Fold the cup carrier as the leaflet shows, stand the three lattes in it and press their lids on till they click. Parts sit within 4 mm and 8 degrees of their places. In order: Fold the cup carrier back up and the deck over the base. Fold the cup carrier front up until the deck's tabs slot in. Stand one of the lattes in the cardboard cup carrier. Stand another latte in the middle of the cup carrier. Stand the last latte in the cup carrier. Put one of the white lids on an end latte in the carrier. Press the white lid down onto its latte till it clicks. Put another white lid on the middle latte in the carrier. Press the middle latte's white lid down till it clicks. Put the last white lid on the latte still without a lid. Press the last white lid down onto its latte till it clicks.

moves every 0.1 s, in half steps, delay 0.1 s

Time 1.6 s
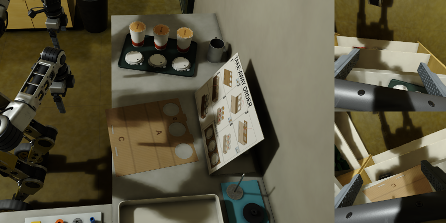C554 R418758442500600500504500600110e393713375 L398758523500600500504500600110e350697577

hold
B504500495
B514500481
B527499463
L505502498 B538498449
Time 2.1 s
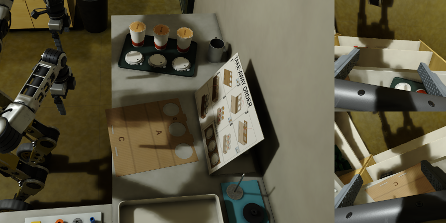C554 R420757438500600500508500600110e394713373 L404758520500600500508500600110e355698576

R503502497 B544498441
B545498439
B541498444
B533498454
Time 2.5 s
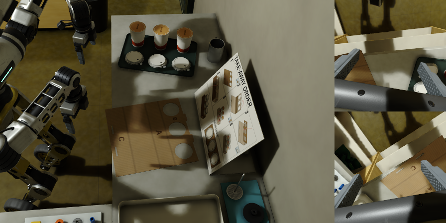C554 R434758418500600500526500597110e396713359 L433758501500600500525500597110e393697566

B521499470
B508500487
R497498503 B500500492
L497498503 B498500483
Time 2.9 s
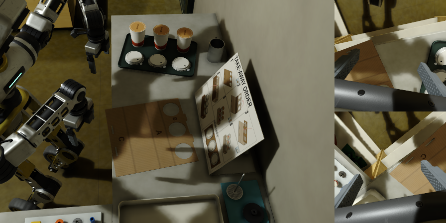C554 R438758408500600500533500594110e395713351 L443758491500600500533500594110e414697557

B499500468
L501500497 B500500455
R499500498 B501500444
B501500436
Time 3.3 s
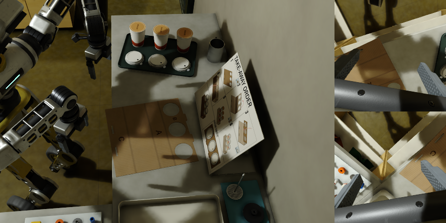C554 R431758397500600500546500589110e380713346 L447758479500600500545500589110e426697548

B501500431
L499500498 B500500428
B500500427
L500500500 B500500429
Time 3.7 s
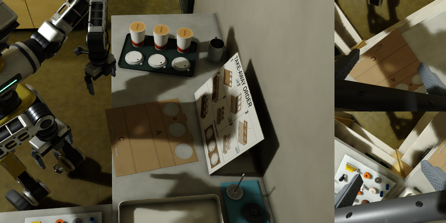C554 R418758382500600500562500579110e362713342 L450758459500600500562500579110e440697533

B500500434
R500500500 B500500442
B500500451
B500500462
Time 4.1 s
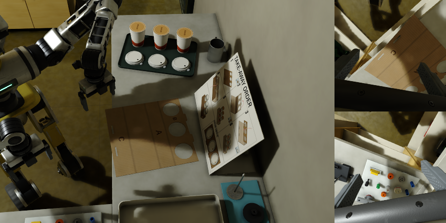C554 R402758370500600500576500565110e339713342 L449758439500600500576500565110e455697513

B500500475
R503500501 L501500502 B500500488
hold
hold
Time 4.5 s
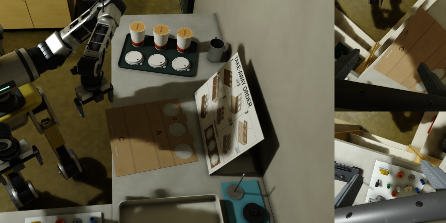C554 R397758366500600500580500560110e329713343 L447758433500600500580500560110e459697504

hold
hold
R516510510502510495495 L516510506500512500496
R536522526506522489481 L537522514500528500488
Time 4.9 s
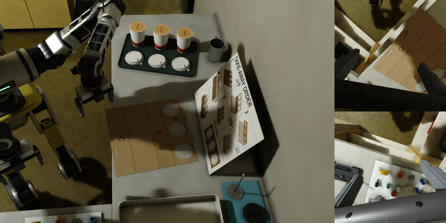C554 R397758367501600500581499559110e330713343 L448758433500600500581500559110e459697504

R562538544510538482500 L566536525500548500500
R581550558514552478485 L587548533500564500490
R591554564520556476500 L598556537500572500500
R593554565523558474486 L601558540500574500491
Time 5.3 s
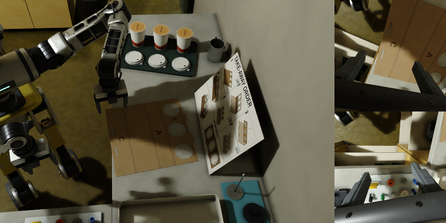C554 R412767377516599506594483530076e336717344 L464767439500600500597501523088e463710511

R594552567528560474500e551532516 L601558540501574497500
R595552569531558475486 L601558540501574497491
R595552569534558478500 L601556540501576497500
R594550567538556478486 L601556538499576498491
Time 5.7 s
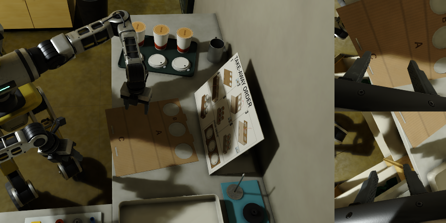C554 R433779392538591515592465482048e348725347 L486780448499600500594501467070e464727516

R594548567541554479500 L601556538500576500500
R594548567544554480485 L603556539501574497491
R597548568548552480500 L603556539499574498500
R595546569551548481489 L598554537499572498495
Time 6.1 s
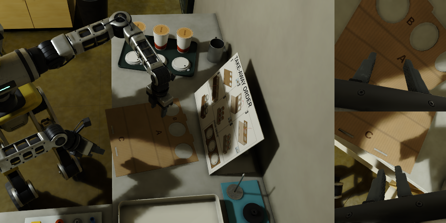C554 R454790408558578523569467436019e360737355 L508792457499600500561501421052e465727515

R592544568554546484500 L583542528498560496500
R588542563553542485494 L561528519498544496500
R567532546543530487500 L532514508499524498500
R542520529529520491500 L512504501
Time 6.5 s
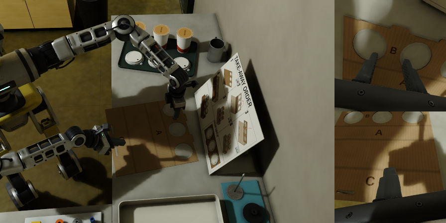C554 R473799422574561529542492409000e369756369 L523801463499600500525500403047e469723506

R521510512514512496500
R506504504504504498500
hold
hold
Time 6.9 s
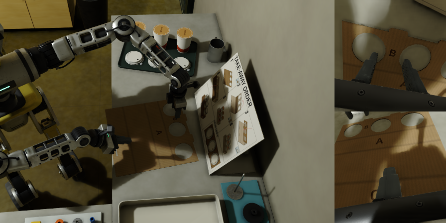C554 R477801425578556529535500406000e371763375 L524801463500600500524500403047e469723504

L498510496
R502500499 L497522493
L496536491
L496546491
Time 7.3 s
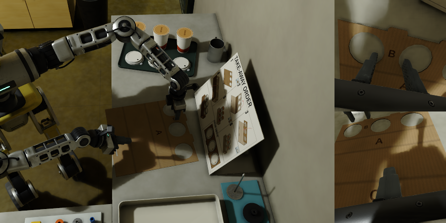C554 R477801425578556529535500406000e371763375 L524804462500600500524500403047e470723503

L498542495
L499528498
L499514498
hold
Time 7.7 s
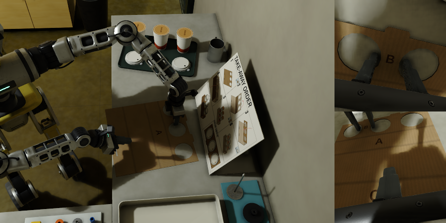C554 R477801425578556529535500406000e371763375 L523812461500600500524500403047e471725500

L498506501500500500500
L498506501500500500495
R500500500
hold
hold
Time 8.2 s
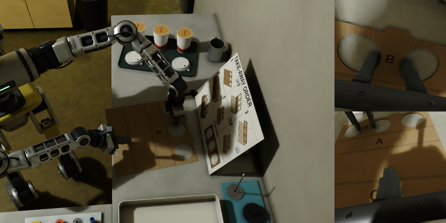C554 R477801425578556529535500406000e371763375 L523812461500600500524500403047e471725500

hold
L498506501500500500495
hold
L498506501500500500495
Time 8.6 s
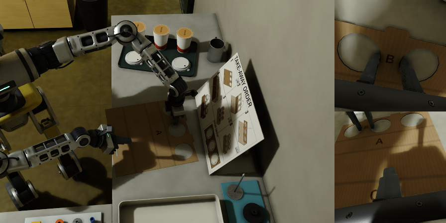C554 R477801425578556529535500406000e371763375 L523812461500600500524500403039e471725500

hold
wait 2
L498506501499500503495
hold
L498506501500500500500
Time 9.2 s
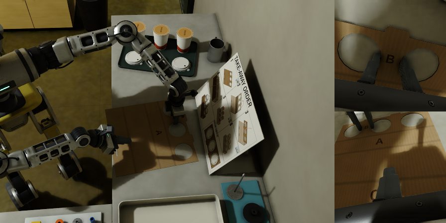C554 R477801425578556529535500406000e371763375 L523812461500600500524500403037e471725500

hold
hold
L498502501499502498500
R499504498 L494500501501506497500
R498512495 L484498498501514497500
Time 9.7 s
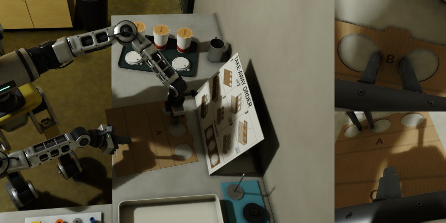C554 R477801425578556529535500406000e371763375 L523812461501600500523500403037e471725500

R496522491 L479496498501522497500
R496532491 L484496498499516498500
R496540491 L491498500500508500500
R495538494 L498496501500504496500
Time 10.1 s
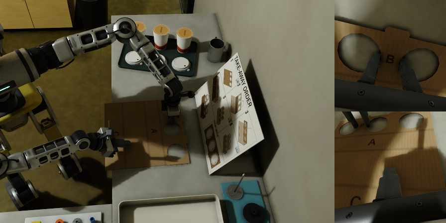C554 R476807423578556529535500406000e369766375 L519811460503600500511500401037e470725504

R494532496 L498490501500500491500
R495524498 L496480502503500481500
L496472502503500472500
L492466501504500465500
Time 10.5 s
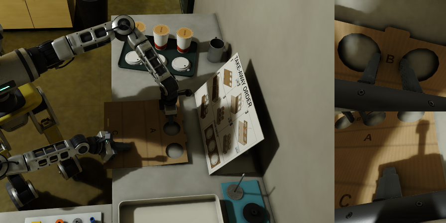C554 R476809423579554530536500407000e368768375 L519808460512599501510500401037e468726509

L488462499503502459500e465608568
L484458494503502453500e461628550
L480454494504502450500e461602535
L473454494504502450500e469560523
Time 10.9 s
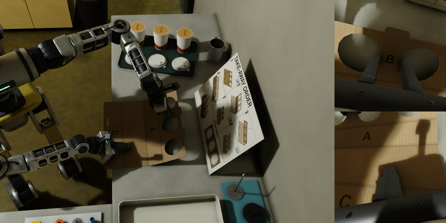C554 R476809423579553530536500407000e368768375 L516800460543590505510501401037e461745522

L472458495504502450500e475532518
L469462494504502450500e483516512
L464464494506500449500e496500506
L461472496507500448495
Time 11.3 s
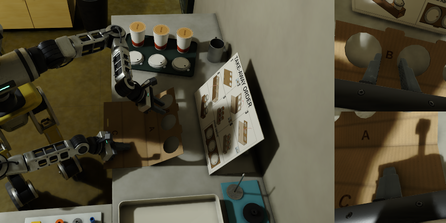C554 R476809423579553530536500407000e368768375 L510790459574566507510499400032e455754526

L470482496504500461500
L488492499502500484500
L502500499501500497500
hold
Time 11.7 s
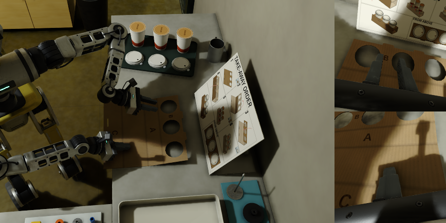C554 R476809423579553530536500407000e368769375 L503786459590543509510500401027e457750525

hold
R502502499500500500500
hold
hold
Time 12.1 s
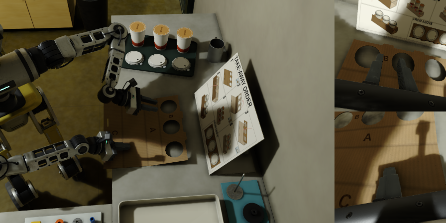C554 R476809423579553530536500407000e368769375 L503786459590543509510500401027e458750525

hold
hold
R500498500499500503500 L507506501498500510526
R500494500498500505500 L514514502496500521522
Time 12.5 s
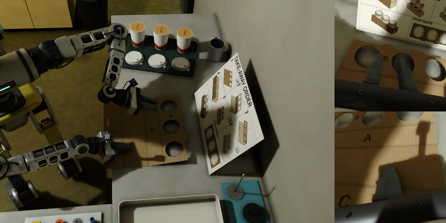C554 R476809423579553530536500407000e368769375 L504786458589544509510500400027e458750525

R500498500498500505500 L524526505498500538500
R499508498498498505500 L533534505497500552500
R498518496 L535538504494500560500
R497524497 L530538504492500561500
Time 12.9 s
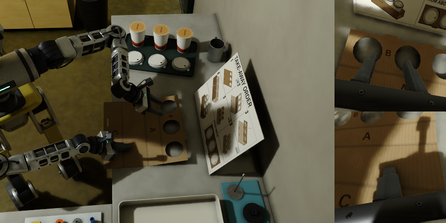C554 R476809423577556530537500407000e369767375 L510792460570571508510500401049e455754526

R496526495 L527542501492500561500
R496528495 L524548500495500562497
L523552503495500553497
L522550505496498539500e535384442
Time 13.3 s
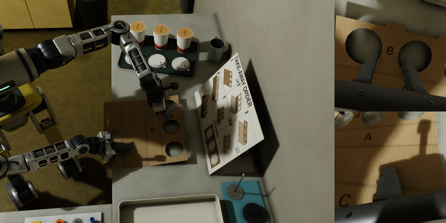C554 R476809423578554531537500407000e369768375 L516802460532595504510500400046e461743521

L517542503497498523500e523440450
R498528495 L508532499497498512495e513478470
L504514498
L502506499501500502495
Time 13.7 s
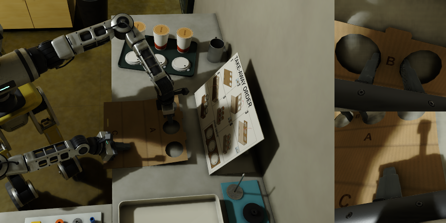C554 R476809423578554531537500407000e369768375 L518809461517599502512500401041e467726511

hold
L500504500500500500495
hold
hold
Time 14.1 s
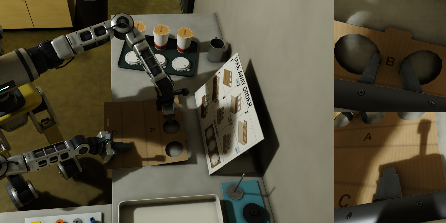C554 R476809423578554531537500407000e369768375 L518809461517599502511500401037e467726510

hold
L500498500500500496500
L498490501501500488500
L496482502502500479500
L493476499503502472500
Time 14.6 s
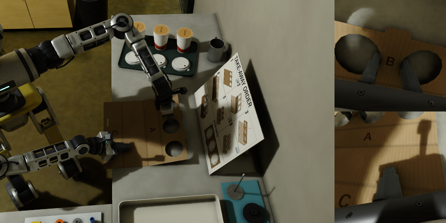C554 R476809423578554531537500407000e369768375 L518807461524597503511500401037e467727512

L490468498503502463500e463628554
L488464497505500458500e463620539
L481460497504500454500e466576526
L477458497505500452500e470548522
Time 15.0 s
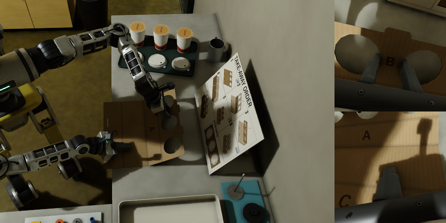C554 R476809423578554531537500407000e369768375 L515798460556583507511501401037e458751524

L474460496505500452500e479526516
L470462496505500454500
L467464495505500454500
L464468494505500452500
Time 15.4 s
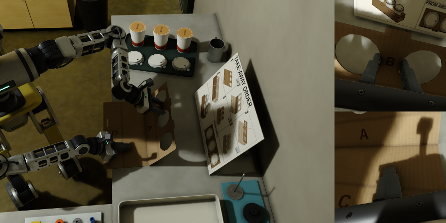C554 R476809423578554531537500407000e369768375 L510791460579560510512500401037e455754526

L464472494504502454500e518478485
L465476496505502458500e507514486
L469482494503502463500e490552492
L473488494504500470500e484558494
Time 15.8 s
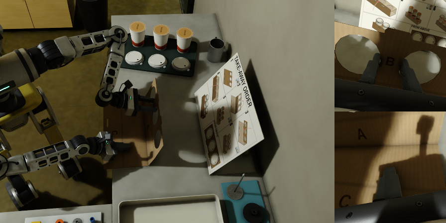C554 R476809423578554531537500407000e369768375 L501784459596526511511500401037e457757523

L486494498502500484500
L502500499500500500510
L521508502497500519506
L535516504497500537515e513444509
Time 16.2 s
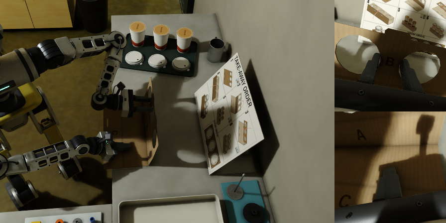C554 R476809423578554531537500407000e369768375 L500784459596525511511499401043e456757523

L534518502496500546500e502460514
L524508500495500548500
L521488502494500551500
L521466502493500553500
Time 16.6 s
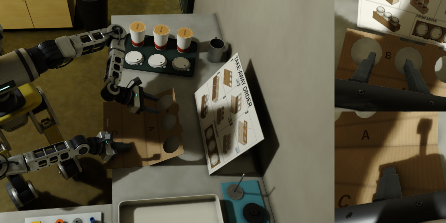C554 R476809423578554531537500407000e369768375 L506786460584554510511501401054e456753526

L531454501492500556500
L546456504494500560500
L543464503495500553500
L531474501495500537500
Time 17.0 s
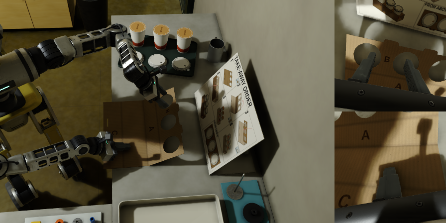C554 R476809423578554531537500407000e369768375 L514775460550586506511500401054e461745522

L518486501496500520500
L509498500499500507500
hold
hold
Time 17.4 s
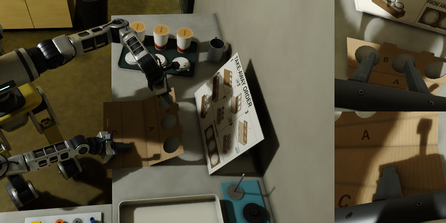C554 R476809423578554531537500407000e369768375 L517773461542591504511500401054e462740521

hold
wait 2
L504506498
hold
hold
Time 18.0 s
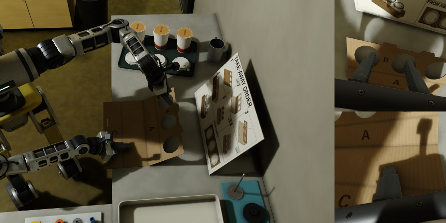C554 R476809423578554531537500407000e369768375 L517773460542591505511500401054e462740521

L504502500
L519506503499500503500
L537512503500500509500
L553532505499500522500
L561550508498500534500
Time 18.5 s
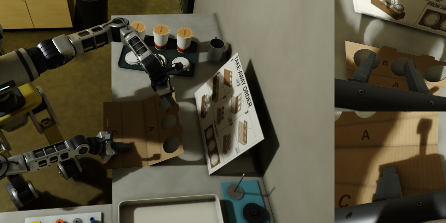C554 R476809423578554531537500407000e369768375 L522775461537593504511500401054e464732518

L554568508495500542500
L537582505495500542500
L517586499495500533500
L498580496495500522500
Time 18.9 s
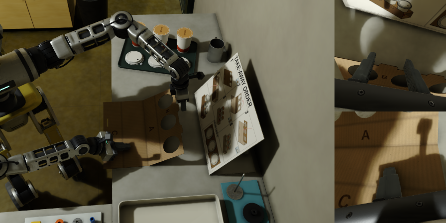C554 R476809423578554531537500407000e369768375 L531788463511599502512501401054e469721505

L481548497497500512500
L472512495
L463484495500500504500
L456468496500500509500
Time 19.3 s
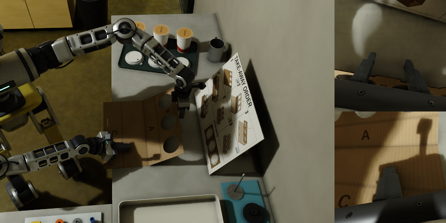C554 R476809423578554531537500407000e369768375 L528798462500600500512500401054e471723501

L447466495498500516500
L440468494499500518500
L435472492497500519500
L430478492498500521500
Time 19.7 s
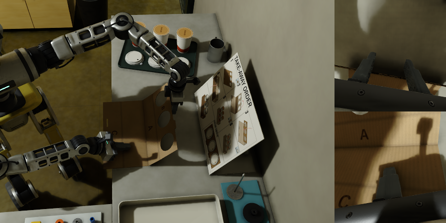C554 R476809423578554531537500407000e369768375 L518789461492600499512500401054e468722507

L430476492499500518500
L428480491499500518500
L426492492497500519500
L422502492497500519500
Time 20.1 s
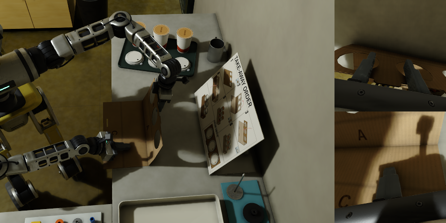C554 R476809423578554531537500407000e369768375 L502784459479598497512500401054e466727514

L419514491499500513500
L423524489
L432534491500500504500
L447540493
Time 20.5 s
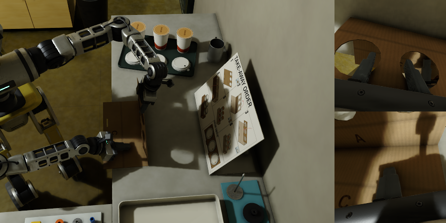C554 R476809423578554531537500407000e369768375 L484786457471596497511500401054e463738520

L465538496
L483532497500500500500
L502520499501500493500
L515508500501500482500
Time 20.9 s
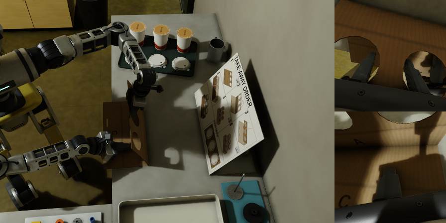C554 R476809423578554531537500407000e369768375 L475793456470595497511500401054e460746522

L524502500503500472500
L529500502506498464500
L529504502505498463500
L525512502503500468500
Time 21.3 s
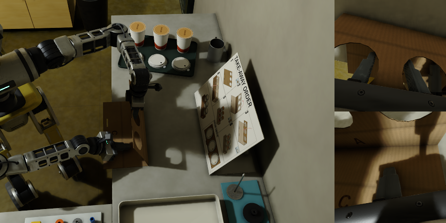C554 R476809423578554531537500407000e369768375 L480794457489599499512500401054e459749523

L512532501502500479500
L497554499
L488570499502500504500e495506504
L488570499500500509500e497502503
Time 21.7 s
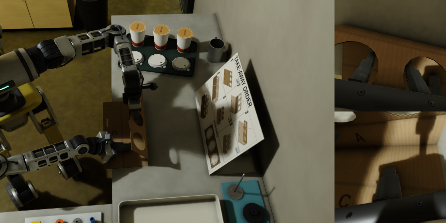C554 R476809423578554531537500407000e369768375 L481799457506600500512500401054e457752525

L493558499499500507500e496508502
L496548500500500504500
L499534498499500503500
L502522499
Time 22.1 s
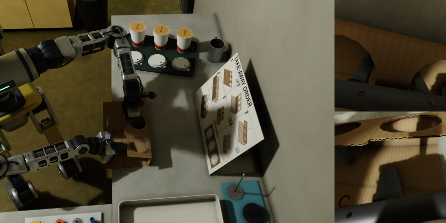C554 R476809423578554531537500407000e369768375 L479811456501600500512500401054e457753525

hold
hold
R498518496
R493508499
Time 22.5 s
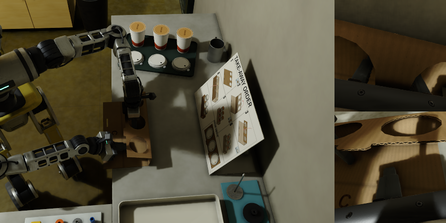C554 R475809423578554531537500407000e369768375 L479811456501600500512500401054e457753525

R476490504
R458468510
R457438513
R467420515e492470468
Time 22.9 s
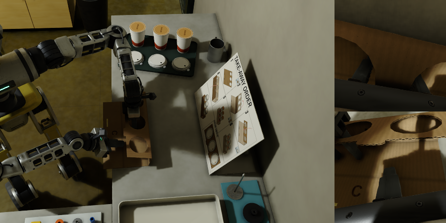C554 R468804424577556530537500407000e366768371 L479811456500600500512500401054e457753525

R490412516e509454481
R516416515
R546444514
R565482512
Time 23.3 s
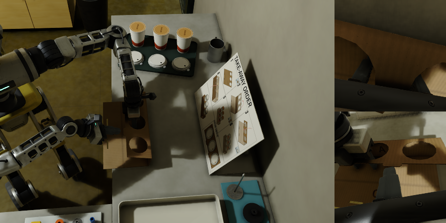C554 R470785428577556530537500407000e369758369 L479811456500600500512500401054e457753525

R552514509 L502520499499500503500
R528534503 L502520499500500504500
R504544498 L502520499499500512500
R489546496 L502520499497500519500
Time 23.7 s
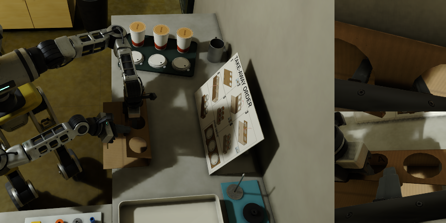C554 R476789429577556530537500407000e373758375 L479811456498600500512500401054e457753524

R490548498 L502518499496500521500
R497550499 L503518501496500521500
R505550498 L503518501498500516500
R510540498 L502520499500500509500
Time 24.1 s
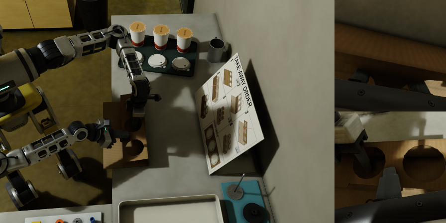C554 R475798429577556530537500407000e371764375 L479811456483599498512500401054e458751523

R507524501
R503504501
R497484499 L503520501500500496500
R495468498 L503522501501500488500
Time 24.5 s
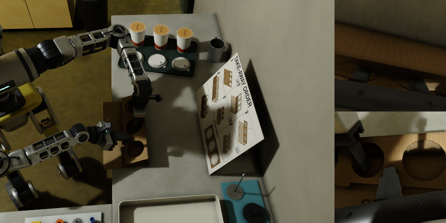C554 R475801429577556530537500407000e371766377 L479811456482598498512500401054e459750522

R497466499 L502522499502500479500
R499474498 L502522499503500472500
R502486499 L503522501502500475500
L503520501501500482500
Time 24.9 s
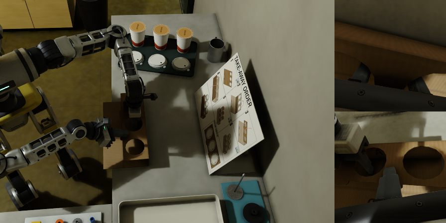C554 R474794429577556530536500407000e371762374 L479811456501600500512500401054e457753525

L503520501500500491500
hold
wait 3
R504506498
hold
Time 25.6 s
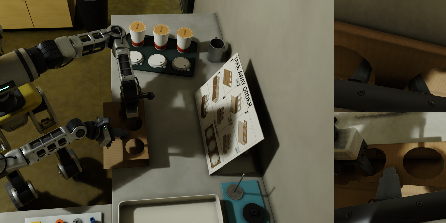C554 R474793429577556530537500407000e371762374 L479811456505600501512500401054e456753525

R504506500
hold
hold
hold
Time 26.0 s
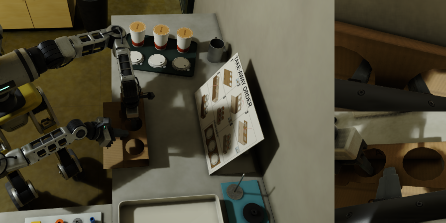C554 R474794429577556530537500407000e371763374 L479811456505600501512500401054e456753525

L503520501500500500495
hold
L503522501500500500495
L503520501500500500495
hold
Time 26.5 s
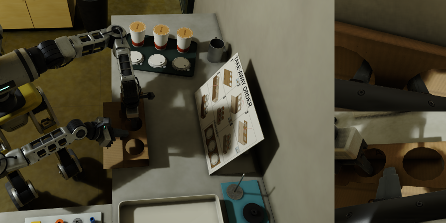C554 R474794429577556530537500407000e371763374 L479811456505600501512500401051e457753525

L501522502500500500495
hold
L502520504500500500495
hold
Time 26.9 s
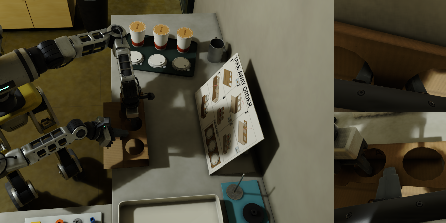C554 R474794429577556530537500407000e371763374 L479811456505600501511500401046e457753525

L501522502500500500495
hold
L501520502500500500495
hold
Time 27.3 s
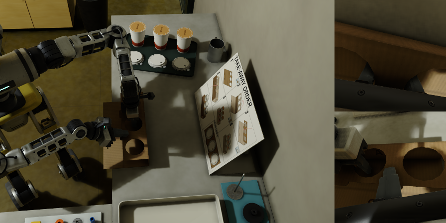C554 R474794429577556530537500407000e371763374 L479811456505600500511500401041e457753525

hold
L501520502500500500495
L501520502500500500495
L500520500501500502504
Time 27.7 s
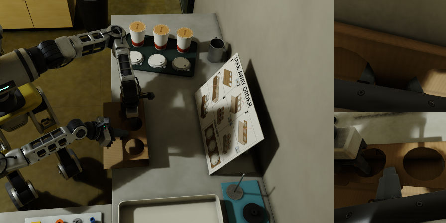C554 R474794429577556530537500407000e371763374 L479811456506600500511499401038e456754525

hold
hold
hold
R497498499 L500524500
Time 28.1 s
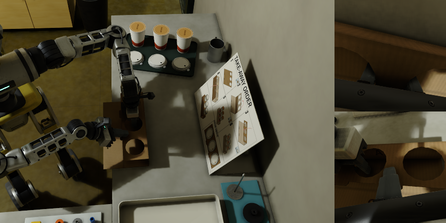C554 R474794429577556530537500407000e371763374 L479811456505600500511500401038e456753525

R487492495e492490482 L500528500
R461492487500500504500 L500532500
R434500481498500510500 L502536499
R420518473495500513500
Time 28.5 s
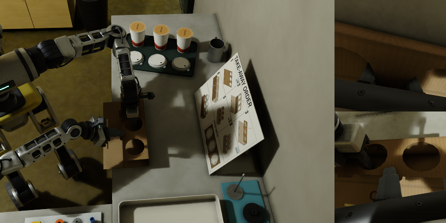C554 R467792427576558530537500407000e368761370 L479811456505600500511500401038e456753525

R416540465493500519500 L503538501500500500500
R425564461493500523500
R441580463491498524500
R466594469492498521500 L502538499501500497500
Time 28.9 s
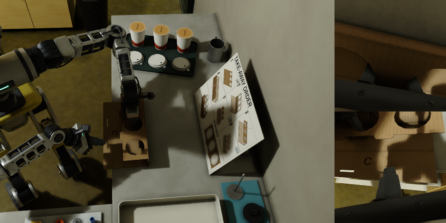C554 R449802420567569526536500407000e358763360 L479811456505600500511500401038e456753525

R492594477495500518500e499516507
R515572489
R529540496498500505500
R524506500
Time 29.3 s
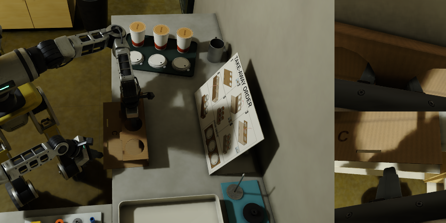C554 R448819416560576524537500407000e357767361 L479811456507600500511500401038e456753525

R515480500
R513468499
R513464501
R521458502
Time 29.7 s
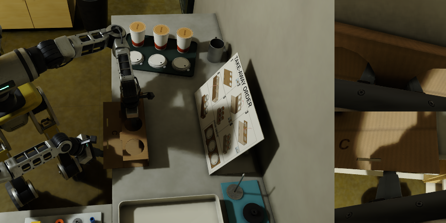C554 R450814416559577523537500407000e360765362 L479811456507600500511500401038e456753525

R529454502
R541454503
R550460504
R553470505
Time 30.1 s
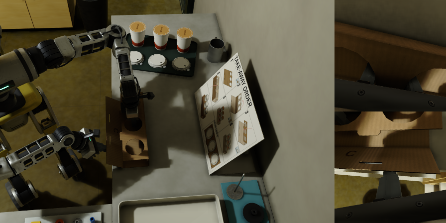C554 R456804417559577523537500407000e363759363 L479811456507600500511500401038e456753525

R550478504
R541488503
R532496503
R527500501
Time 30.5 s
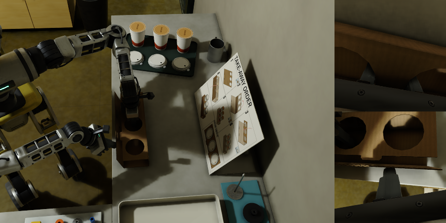C554 R464799418559577523537500407000e369756368 L479811456507600500511500401038e457753525

R525502502
R521504502
R515506500
R511506500
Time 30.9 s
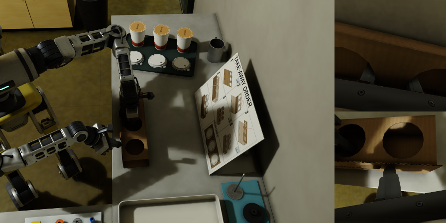C554 R467798418559577523537500407000e372755371 L479811456507600500511500401038e457753525

hold
hold
L501538502
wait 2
R504504500 L501534502501500502490
R499502498 L500530500
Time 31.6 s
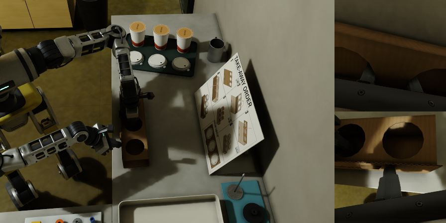C554 R467799418559577523537500407000e372755371 L479811456507600500512500401038e456753525

R490502498 L500522500
R483500497 L500512500
R483500497 L502508499
R488502499 L502504499500500500516
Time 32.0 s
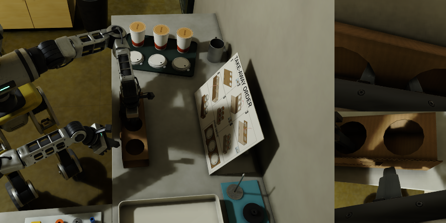C554 R465798418559577523537500407000e370755369 L479811456506600500512500401037e456754525

R495502498
R499502498
hold
R500500500 L501502502
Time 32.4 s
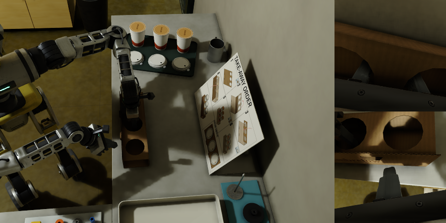C554 R463798417559577523537500407000e369755367 L479811456507600500512500401053e456753525

R488494497 L501492502
R469486490501504502500 L500474500
R445474470500514504500 L497440499
R423462451500522504500 L500412500500500500527
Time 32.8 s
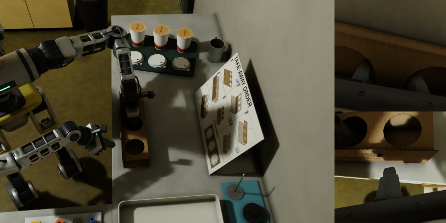C554 R460796417559577523536500407000e367754365 L480808456506600500512500401053e456753525

R413456438499528507500e441466437 L500400500
R409454429500534509535 L500402500500500500534
R407454426499536507500 L500428500
R407454426499536507540 L500458500
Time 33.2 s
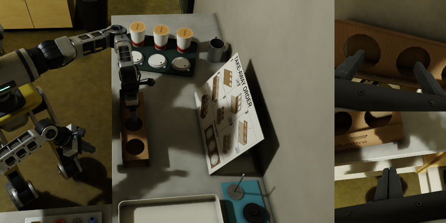C554 R442787404559580510516501401015e354748351 L479787456507600500512499401096e458750524

R408452427500536504540 L500482500
R412454432500534504540 L500496500
R432466447499526503535
R456478465499518503500
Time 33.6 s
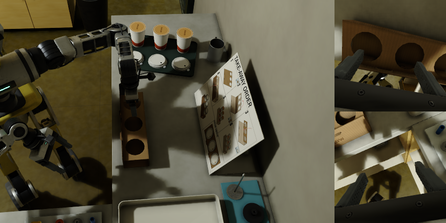C554 R421776388557582494489501401095e338742342 L479781456506600500512499401096e459748523

R477490482
hold
hold
hold
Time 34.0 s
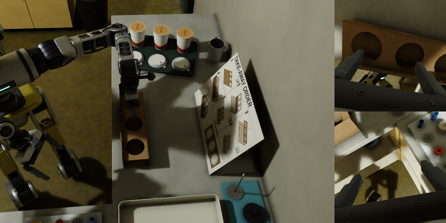C554 R415773383556582489481500402110e333740340 L479782456506600500512499401096e459748523

L500500500
hold
R498498501 L498498501
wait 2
L500500500
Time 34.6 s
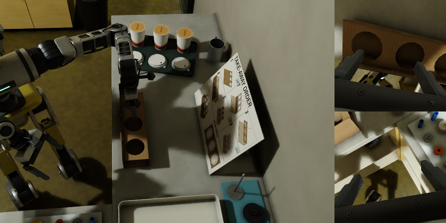C554 R415773383556582489481500402110e333740340 L479781456506600500512499401096e459748523

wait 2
B500500506
B500500517
B500500530
L501500502 B500500541
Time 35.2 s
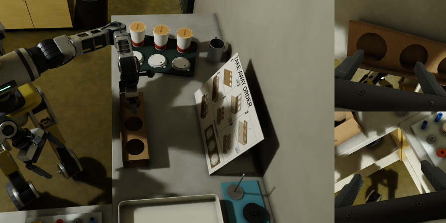C554 R418773385556582491484500401110e335740340 L479781461506600500515499401096e458748525

B500500550
R501500502 L501500502 B500500558
B500500566
B500500571
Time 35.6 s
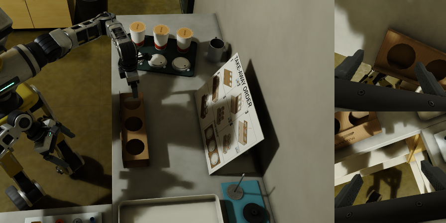C554 R430773400557582502504500400110e359740340 L476781486506600502534499406096e441749546

L498500501 B500500574
L498500501 B500500575
B500500574
B500500571
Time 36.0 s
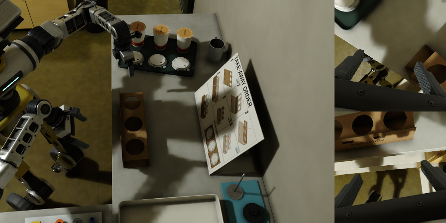C554 R440773420555582515526500404110e386740345 L465781514506600503555499416096e417749565

R500500500 B500500567
B500500561
B500500552
B500500542
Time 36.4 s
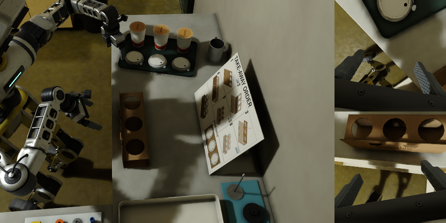C554 R445773436551582524543500410110e402740352 L453781533505600504568499427096e400749574

L501500497 B500500532
B500500520
R501500497 B500500508
L502500499501500502500
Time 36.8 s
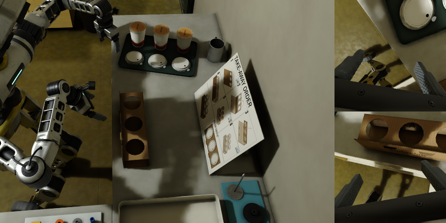C554 R446773445549582529550500414110e412740358 L446781542505600504574499433096e388749579

hold
hold
hold
hold
L504500498
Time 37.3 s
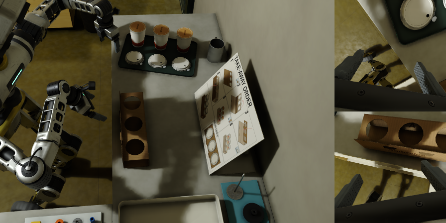C554 R446773444549582529550500414110e412740358 L446781541504600505574500433096e388747579

L507500497501502497500
L511500495502506495500
L517498494501508493500e506494499
L524498494503508492500e511492500
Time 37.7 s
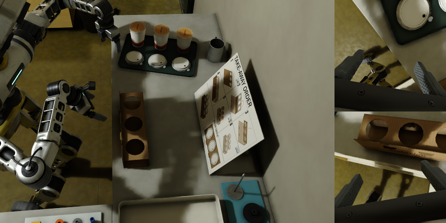C554 R446773444549582529550500414110e412740358 L449781540508600505572498430096e389746579

L527498492504508489500e511488500
L531496490504510489500e513486499
L534494493505512487500e511482500
L538494496506514484500e510478498
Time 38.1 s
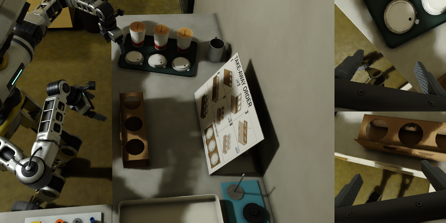C554 R446773444549582529550500413110e412740358 L455780539515599507567495426096e391743579

L537494499509514485500e508476499
L538490502510514482500e504474500
L540488506511514482500e503472501
L539486513511514482500e500472500
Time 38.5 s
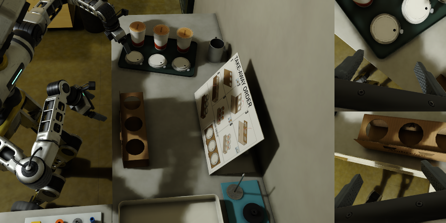C554 R446773444549582529550500414110e412741358 L464778539530595513556493418096e393736578

L537484518511512482500e493474503
L536482526512512479500e486468502
L533484534513512481500e479468503
L528480538514510483500e477470504
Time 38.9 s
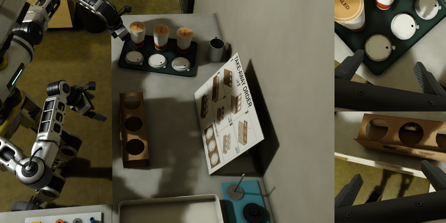C554 R446773444549582529550500414110e412740358 L471775544543589518548494413096e392731579

L522482543514510483500e472470502
L517484547512508483500e468472501
L512486552512506483500e464482503
L509486553511506486500e462488504
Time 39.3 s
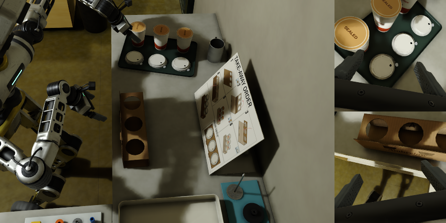C554 R446773444549582529550500414110e412740358 L476771554555580523542497409096e385725579

L503490551509506487500e461490502
L498494549509504487500e460496503
L495496546508502488500e460500503
L491500544505502491500e461504502
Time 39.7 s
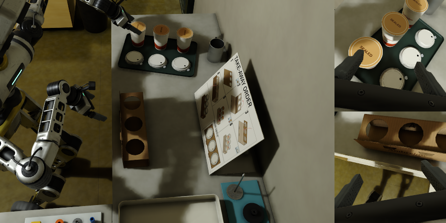C554 R446773444549582529550500414110e412740358 L476769565564572526538500407096e377723580

L489504540506502493500e466510502
L491506535503502492500e466512502
L491508528501502493500e470508501
L489508525502502495500e478512499
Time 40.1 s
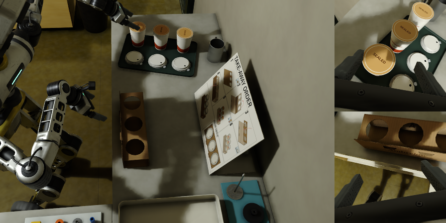C554 R446773444549582529550500414110e412740358 L474770574569567527536500407096e369724580

L491506519502502495500e482512499
L493506514e487508499
L495506509501502497500e487504499
L496504506e493504499
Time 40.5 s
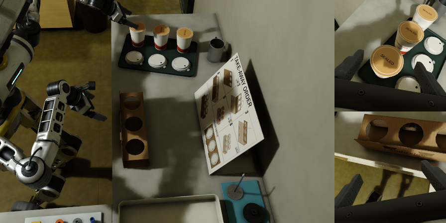C554 R446773444549582529550500414110e412740358 L473772577571565527535500406096e364727580

Le494506501
hold
hold
hold
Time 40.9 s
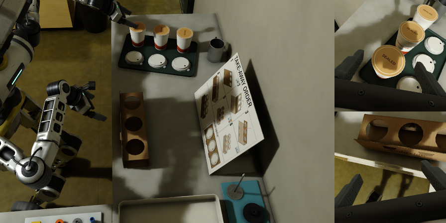C554 R446773444549582529550500414110e412740358 L472772578572564527535500406096e363728580

L505512502
L512526503
L520544504
L525554506
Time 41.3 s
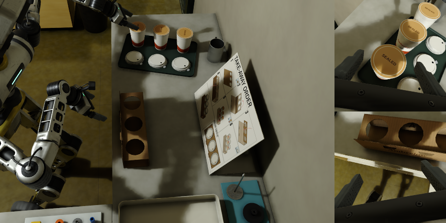C554 R446773444549582529550500414110e412740358 L475778579572564527535500406096e366728581

L523548507
L516538506500500500496
L510524502
L505512502
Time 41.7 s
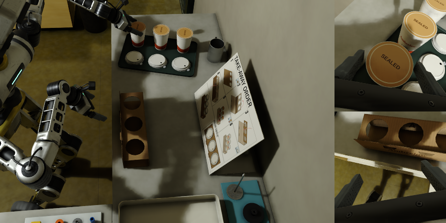C554 R446773444549582529550500414110e412740358 L479786580572564526535500406092e372730581

hold
L500502500
L500500500500500500497
hold
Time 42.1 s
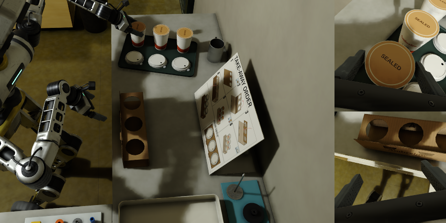C554 R446773444549582529550500414110e412740358 L479787580572564527535500406089e372730581

L500498500500500500497
hold
L500500500500500500497
hold
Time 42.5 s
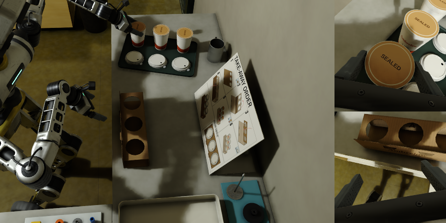C554 R446773444549582529550500414110e412740358 L479787580572564527535500406083e372730581

L500500500500500500497
hold
L500500500500500500497
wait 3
R500500480499502503500 L501490488
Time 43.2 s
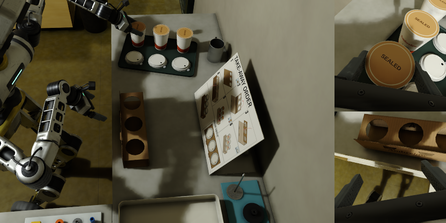C554 R446773444549582529550500414110e412740358 L479787580572564527535500406081e372730581

R501500458498506505500 L502476471500502500500
R500498428498510510500 L504460437500504500500
R500498403498514514500 L503452404500506500500
R502500392498516514500 L504454382500508500500
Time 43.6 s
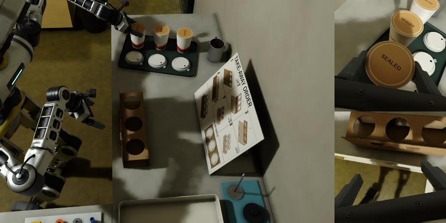C554 R446773432546585525545502411110e408740351 L479781570572565525533500405081e373730581

R501500390498516514500 L505462375500510500500
R499498391495518513500 L506468372499510498500
R501498390495518513500 L506472372499508498500
R501498390495518513500 L506476372500508500500
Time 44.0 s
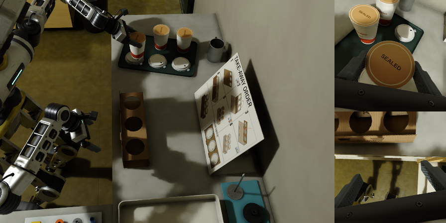C554 R446772408539590517533503406110e394739338 L480773542574565520526500403081e384733580

R500500388493518514500e443488466 L505476370500510500500
R501500390495516513500e448488473 L505478370500510500500e610520452
R502498392495516513500e453492479 L505480370500510500500e613514438
R500498399494516511500 L507480370499510498500e609510425
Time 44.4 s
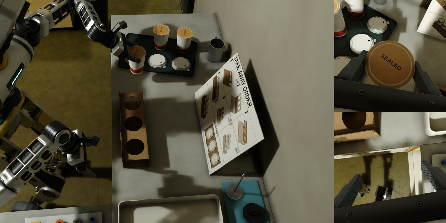C554 R447772380530595508518503402110e378737329 L482768510575565514518500402081e414740569

R499498410493516510500 L504484369500510500500e604508414
R500498441496510506500 L502484369500510500500
R500500471497504503500 L504484369499510498500
R501498488498502501500 L504484369499510498500
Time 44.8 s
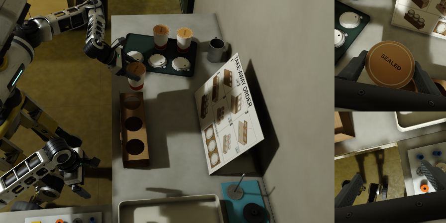C554 R447772367526597504511501401110e374737328 L483765484575565510512500401081e431741553

L502486368500510500500
R500500500 L503486367499510498500
L502488369499510498500
L502490374499510498500
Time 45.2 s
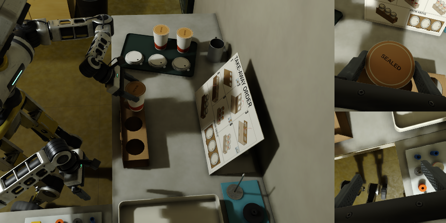C554 R447772366525597503510500401110e374737328 L484762455576565504505500400081e444740527

L503494380497510499500
L502496394498508501500
L502498411500508500500
L502502427499508498500
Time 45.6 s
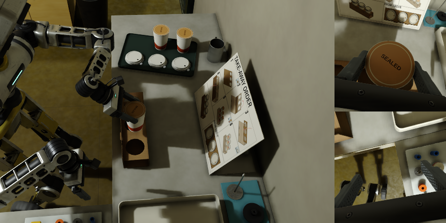C554 R447772366525597503510500401110e374737328 L485761430576565500500500400081e447739503

L502504442
L501506462
L501504482499502498500
L501502493
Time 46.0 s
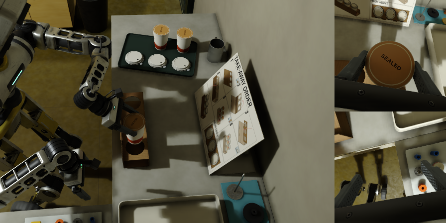C554 R447772366525597503510500401110e374737328 L485763419576564498497500400081e446738492

L499500498500502500500
hold
hold
L500504496
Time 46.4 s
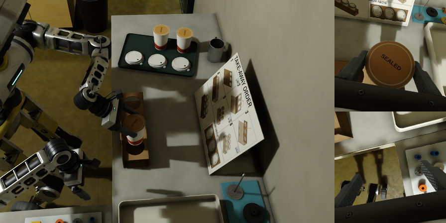C554 R447772366525597503510500401110e374737328 L485763419576564497496500400081e446739492

L501512488
L500526485
L500540485
L500554489
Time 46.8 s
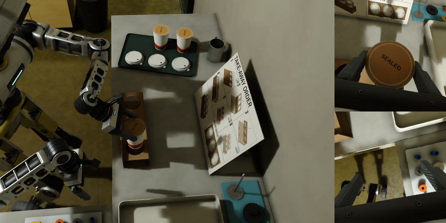C554 R447772366525597503510500401110e374737328 L485768416577564497496500400081e445740490

L500562496
L499566498
L500562500
L497544499
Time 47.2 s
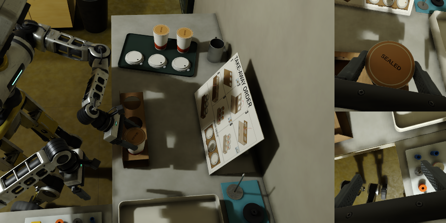C554 R447772366525597503510500401110e374737328 L485782415577564497496500400081e444747489

L498526501
L500510500
L500504500500500500513
hold
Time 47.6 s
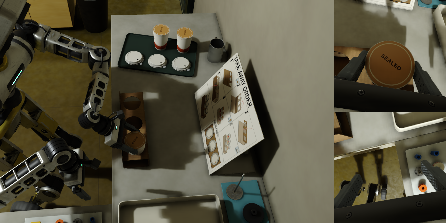C554 R447772366525597503510500401110e374737328 L485787415577564497496500400082e444751489

hold
hold
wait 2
L494478505
L488452512500498500500
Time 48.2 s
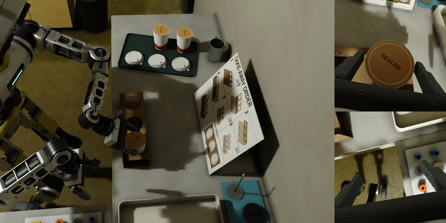C554 R447772366525597503510500401110e374737328 L485785415577564497496500400094e444750489

L482422532
L480404557500498500500
L486408585501496502500
L493424606501496502500
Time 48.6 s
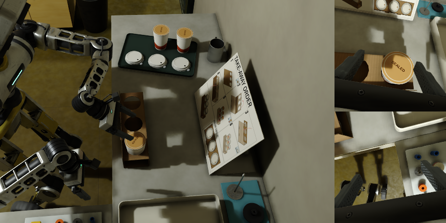C554 R447772366525597503510500401110e374737328 L481769424577564497497499400094e446744495

L501444623500496500500
L507462633502494499500
L513476637
L516484638501494502500e465492632
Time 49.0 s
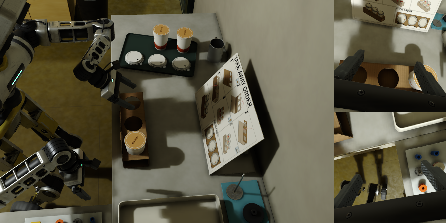C554 R447772366525597503510500401110e374737328 L481758452577564500500500400094e446739518

L516494638501494502500
L518500637500494500500
L520506636500494500500
L522508635500494500500
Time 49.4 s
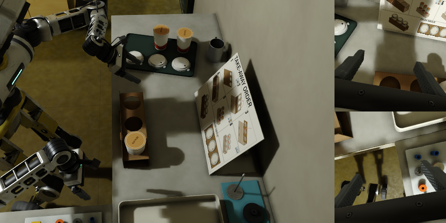C554 R447772366525597503510500401110e374737328 L485756482577564503504500400094e436738547

L522512635
L522516635500494500500
L523518634
L524518632502494499500
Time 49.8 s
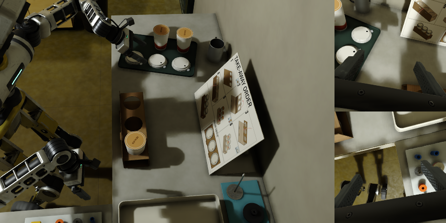C554 R447772366525597503510500401110e374737328 L491760516576564506508499400094e410738571

L524522632502494499500
L524524632500494500503
L525526633
L524528632500496500500
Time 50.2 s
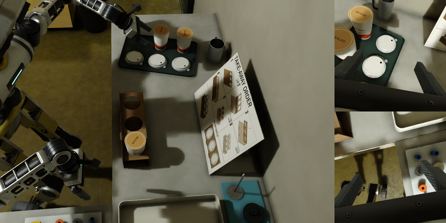C554 R447772366525597503510500401110e374737328 L496764542576564509512500401097e397737577

L525528629500494500500
L525528623
L519522595500496500500
L513516562
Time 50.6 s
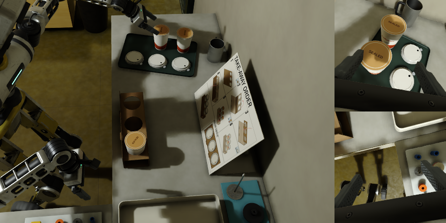C554 R447772366525597503510500401110e374737328 L501771570576564511515500401097e389735579

L506508528
hold
hold
hold
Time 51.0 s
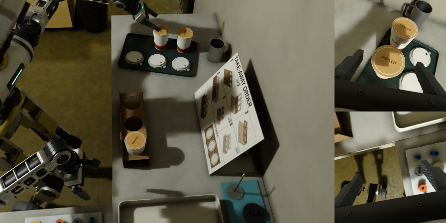C554 R447772366525597503510500401110e374737328 L502772575576564511515500401097e389735579

hold
hold
L501500497
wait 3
L506512499
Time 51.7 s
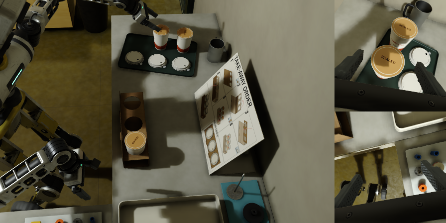C554 R447772366525597503510500401110e374737328 L502772575576564512516500401097e389735579

L512526501
L519542503
L523552503502500499497
L521550504
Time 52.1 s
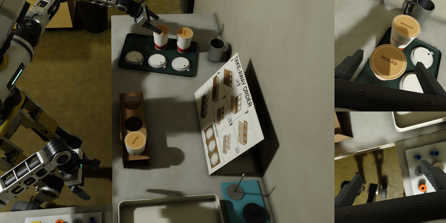C554 R447772366525597503510500401110e374737328 L505777575576564512515500401097e392736579

L517538503
L510522502
L504512500
hold
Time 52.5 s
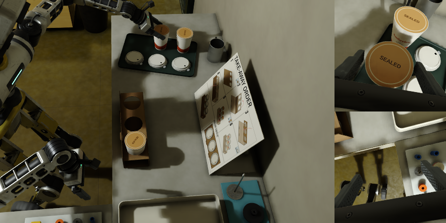C554 R447772366525597503510500401110e374737328 L508786576576564512515500401094e396739577

hold
hold
L500500500500500500497
hold
L501500502500500500497
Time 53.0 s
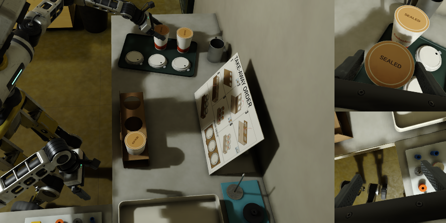C554 R447772366525597503510500401110e374737328 L509787576576564512515500401091e396739577

hold
L502500499500500500497
hold
L500500500500500500497
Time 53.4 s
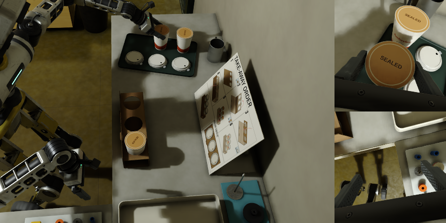C554 R447772366525597503510500401110e374737328 L509787576576564512515500401085e397739577

hold
L499500498500500500497
hold
L500500500498500501497
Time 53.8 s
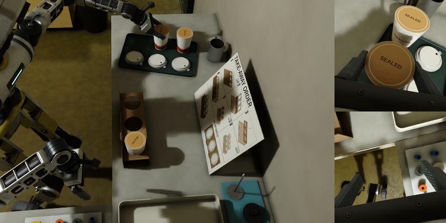C554 R447772366525597503510500401110e374737328 L509787576576564512516500401082e396739577

L500500500
L500500500500500500500
hold
hold
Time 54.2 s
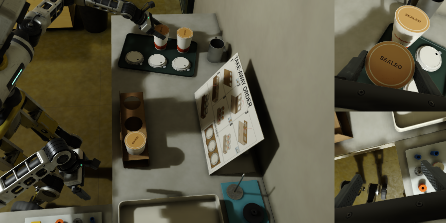C554 R447772366525597503510500401110e374737328 L509787576576564512516500401082e397739577

hold
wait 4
L498488490
L495476474500502500500
L489458441499506498500
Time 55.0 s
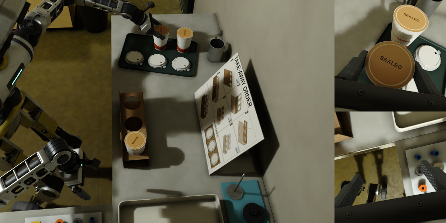C554 R447772366525597503510500401110e374737328 L508786574575565512515500401082e396739577

L481450410500508500500
L478454387500510500500
L475464377500510500500
L475472373500510500500
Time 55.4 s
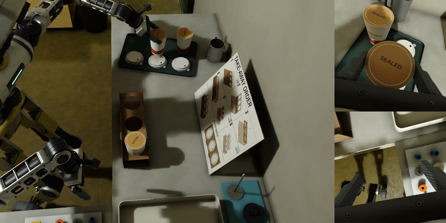C554 R447772366525597503510500401110e374737328 L504777553576565507509500400082e396738578

L475474373500512500500e534504489
L475478371498512501500e545502484
L475480371498512501500
L475482373500512500500
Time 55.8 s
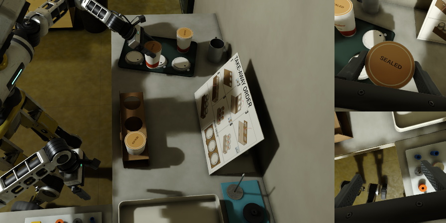C554 R447772366525597503510500401110e374736328 L498771525576565501501500400082e403739575

L474482374500512500500
L473482372499512498500
L473484372499512498500
L473484372500512500500
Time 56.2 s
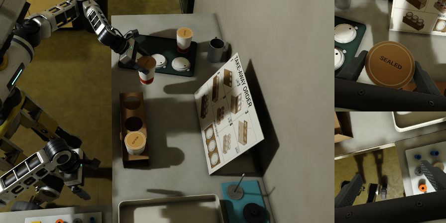C554 R447772366525597503510500401110e374737328 L493768496576565494492500400082e418741566

L473484372500512500500e575500422
L475486377499510498500e568498412
L476488384499510498500e558498415
L477490396497510499500
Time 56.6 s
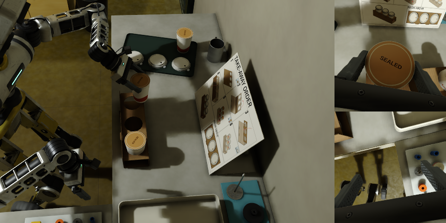C554 R447771366525597503510500401110e374737328 L487765468575565488484500401082e434742548

L481492410500508500500
L484492426500506500500
L487494442499506498500
L492494462499504498500
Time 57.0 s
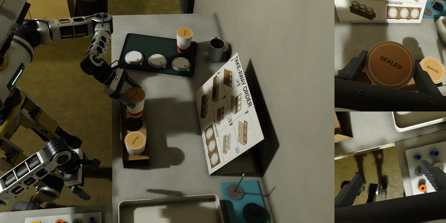C554 R447772366525597503510500401110e374737328 L483763448575564483478500403082e444742529

L495496478
hold
L499498498500502500500
hold
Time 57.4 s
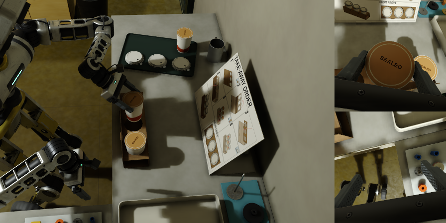C554 R447772366525597503510500401110e374737328 L482763445575564482477500403082e445741526

hold
L498504495
L497512488
L499526483
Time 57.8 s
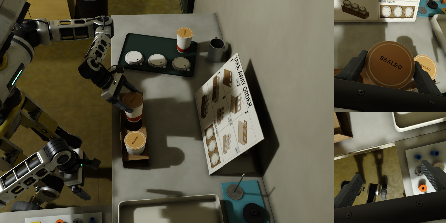C554 R447772366525597503510500401110e374737328 L482764445574564482476500403082e445742526

L499540483
L500554489
L498564496
L500564500
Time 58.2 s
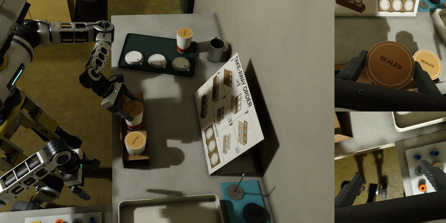C554 R447772366525597503510500401110e374737328 L482774442574564482476500403082e445746523

L500560500
L498546501
L498528501
L498512501
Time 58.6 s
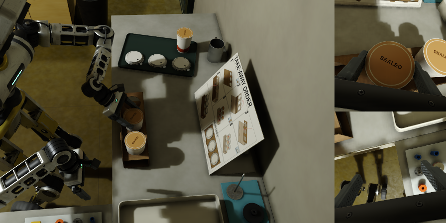C554 R447772366525597503510500401110e374737328 L482786442574564482476500403082e443753524

L500502500500500500513
hold
hold
hold
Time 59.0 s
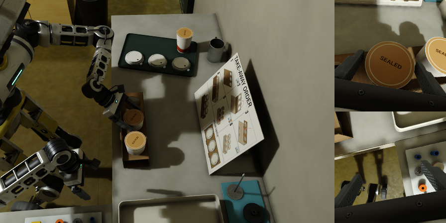C554 R447772366525597503510500401110e374737328 L482787442574564482476500403095e443753524

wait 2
L494480507500498500500
L493454519
L496428546500496500500
L506414576502494499500
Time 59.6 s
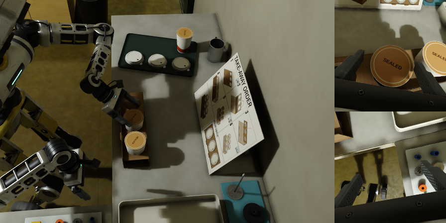C554 R447772366525597503510500401110e374737328 L481780445575564483477500403095e443751525

L519424601501492497500
L530446616498490496500
L541464624498488496500
L547476628501488497500
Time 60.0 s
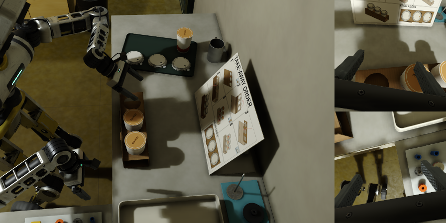C554 R447772366525597503510500401110e374737328 L486765468577562487484500401095e438743543

L551488628501488497500
L551496628500488496500
L553500627500488496500
L554504629500488496500
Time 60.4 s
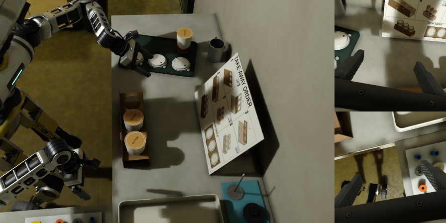C554 R447772366525597503510500401110e374737328 L497763497579560495493501400095e423741561

L556508628500488496500
L555512627500488496500
L557514626500490496500
L557518626500490496500
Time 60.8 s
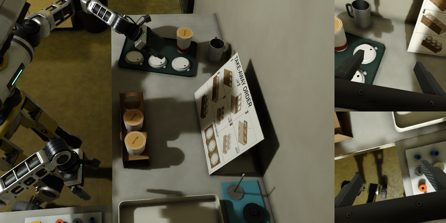C554 R447772366525597503510500401110e374737328 L510765525581558502502501400095e411740570

L556518624500488496500e488494508
L556520624500488496500
L555522622500488496500
L554524614500490496500
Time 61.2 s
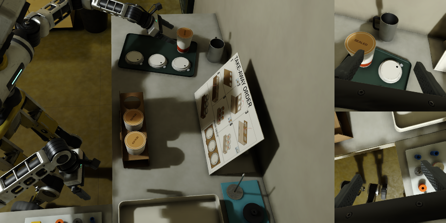C554 R447772366526597503510500401110e374736328 L522769554583555509510500401095e408740572

L542518588500492496500
L528512557500494496500
L516506526
hold
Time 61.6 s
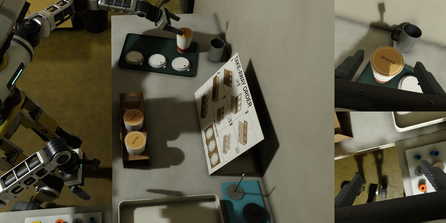C554 R447772366525597503510500401110e374736328 L530773571584553513516500401095e412742570

hold
hold
hold
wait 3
L506512499
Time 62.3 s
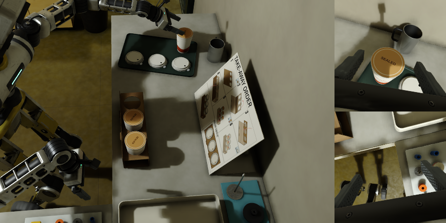C554 R447772366525597503510500401110e374736328 L531773571584553513516500401095e412742570

L515524500
L523540503
L528550503
L525546502
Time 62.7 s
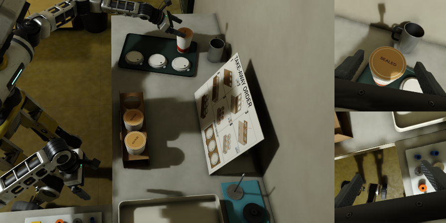C554 R447772366525597503510500401110e374736328 L534778571584553513516500401095e416744567

L519536503500500500496
L512522501
L507512501
hold
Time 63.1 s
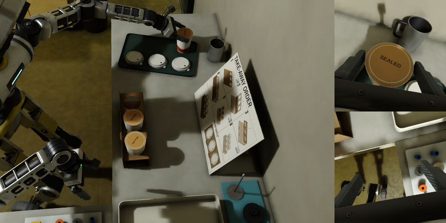C554 R447772366525597503510500401110e374736328 L538786572584553513516500401091e420747563

hold
L500500500500500500497
hold
L500500500500500500497
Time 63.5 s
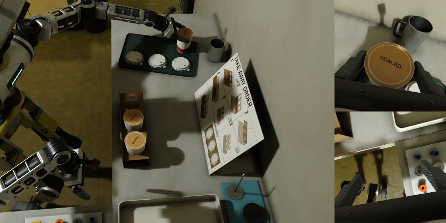C554 R447772366525597503510500401110e374736328 L538786572584553513516500401088e421747563

hold
L500500500500500500497
hold
L500500500500500500497
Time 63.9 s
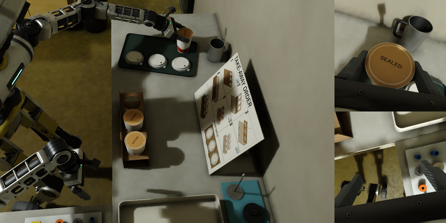C554 R447772366525597503510500401110e374736328 L538786572584553513516500401082e421747563

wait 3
L494488492500500500497
L488476479
L473458451500504500500
L456448423500506500500
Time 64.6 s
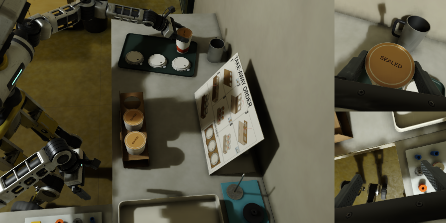C554 R447772366525597503510500401110e374737328 L537785570584553513516500401082e419746564

L444450405500506500500
L440460396499506498500
L437468390499506498500
L437472390500506500500
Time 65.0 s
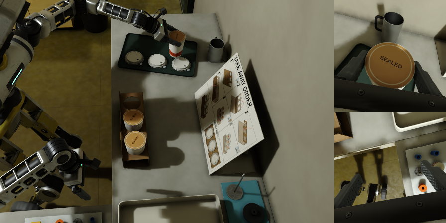C554 R447772366525597503510500401110e374736328 L526775550584553510511500401082e412743570

L436474388500506500500e499490503
L436476388500506500500
L436478388500508500500
L436480386498508501500
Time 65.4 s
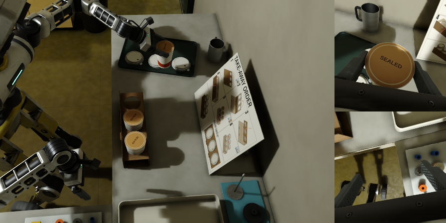C554 R447772366525597503510500401110e374737328 L511770526584553507507501400082e411742570

L436482386497506499500
L438482387499506498500
L440484391500508500500
L442486397500508500500
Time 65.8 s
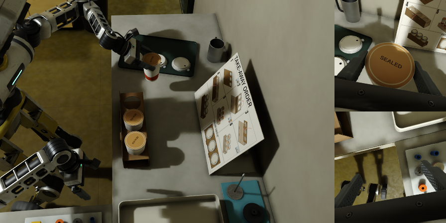C554 R447772366525597503510500401110e374737328 L497766501585553502502500400082e419743565

L448488409
L454490422500504500500
L462492436500504500500
L471494450500504500500
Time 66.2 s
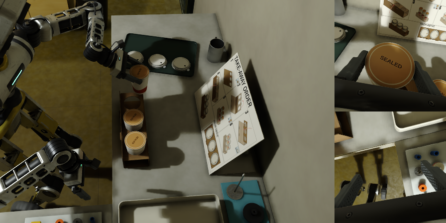C554 R447772366525597503510500401110e374737328 L486764481585553499498500400082e431745553

L480494465
L489496481
L496498491
hold
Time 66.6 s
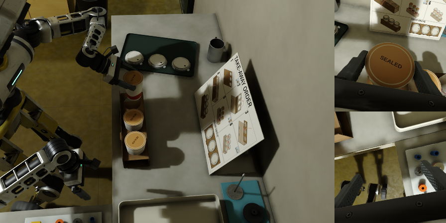C554 R447772366525597503510500401110e374737328 L481763473585553497497500400082e436746545

hold
hold
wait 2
L499498503
hold
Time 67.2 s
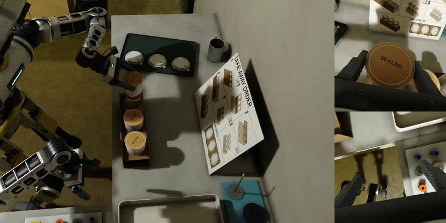C554 R447772366525597503510500401110e374737328 L481763473585553497497500400082e436746545

L498498501
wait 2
L498504495
L495512489
L493526485
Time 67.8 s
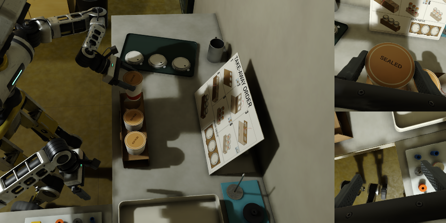C554 R447772366525597503510500401110e374737328 L481763472585553497496500400082e436746545

L492540486
L493554490
L498562495
L499566498e493522503
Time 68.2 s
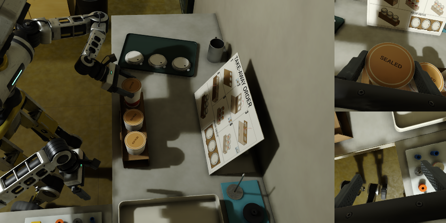C554 R447772366525597503510500401110e374737328 L479772469585553497496500400082e436751543

L498562501
L498546501
L498528501
L499510498
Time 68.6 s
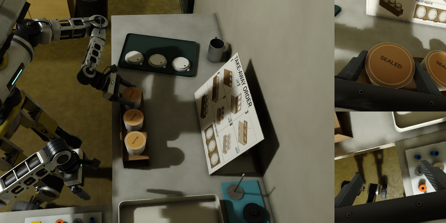C554 R447772366525597503510500401110e374737328 L479785469585553497497500400082e435756543

L500502500500500500513
L500500500
hold
hold
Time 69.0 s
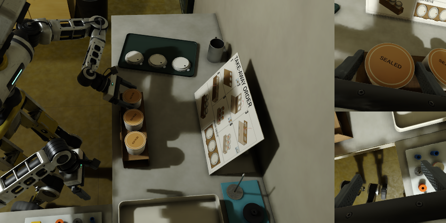C554 R447772366525597503510500401110e374737328 L479787469585553497496500400095e435756543

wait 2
L492480506
L484456514
L474434536499502503500
L467424563501502506500
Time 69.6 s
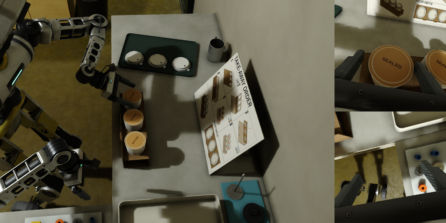C554 R447772366525597503510500401110e374737328 L477780472584554497496500400095e433752547

L470444593501500508500
L479478615500500511500
L491508627500500511500
L494528628500500511504
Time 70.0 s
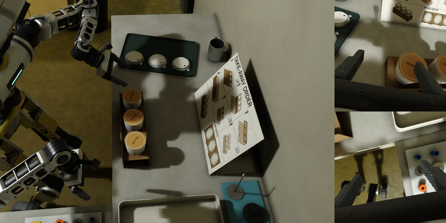C554 R447772366525597503510500401110e374737328 L471771490581558496496500400095e420745564

L496542627500502511500
L500550625500502511500
L502558622500500511500
L505562618500500511504
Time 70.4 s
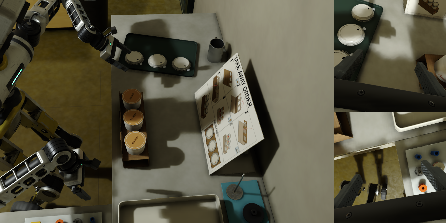C554 R447772366525597503510500401110e374737328 L471779518576565496494500400099e388735580

L506564616500500511500e444480503
L507562607501500508500
L506548581501500506500
L504532553
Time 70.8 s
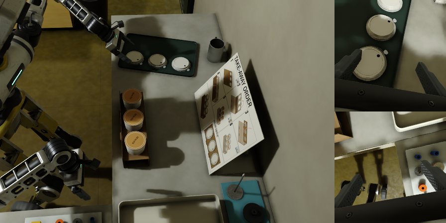C554 R447772366525597503510500401110e374737328 L472793543571570496494500400103e375729581

L503516525501500502500
hold
L500500500
hold
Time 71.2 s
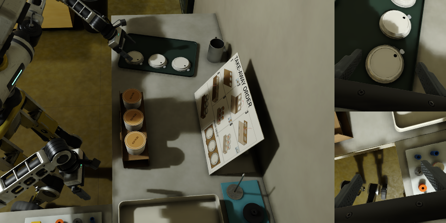C554 R447772366525597503510500401110e374737328 L472798551569572496494500400103e375728581

L500500500500498500500
L503502503500490500500
L508508503500480500500
L511524506500474500500
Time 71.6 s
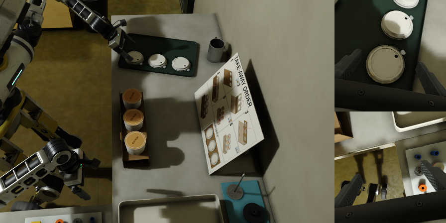C554 R447772366525597503510500401110e374737328 L473798551569572500499500400103e375729581

L514538507500474500500
L513538505500482500500
L507532501500492500497
L503522501
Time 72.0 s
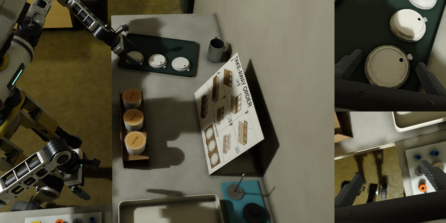C554 R447772366525597503510500401110e374737328 L476807552569572511515500401100e383734580

L503512501
hold
L500502500
L500500500500500500497
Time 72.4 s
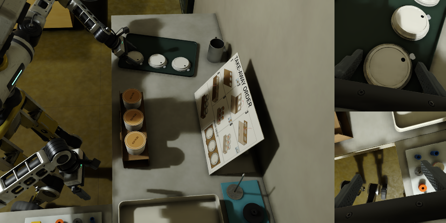C554 R447772366525597503510500401110e374737328 L476808552569572511515500401100e384735580

hold
L500500500500500500497
hold
L500500500500500500497
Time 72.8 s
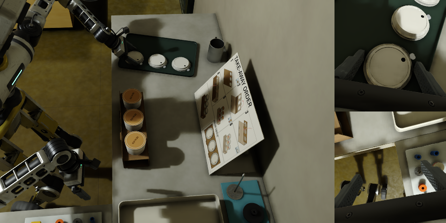C554 R447772366525597503510500401110e374737328 L476808552569572511515500401094e384735580

hold
L500500500500500500497
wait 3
L499486494
L501468482500502500500
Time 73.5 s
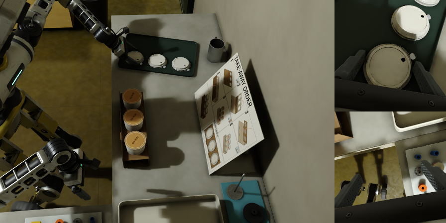C554 R447772366525597503510500401110e374737328 L476808552569572511516500401091e384735580

L504444456500508500500
L508428430499512503500
L509428408499514503500
L510438392501516502500
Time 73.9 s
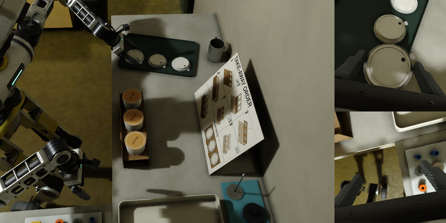C554 R447772366525597503510500401110e374737328 L477795541568573506509500400091e384734580

L511446383501518502500
L511452379501518502500e583524476
L513458378500518500500e593518462
L513462378500518500500
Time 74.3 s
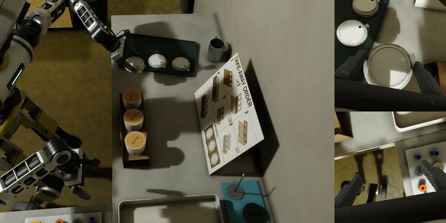C554 R447772366525597503510500401110e374736328 L480782511568573496494501400091e404740574

L510468377498518501500
L511470374498520501500
L511472374500520500500
L510474372499520498500e582500415
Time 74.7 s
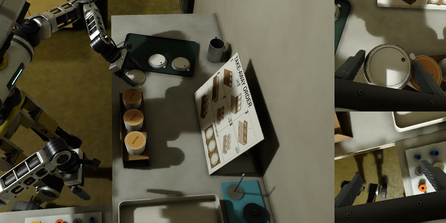C554 R447772366525597503510500401110e374737328 L482776487566574487481500402091e420742564

L510478372499520498500e573496410
L510482372499520498500e565496405
L510490372499520498500
L509496375497520499500
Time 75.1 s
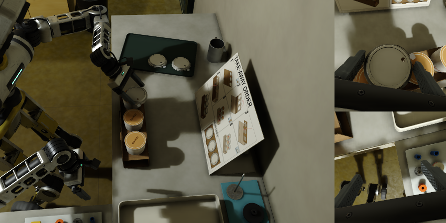C554 R447772366525597503510500401110e374736328 L484771458564573477466500406091e437742544

L507508389497518497500
L505518410498514496500
L504520446499508498500
L503516477
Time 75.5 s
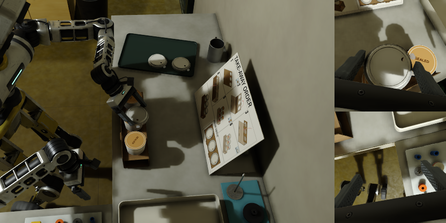C554 R447772366525597503510500401110e374737328 L486774435562572469455500411091e445744523

L501508493
L500502500500502500500
hold
hold
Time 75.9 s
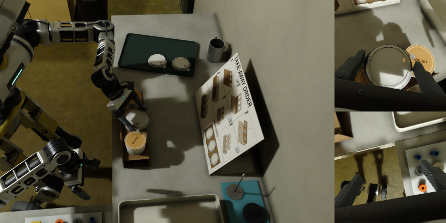C554 R447772366525597503510500401110e374737328 L486775434562572469454500411091e445744522

L501498487
L500496471
L497498451
L498500437
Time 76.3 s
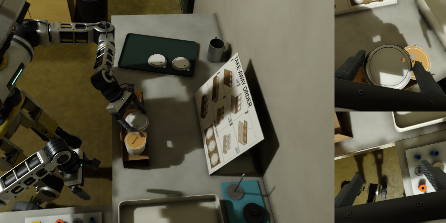C554 R447772366525597503510500401110e374737328 L486775430562572469454500411091e446744519

L498508433
L496518438
L496526458
L499526478
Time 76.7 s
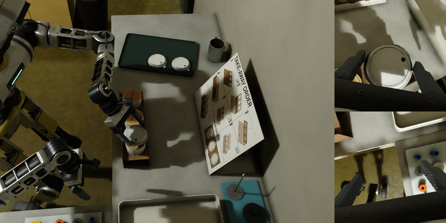C554 R447772366525597503510500401110e374737328 L485777416562572469454500411091e447745506

L501522493
L499516498
L500510500
L500504500500500500509
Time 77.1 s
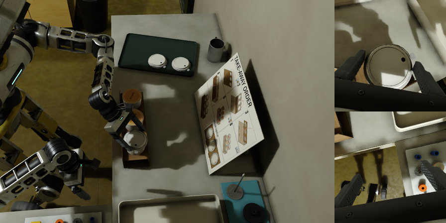C554 R447772366525597503510500401110e374737328 L485782414562572469454500411091e446747503

hold
hold
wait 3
L498492501
L498484501500500500497
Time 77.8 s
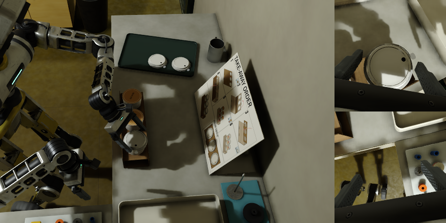C554 R447772366525597503510500401110e374737328 L486782414562572469454500411100e446747503

L498478501
L498480501
L498488501
hold
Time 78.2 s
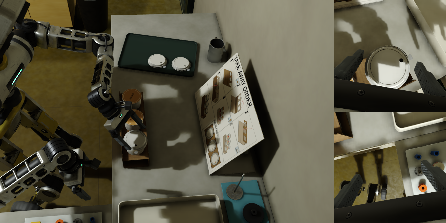C554 R447772366525597503510500401110e374737328 L485778414562572469454500411097e447745503

L500498500
L500498500500500500478
L500500500
hold
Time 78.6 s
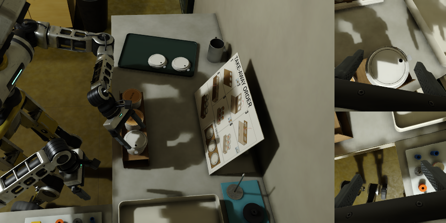C554 R447772366525597503510500401110e374737328 L485777414562572469454500411075e447745503

hold
L500502500500500500484
L500506500
L500510500
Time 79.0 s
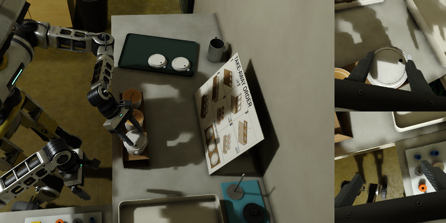C554 R447772366525597503510500401110e374737328 L485778414562572469454500411059e447745503

L500518500
L500524500
L500532500
L501540502
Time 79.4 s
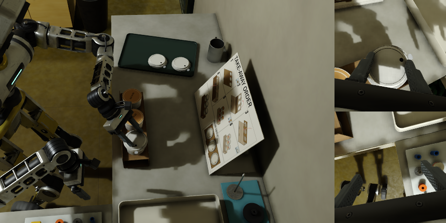C554 R447771366526597503510500401110e374736328 L485779414563571468454500411059e446746503

L501542502
hold
L500542504
hold
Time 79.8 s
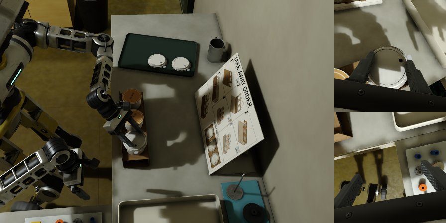C554 R446771366526597503510500401110e374737327 L485779414564569467454500411059e446747504

hold
L500532504
L501520506
L503498521503496507500
L507476545502494505500
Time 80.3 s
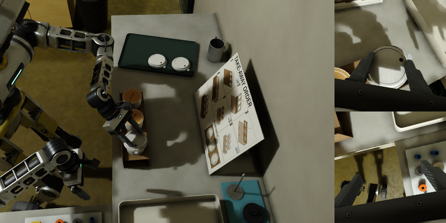C554 R447772366526597503510500401110e374737328 L485779414563571468454500411059e446747504

L513466582502490504500
L516472609501488502500
L518488623501486502500
L518500628501484502503
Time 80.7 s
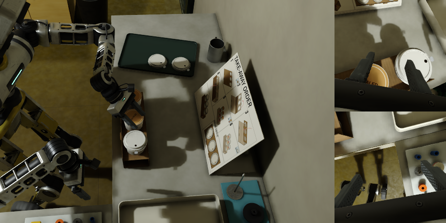C554 R447772366525597503510500401110e374737328 L488774434564572473462500408059e446744517

L516508629501484502500
L518510628501484502507
L518512628501484502500
L517516626503484501507
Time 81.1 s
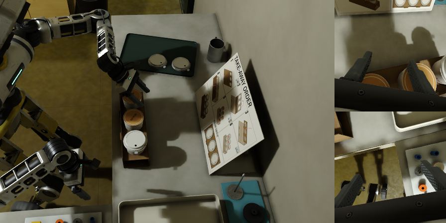C554 R447772366525597503510500401110e374737328 L492775463566573481473499404068e439744540

L517518626502484499500
L517520626500484500506
L517520626500486500500
L516522627500486500507
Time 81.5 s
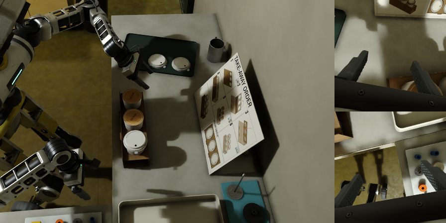C554 R447772366525597503510500401110e374737328 L495779491567573490485500401081e426744558

L516526627500484500500
L517528624502484499507
L517532624502484499500
L516536622499486498506
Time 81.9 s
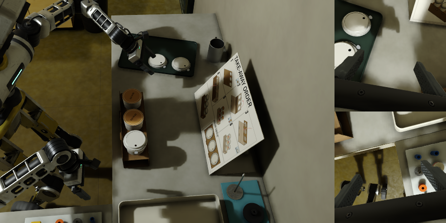C554 R447772366525597503510500401110e374737328 L499785519569573498496500400095e411743570

L515544616499486498500
L513548606502488499500
L510544576502490499500
L505534544
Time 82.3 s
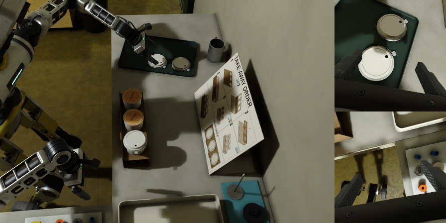C554 R447772366525597503510500401110e374737328 L502795544569572505506500400101e402741575

L502518519
L500504504500498500503
L500500500
hold
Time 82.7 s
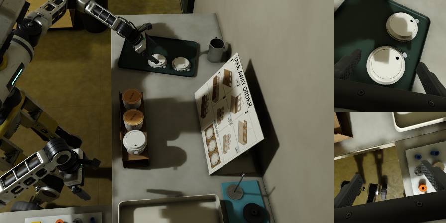C554 R447772366525597503510500401110e374737328 L502798548569572506508500400104e401742575

hold
hold
L504514500500498500500
L510528502500496500497
L511540504500494500500
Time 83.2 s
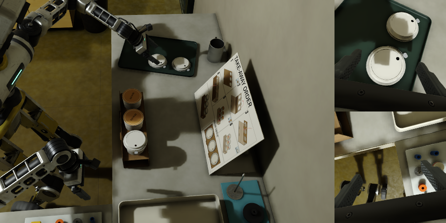C554 R447772366525597503510500401110e374737328 L503800548569572507510500400102e402742575

L511544504500494500500
L507532501e515502493
L503518501e509498496
L503504501
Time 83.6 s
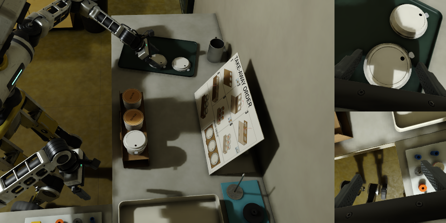C554 R447772366525597503510500401110e374737328 L505808548569572509513500401101e406744573

L500504500
hold
L500500500500500500497
hold
L500500500500500500497
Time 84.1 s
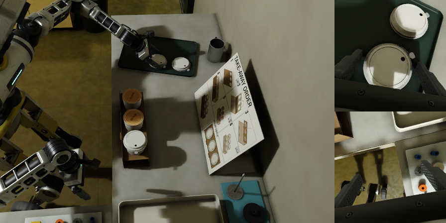C554 R447772366525597503510500401110e374737328 L505808548569572509513500401098e406745573

hold
L498500501500500500497
hold
L500500500500500500497
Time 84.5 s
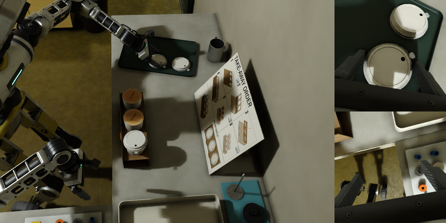C554 R447772366525597503510500401110e374737328 L505808548569572509513500401092e406744573

hold
hold
L500500500500500500497
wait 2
L499488492
L495472480500504500500
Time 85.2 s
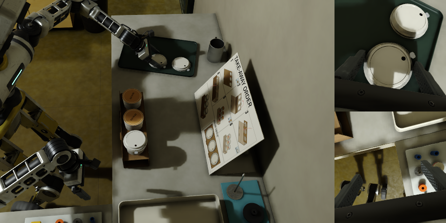C554 R447772366525597503510500401110e374737328 L505808548569572509512500401090e406744573

L488450455500510500500
L483434429501514502500
L478430407499518503500
L475436395499520503500
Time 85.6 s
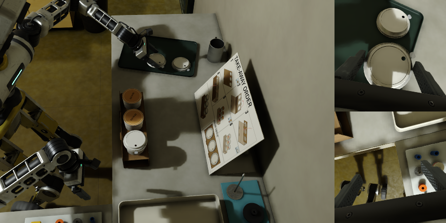C554 R447772366525597503510500401110e374737328 L503798539569572505506500400090e405742574

L474442389501522502500
L472448385501524502500
L471452383500524500500
L471454382498524501500
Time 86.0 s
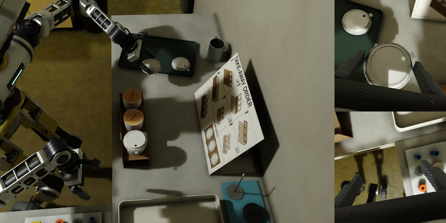C554 R447772366525597503510500401110e374737328 L497785514567574493489501401090e410742571

L469460382498524501500
L468462381499524498500e554494458
L469468378499524498500
L470478380499524498500
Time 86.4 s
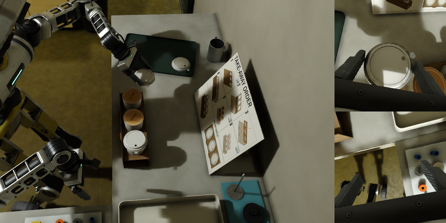C554 R447772366525597503510500401110e374737328 L490775488565573480471500404090e422742563

L472494394499522498500
L477506414499518498500
L485514447
L494514476498504501500
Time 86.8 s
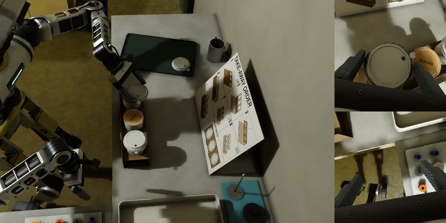C554 R447772366525597503510500401110e374736328 L484773464562572470456501410090e433743550

L497508493
hold
L500502500
hold
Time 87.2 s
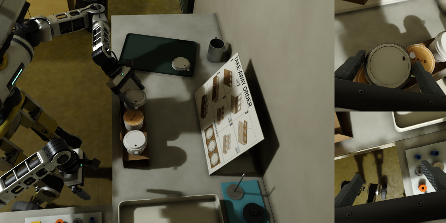C554 R447772366525597503510500401110e374736328 L483775461562572468454500411090e434744549

hold
hold
L499498487
L498496472
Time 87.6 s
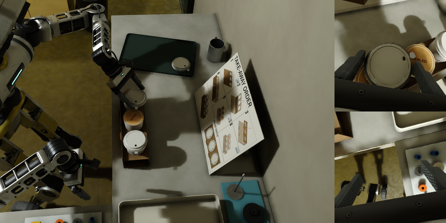C554 R447772366525597503510500401110e374736328 L482775460561572468454500411090e434744548

L498496452
L498500437
L496508432
L496518438
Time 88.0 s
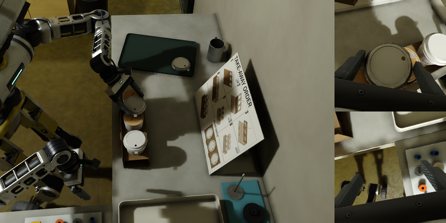C554 R447772366525597503510500401110e374736328 L482776448561572468454500411090e441745536

L499524459
L499526478
L499522492
L499516498
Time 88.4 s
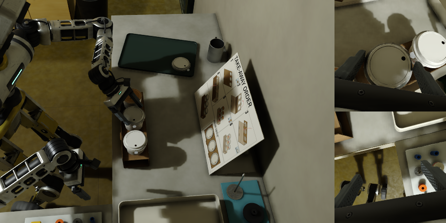C554 R447772366525597503510500401110e374736328 L482780441561572468455500411090e442747531

L500510500
L500504500500500500509
hold
hold
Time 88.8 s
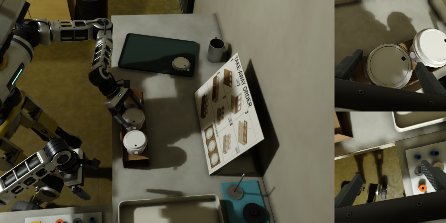C554 R447772366525597503510500401110e374736328 L482782441562572468455500411099e442749530

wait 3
L500492500
L498484501499500498497
L498478501
L500478500
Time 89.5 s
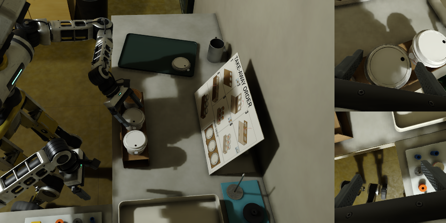C554 R447772366525597503510500401110e374736328 L481780441562572468454500411096e442748530

L500488500
hold
hold
L500500500500500500478
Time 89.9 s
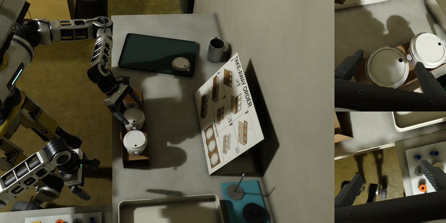C554 R447772366525597503510500401110e374736328 L481777441562572468455500411096e443747530

hold
hold
hold
L500502500500500500484
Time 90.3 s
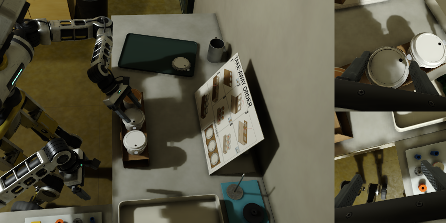C554 R447772366525597503510500401110e374736328 L481777441562572468455500411074e443747530

L500506500
L500514500
L500522500
L500526500
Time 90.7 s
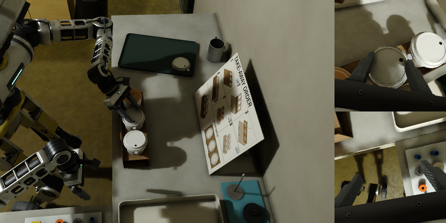C554 R447772366525597503510500401110e374736328 L481779441562572468454500411058e442747530

L501536502
L501542502
hold
L497542503506500508500
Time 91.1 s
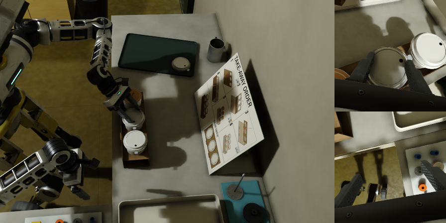C554 R447771366526597503510500401110e374736328 L482779441565569467454500411058e442748531

hold
hold
hold
L497532503
L499518507
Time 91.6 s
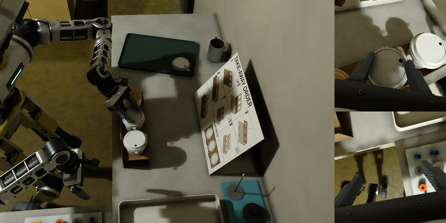C554 R446772366526597503510500401110e374737328 L482779441565568467454500411058e442749531

L510498522504496509500
L524480544503490507500
L543476580502480505500
L552490606502474505500
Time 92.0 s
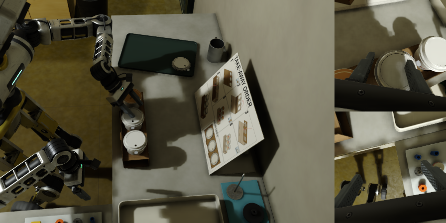C554 R447772366525597503510500401110e374737327 L485777448563572471459500409058e442746533

L559508616502474504500
L560520618502474504506
L559526620502472504500e469496549
L558528619501472502509e470496544
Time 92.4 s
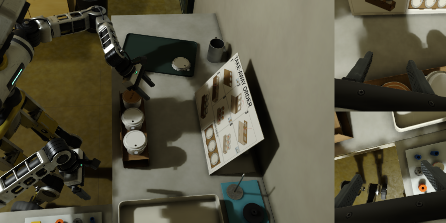C554 R447772366525597503510500401110e374736328 L498779474565575486479500402064e435745546

L558528619500472500500
L557530617502472499509
L557532617502472499500
L555534618501472497509
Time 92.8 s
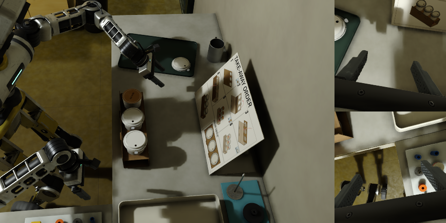C554 R447772366526597503510500401110e374737328 L511785500566575500500500400082e429745555

L555532618500472496500
L555532618501472497508
L555532616501474497500
L550532607500476496504
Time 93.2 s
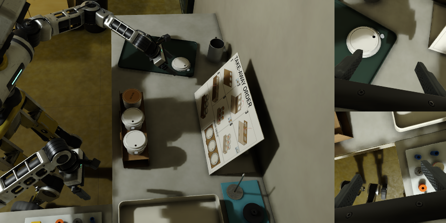C554 R447772366525597503510500401110e374737328 L523793527566574515522501402099e426747557

L539524581500480496500
L526516552501486497500
L513508525
hold
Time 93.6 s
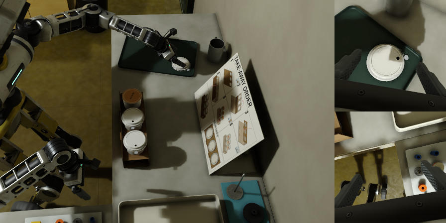C554 R447772366525597503510500401110e374737328 L531798543565572524534500406103e428749555

hold
hold
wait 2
L501500497
hold
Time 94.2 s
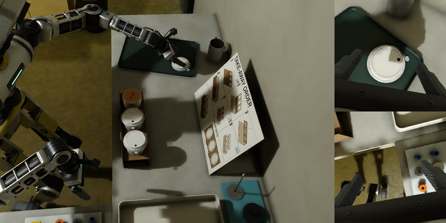C554 R447772366525597503510500401110e374737328 L531798543565572524534500406103e428750555

hold
hold
L503504503500510500500
L507510506500520500500
L510524508500524500500
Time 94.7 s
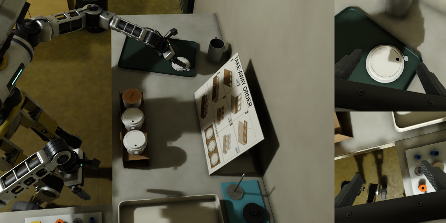C554 R447772366525597503510500401110e374737328 L532798543566572522531500405103e428750555

L511538506500524500497
L511540504500516500500
L508532503e505506491
L504522500499502498500
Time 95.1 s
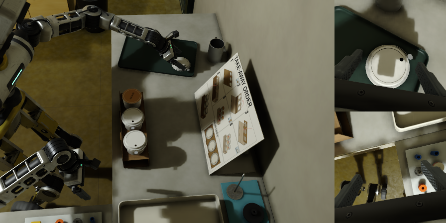C554 R447772366525597503510500401110e374737328 L534805545568572511516500401100e427752555

L503512501
hold
hold
L500500500500500500497
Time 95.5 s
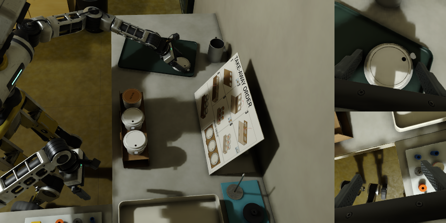C554 R447772366525597503510500401110e374737328 L535808545569572510515500401100e428753554

hold
L500500500500500500497
hold
L500500500500500500497
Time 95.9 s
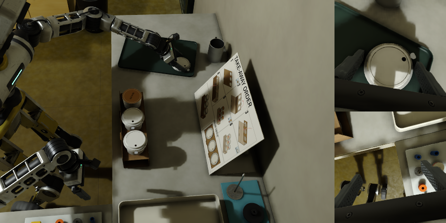C554 R447772366525597503510500401110e374737328 L535808545569572510515500401095e428753554

hold
L500500500500500500497
hold
L500500500500500500497
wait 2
L495486494501502502500
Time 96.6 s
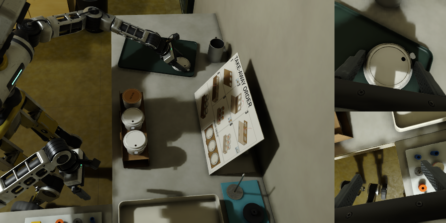C554 R447772366525597503510500401110e374737328 L535808545569572510515500401090e428753554

L485468482501506502500
L467446460501512502500
L447434436501520502500
L432434419499528503500
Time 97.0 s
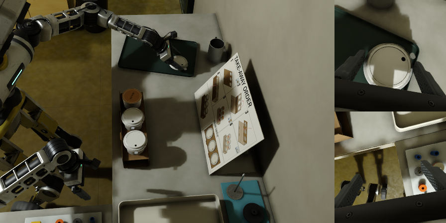C554 R447772366525597503510500401110e374737328 L527798536569573504506501400090e423748560

L424440409499532503500
L421446402499532503500
L418452401498534501500
L415454400500534500500
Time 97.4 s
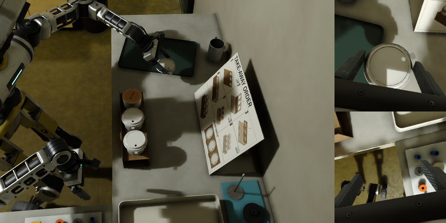C554 R447772366525597503510500401110e374737328 L510786515567573487481500402090e416744567

L415456400500534500500
L420462406499532498500
L430468418497528499500e497488503
L452478443497520499500e502490499
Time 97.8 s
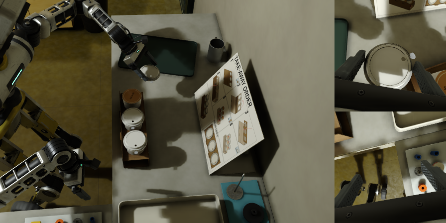C554 R447772366525597503510500401110e374736328 L493777495563572472459500409090e415741568

L474488468499510498500e504492498
L489498485500504500500e502500499
L496498495
hold
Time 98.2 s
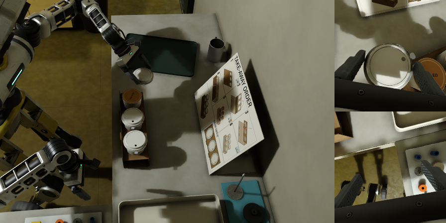C554 R447771366525597503510500401110e374737328 L489775491562572469455501411090e415741568

hold
hold
hold
L501500502
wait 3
L496500491
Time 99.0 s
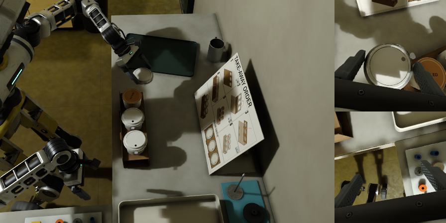C554 R447772366525597503510500401110e374736328 L489775491562572469455500411090e415741568

L489498476
L481496458
L475496445
L472500438
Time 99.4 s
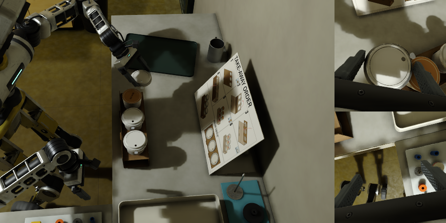C554 R447772366525597503510500401110e374736328 L486775484562572469455500411090e419742564

L472504438
L474514444
L478522451
L486524469
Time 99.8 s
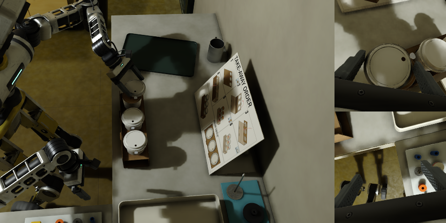C554 R447772366525597503510500401110e374736328 L481776473562572469455501411090e426744559

L493522485
L498520495
L499516498
L500508500
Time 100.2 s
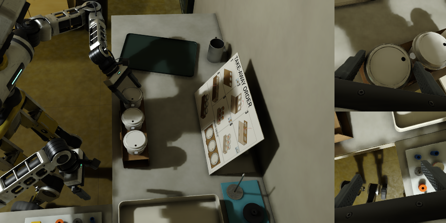C554 R447772366525597503510500401110e374736328 L479781468562572469455501411090e428747555

L500502500500500500509
hold
hold
hold
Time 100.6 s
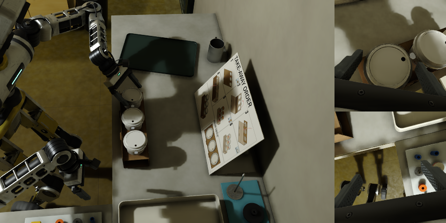C554 R447772366525597503510500401110e374736328 L479782468562572469455500411099e428747555

L501492502
L498484501
L498478501500500500497
L498478501
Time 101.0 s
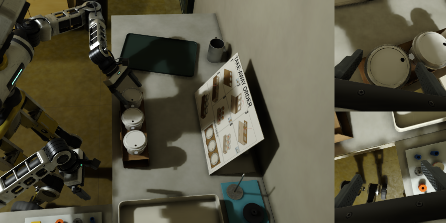C554 R447772366525597503510500401110e374736328 L478779468562572469455500411097e428746556

L498486501
hold
hold
L500500500500500500479
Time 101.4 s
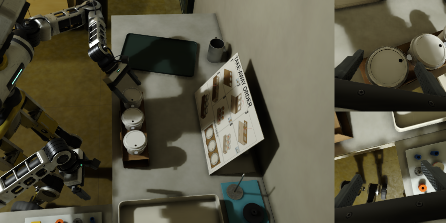C554 R447772366525597503510500401110e374736328 L478777468562572469455500411096e428745556

hold
L500500500500500500483
L501504502
L501510502
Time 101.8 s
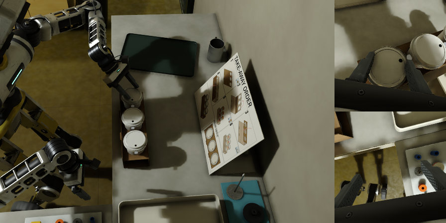C554 R447772366525597503510500401110e374736328 L478777468562572469455500411058e428745556

L500520500
L499526498
L498532501
L498540501
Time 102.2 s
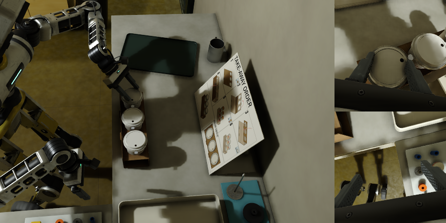C554 R447771366526597503510500401110e374736328 L478779469563570468455500411059e428746556

L498542501
L499542503503500507500
hold
hold
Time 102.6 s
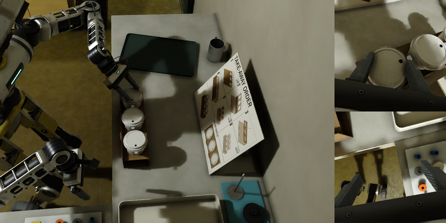C554 R446772366526597503510500401110e374736327 L479779468565568467454500411058e427747556

L497530503
L498514505
L501482506e506474499
L505442511502500505506e503462503
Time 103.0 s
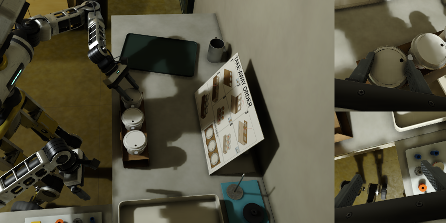C554 R447772366525597503510500401110e374737328 L478779469563571468454500411058e427746556

L506406524
L505400535501500502533
L510404546
L511410550500500500516
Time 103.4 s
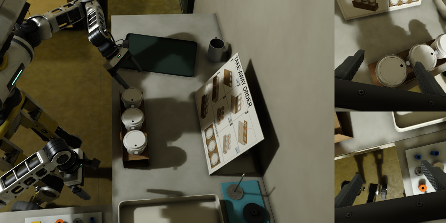C554 R447772366525597503510500401110e374737328 L480760475562572468454500411096e426738559

L510432542
L506456528
L504478514
hold
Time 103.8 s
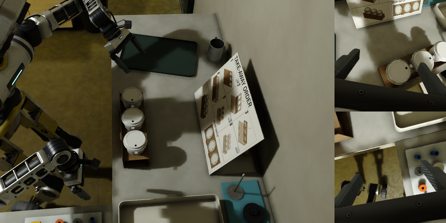C554 R447772366525597503510500401110e374737328 L481746483562572468454500411110e422733562

hold
hold
hold
hold
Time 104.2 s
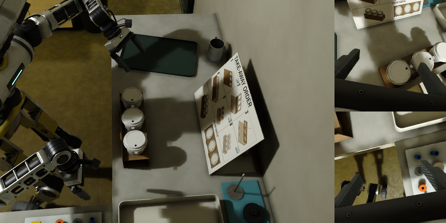C554 R447772366525597503510500401110e374737328 L482746483562572468454500411110e422733562

L500502500
hold
hold
hold
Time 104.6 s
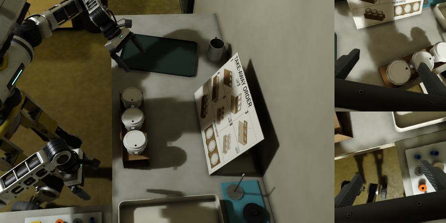C554 R447772366525597503510500401110e374737328 L482746483562572468454500411110e422733562

done
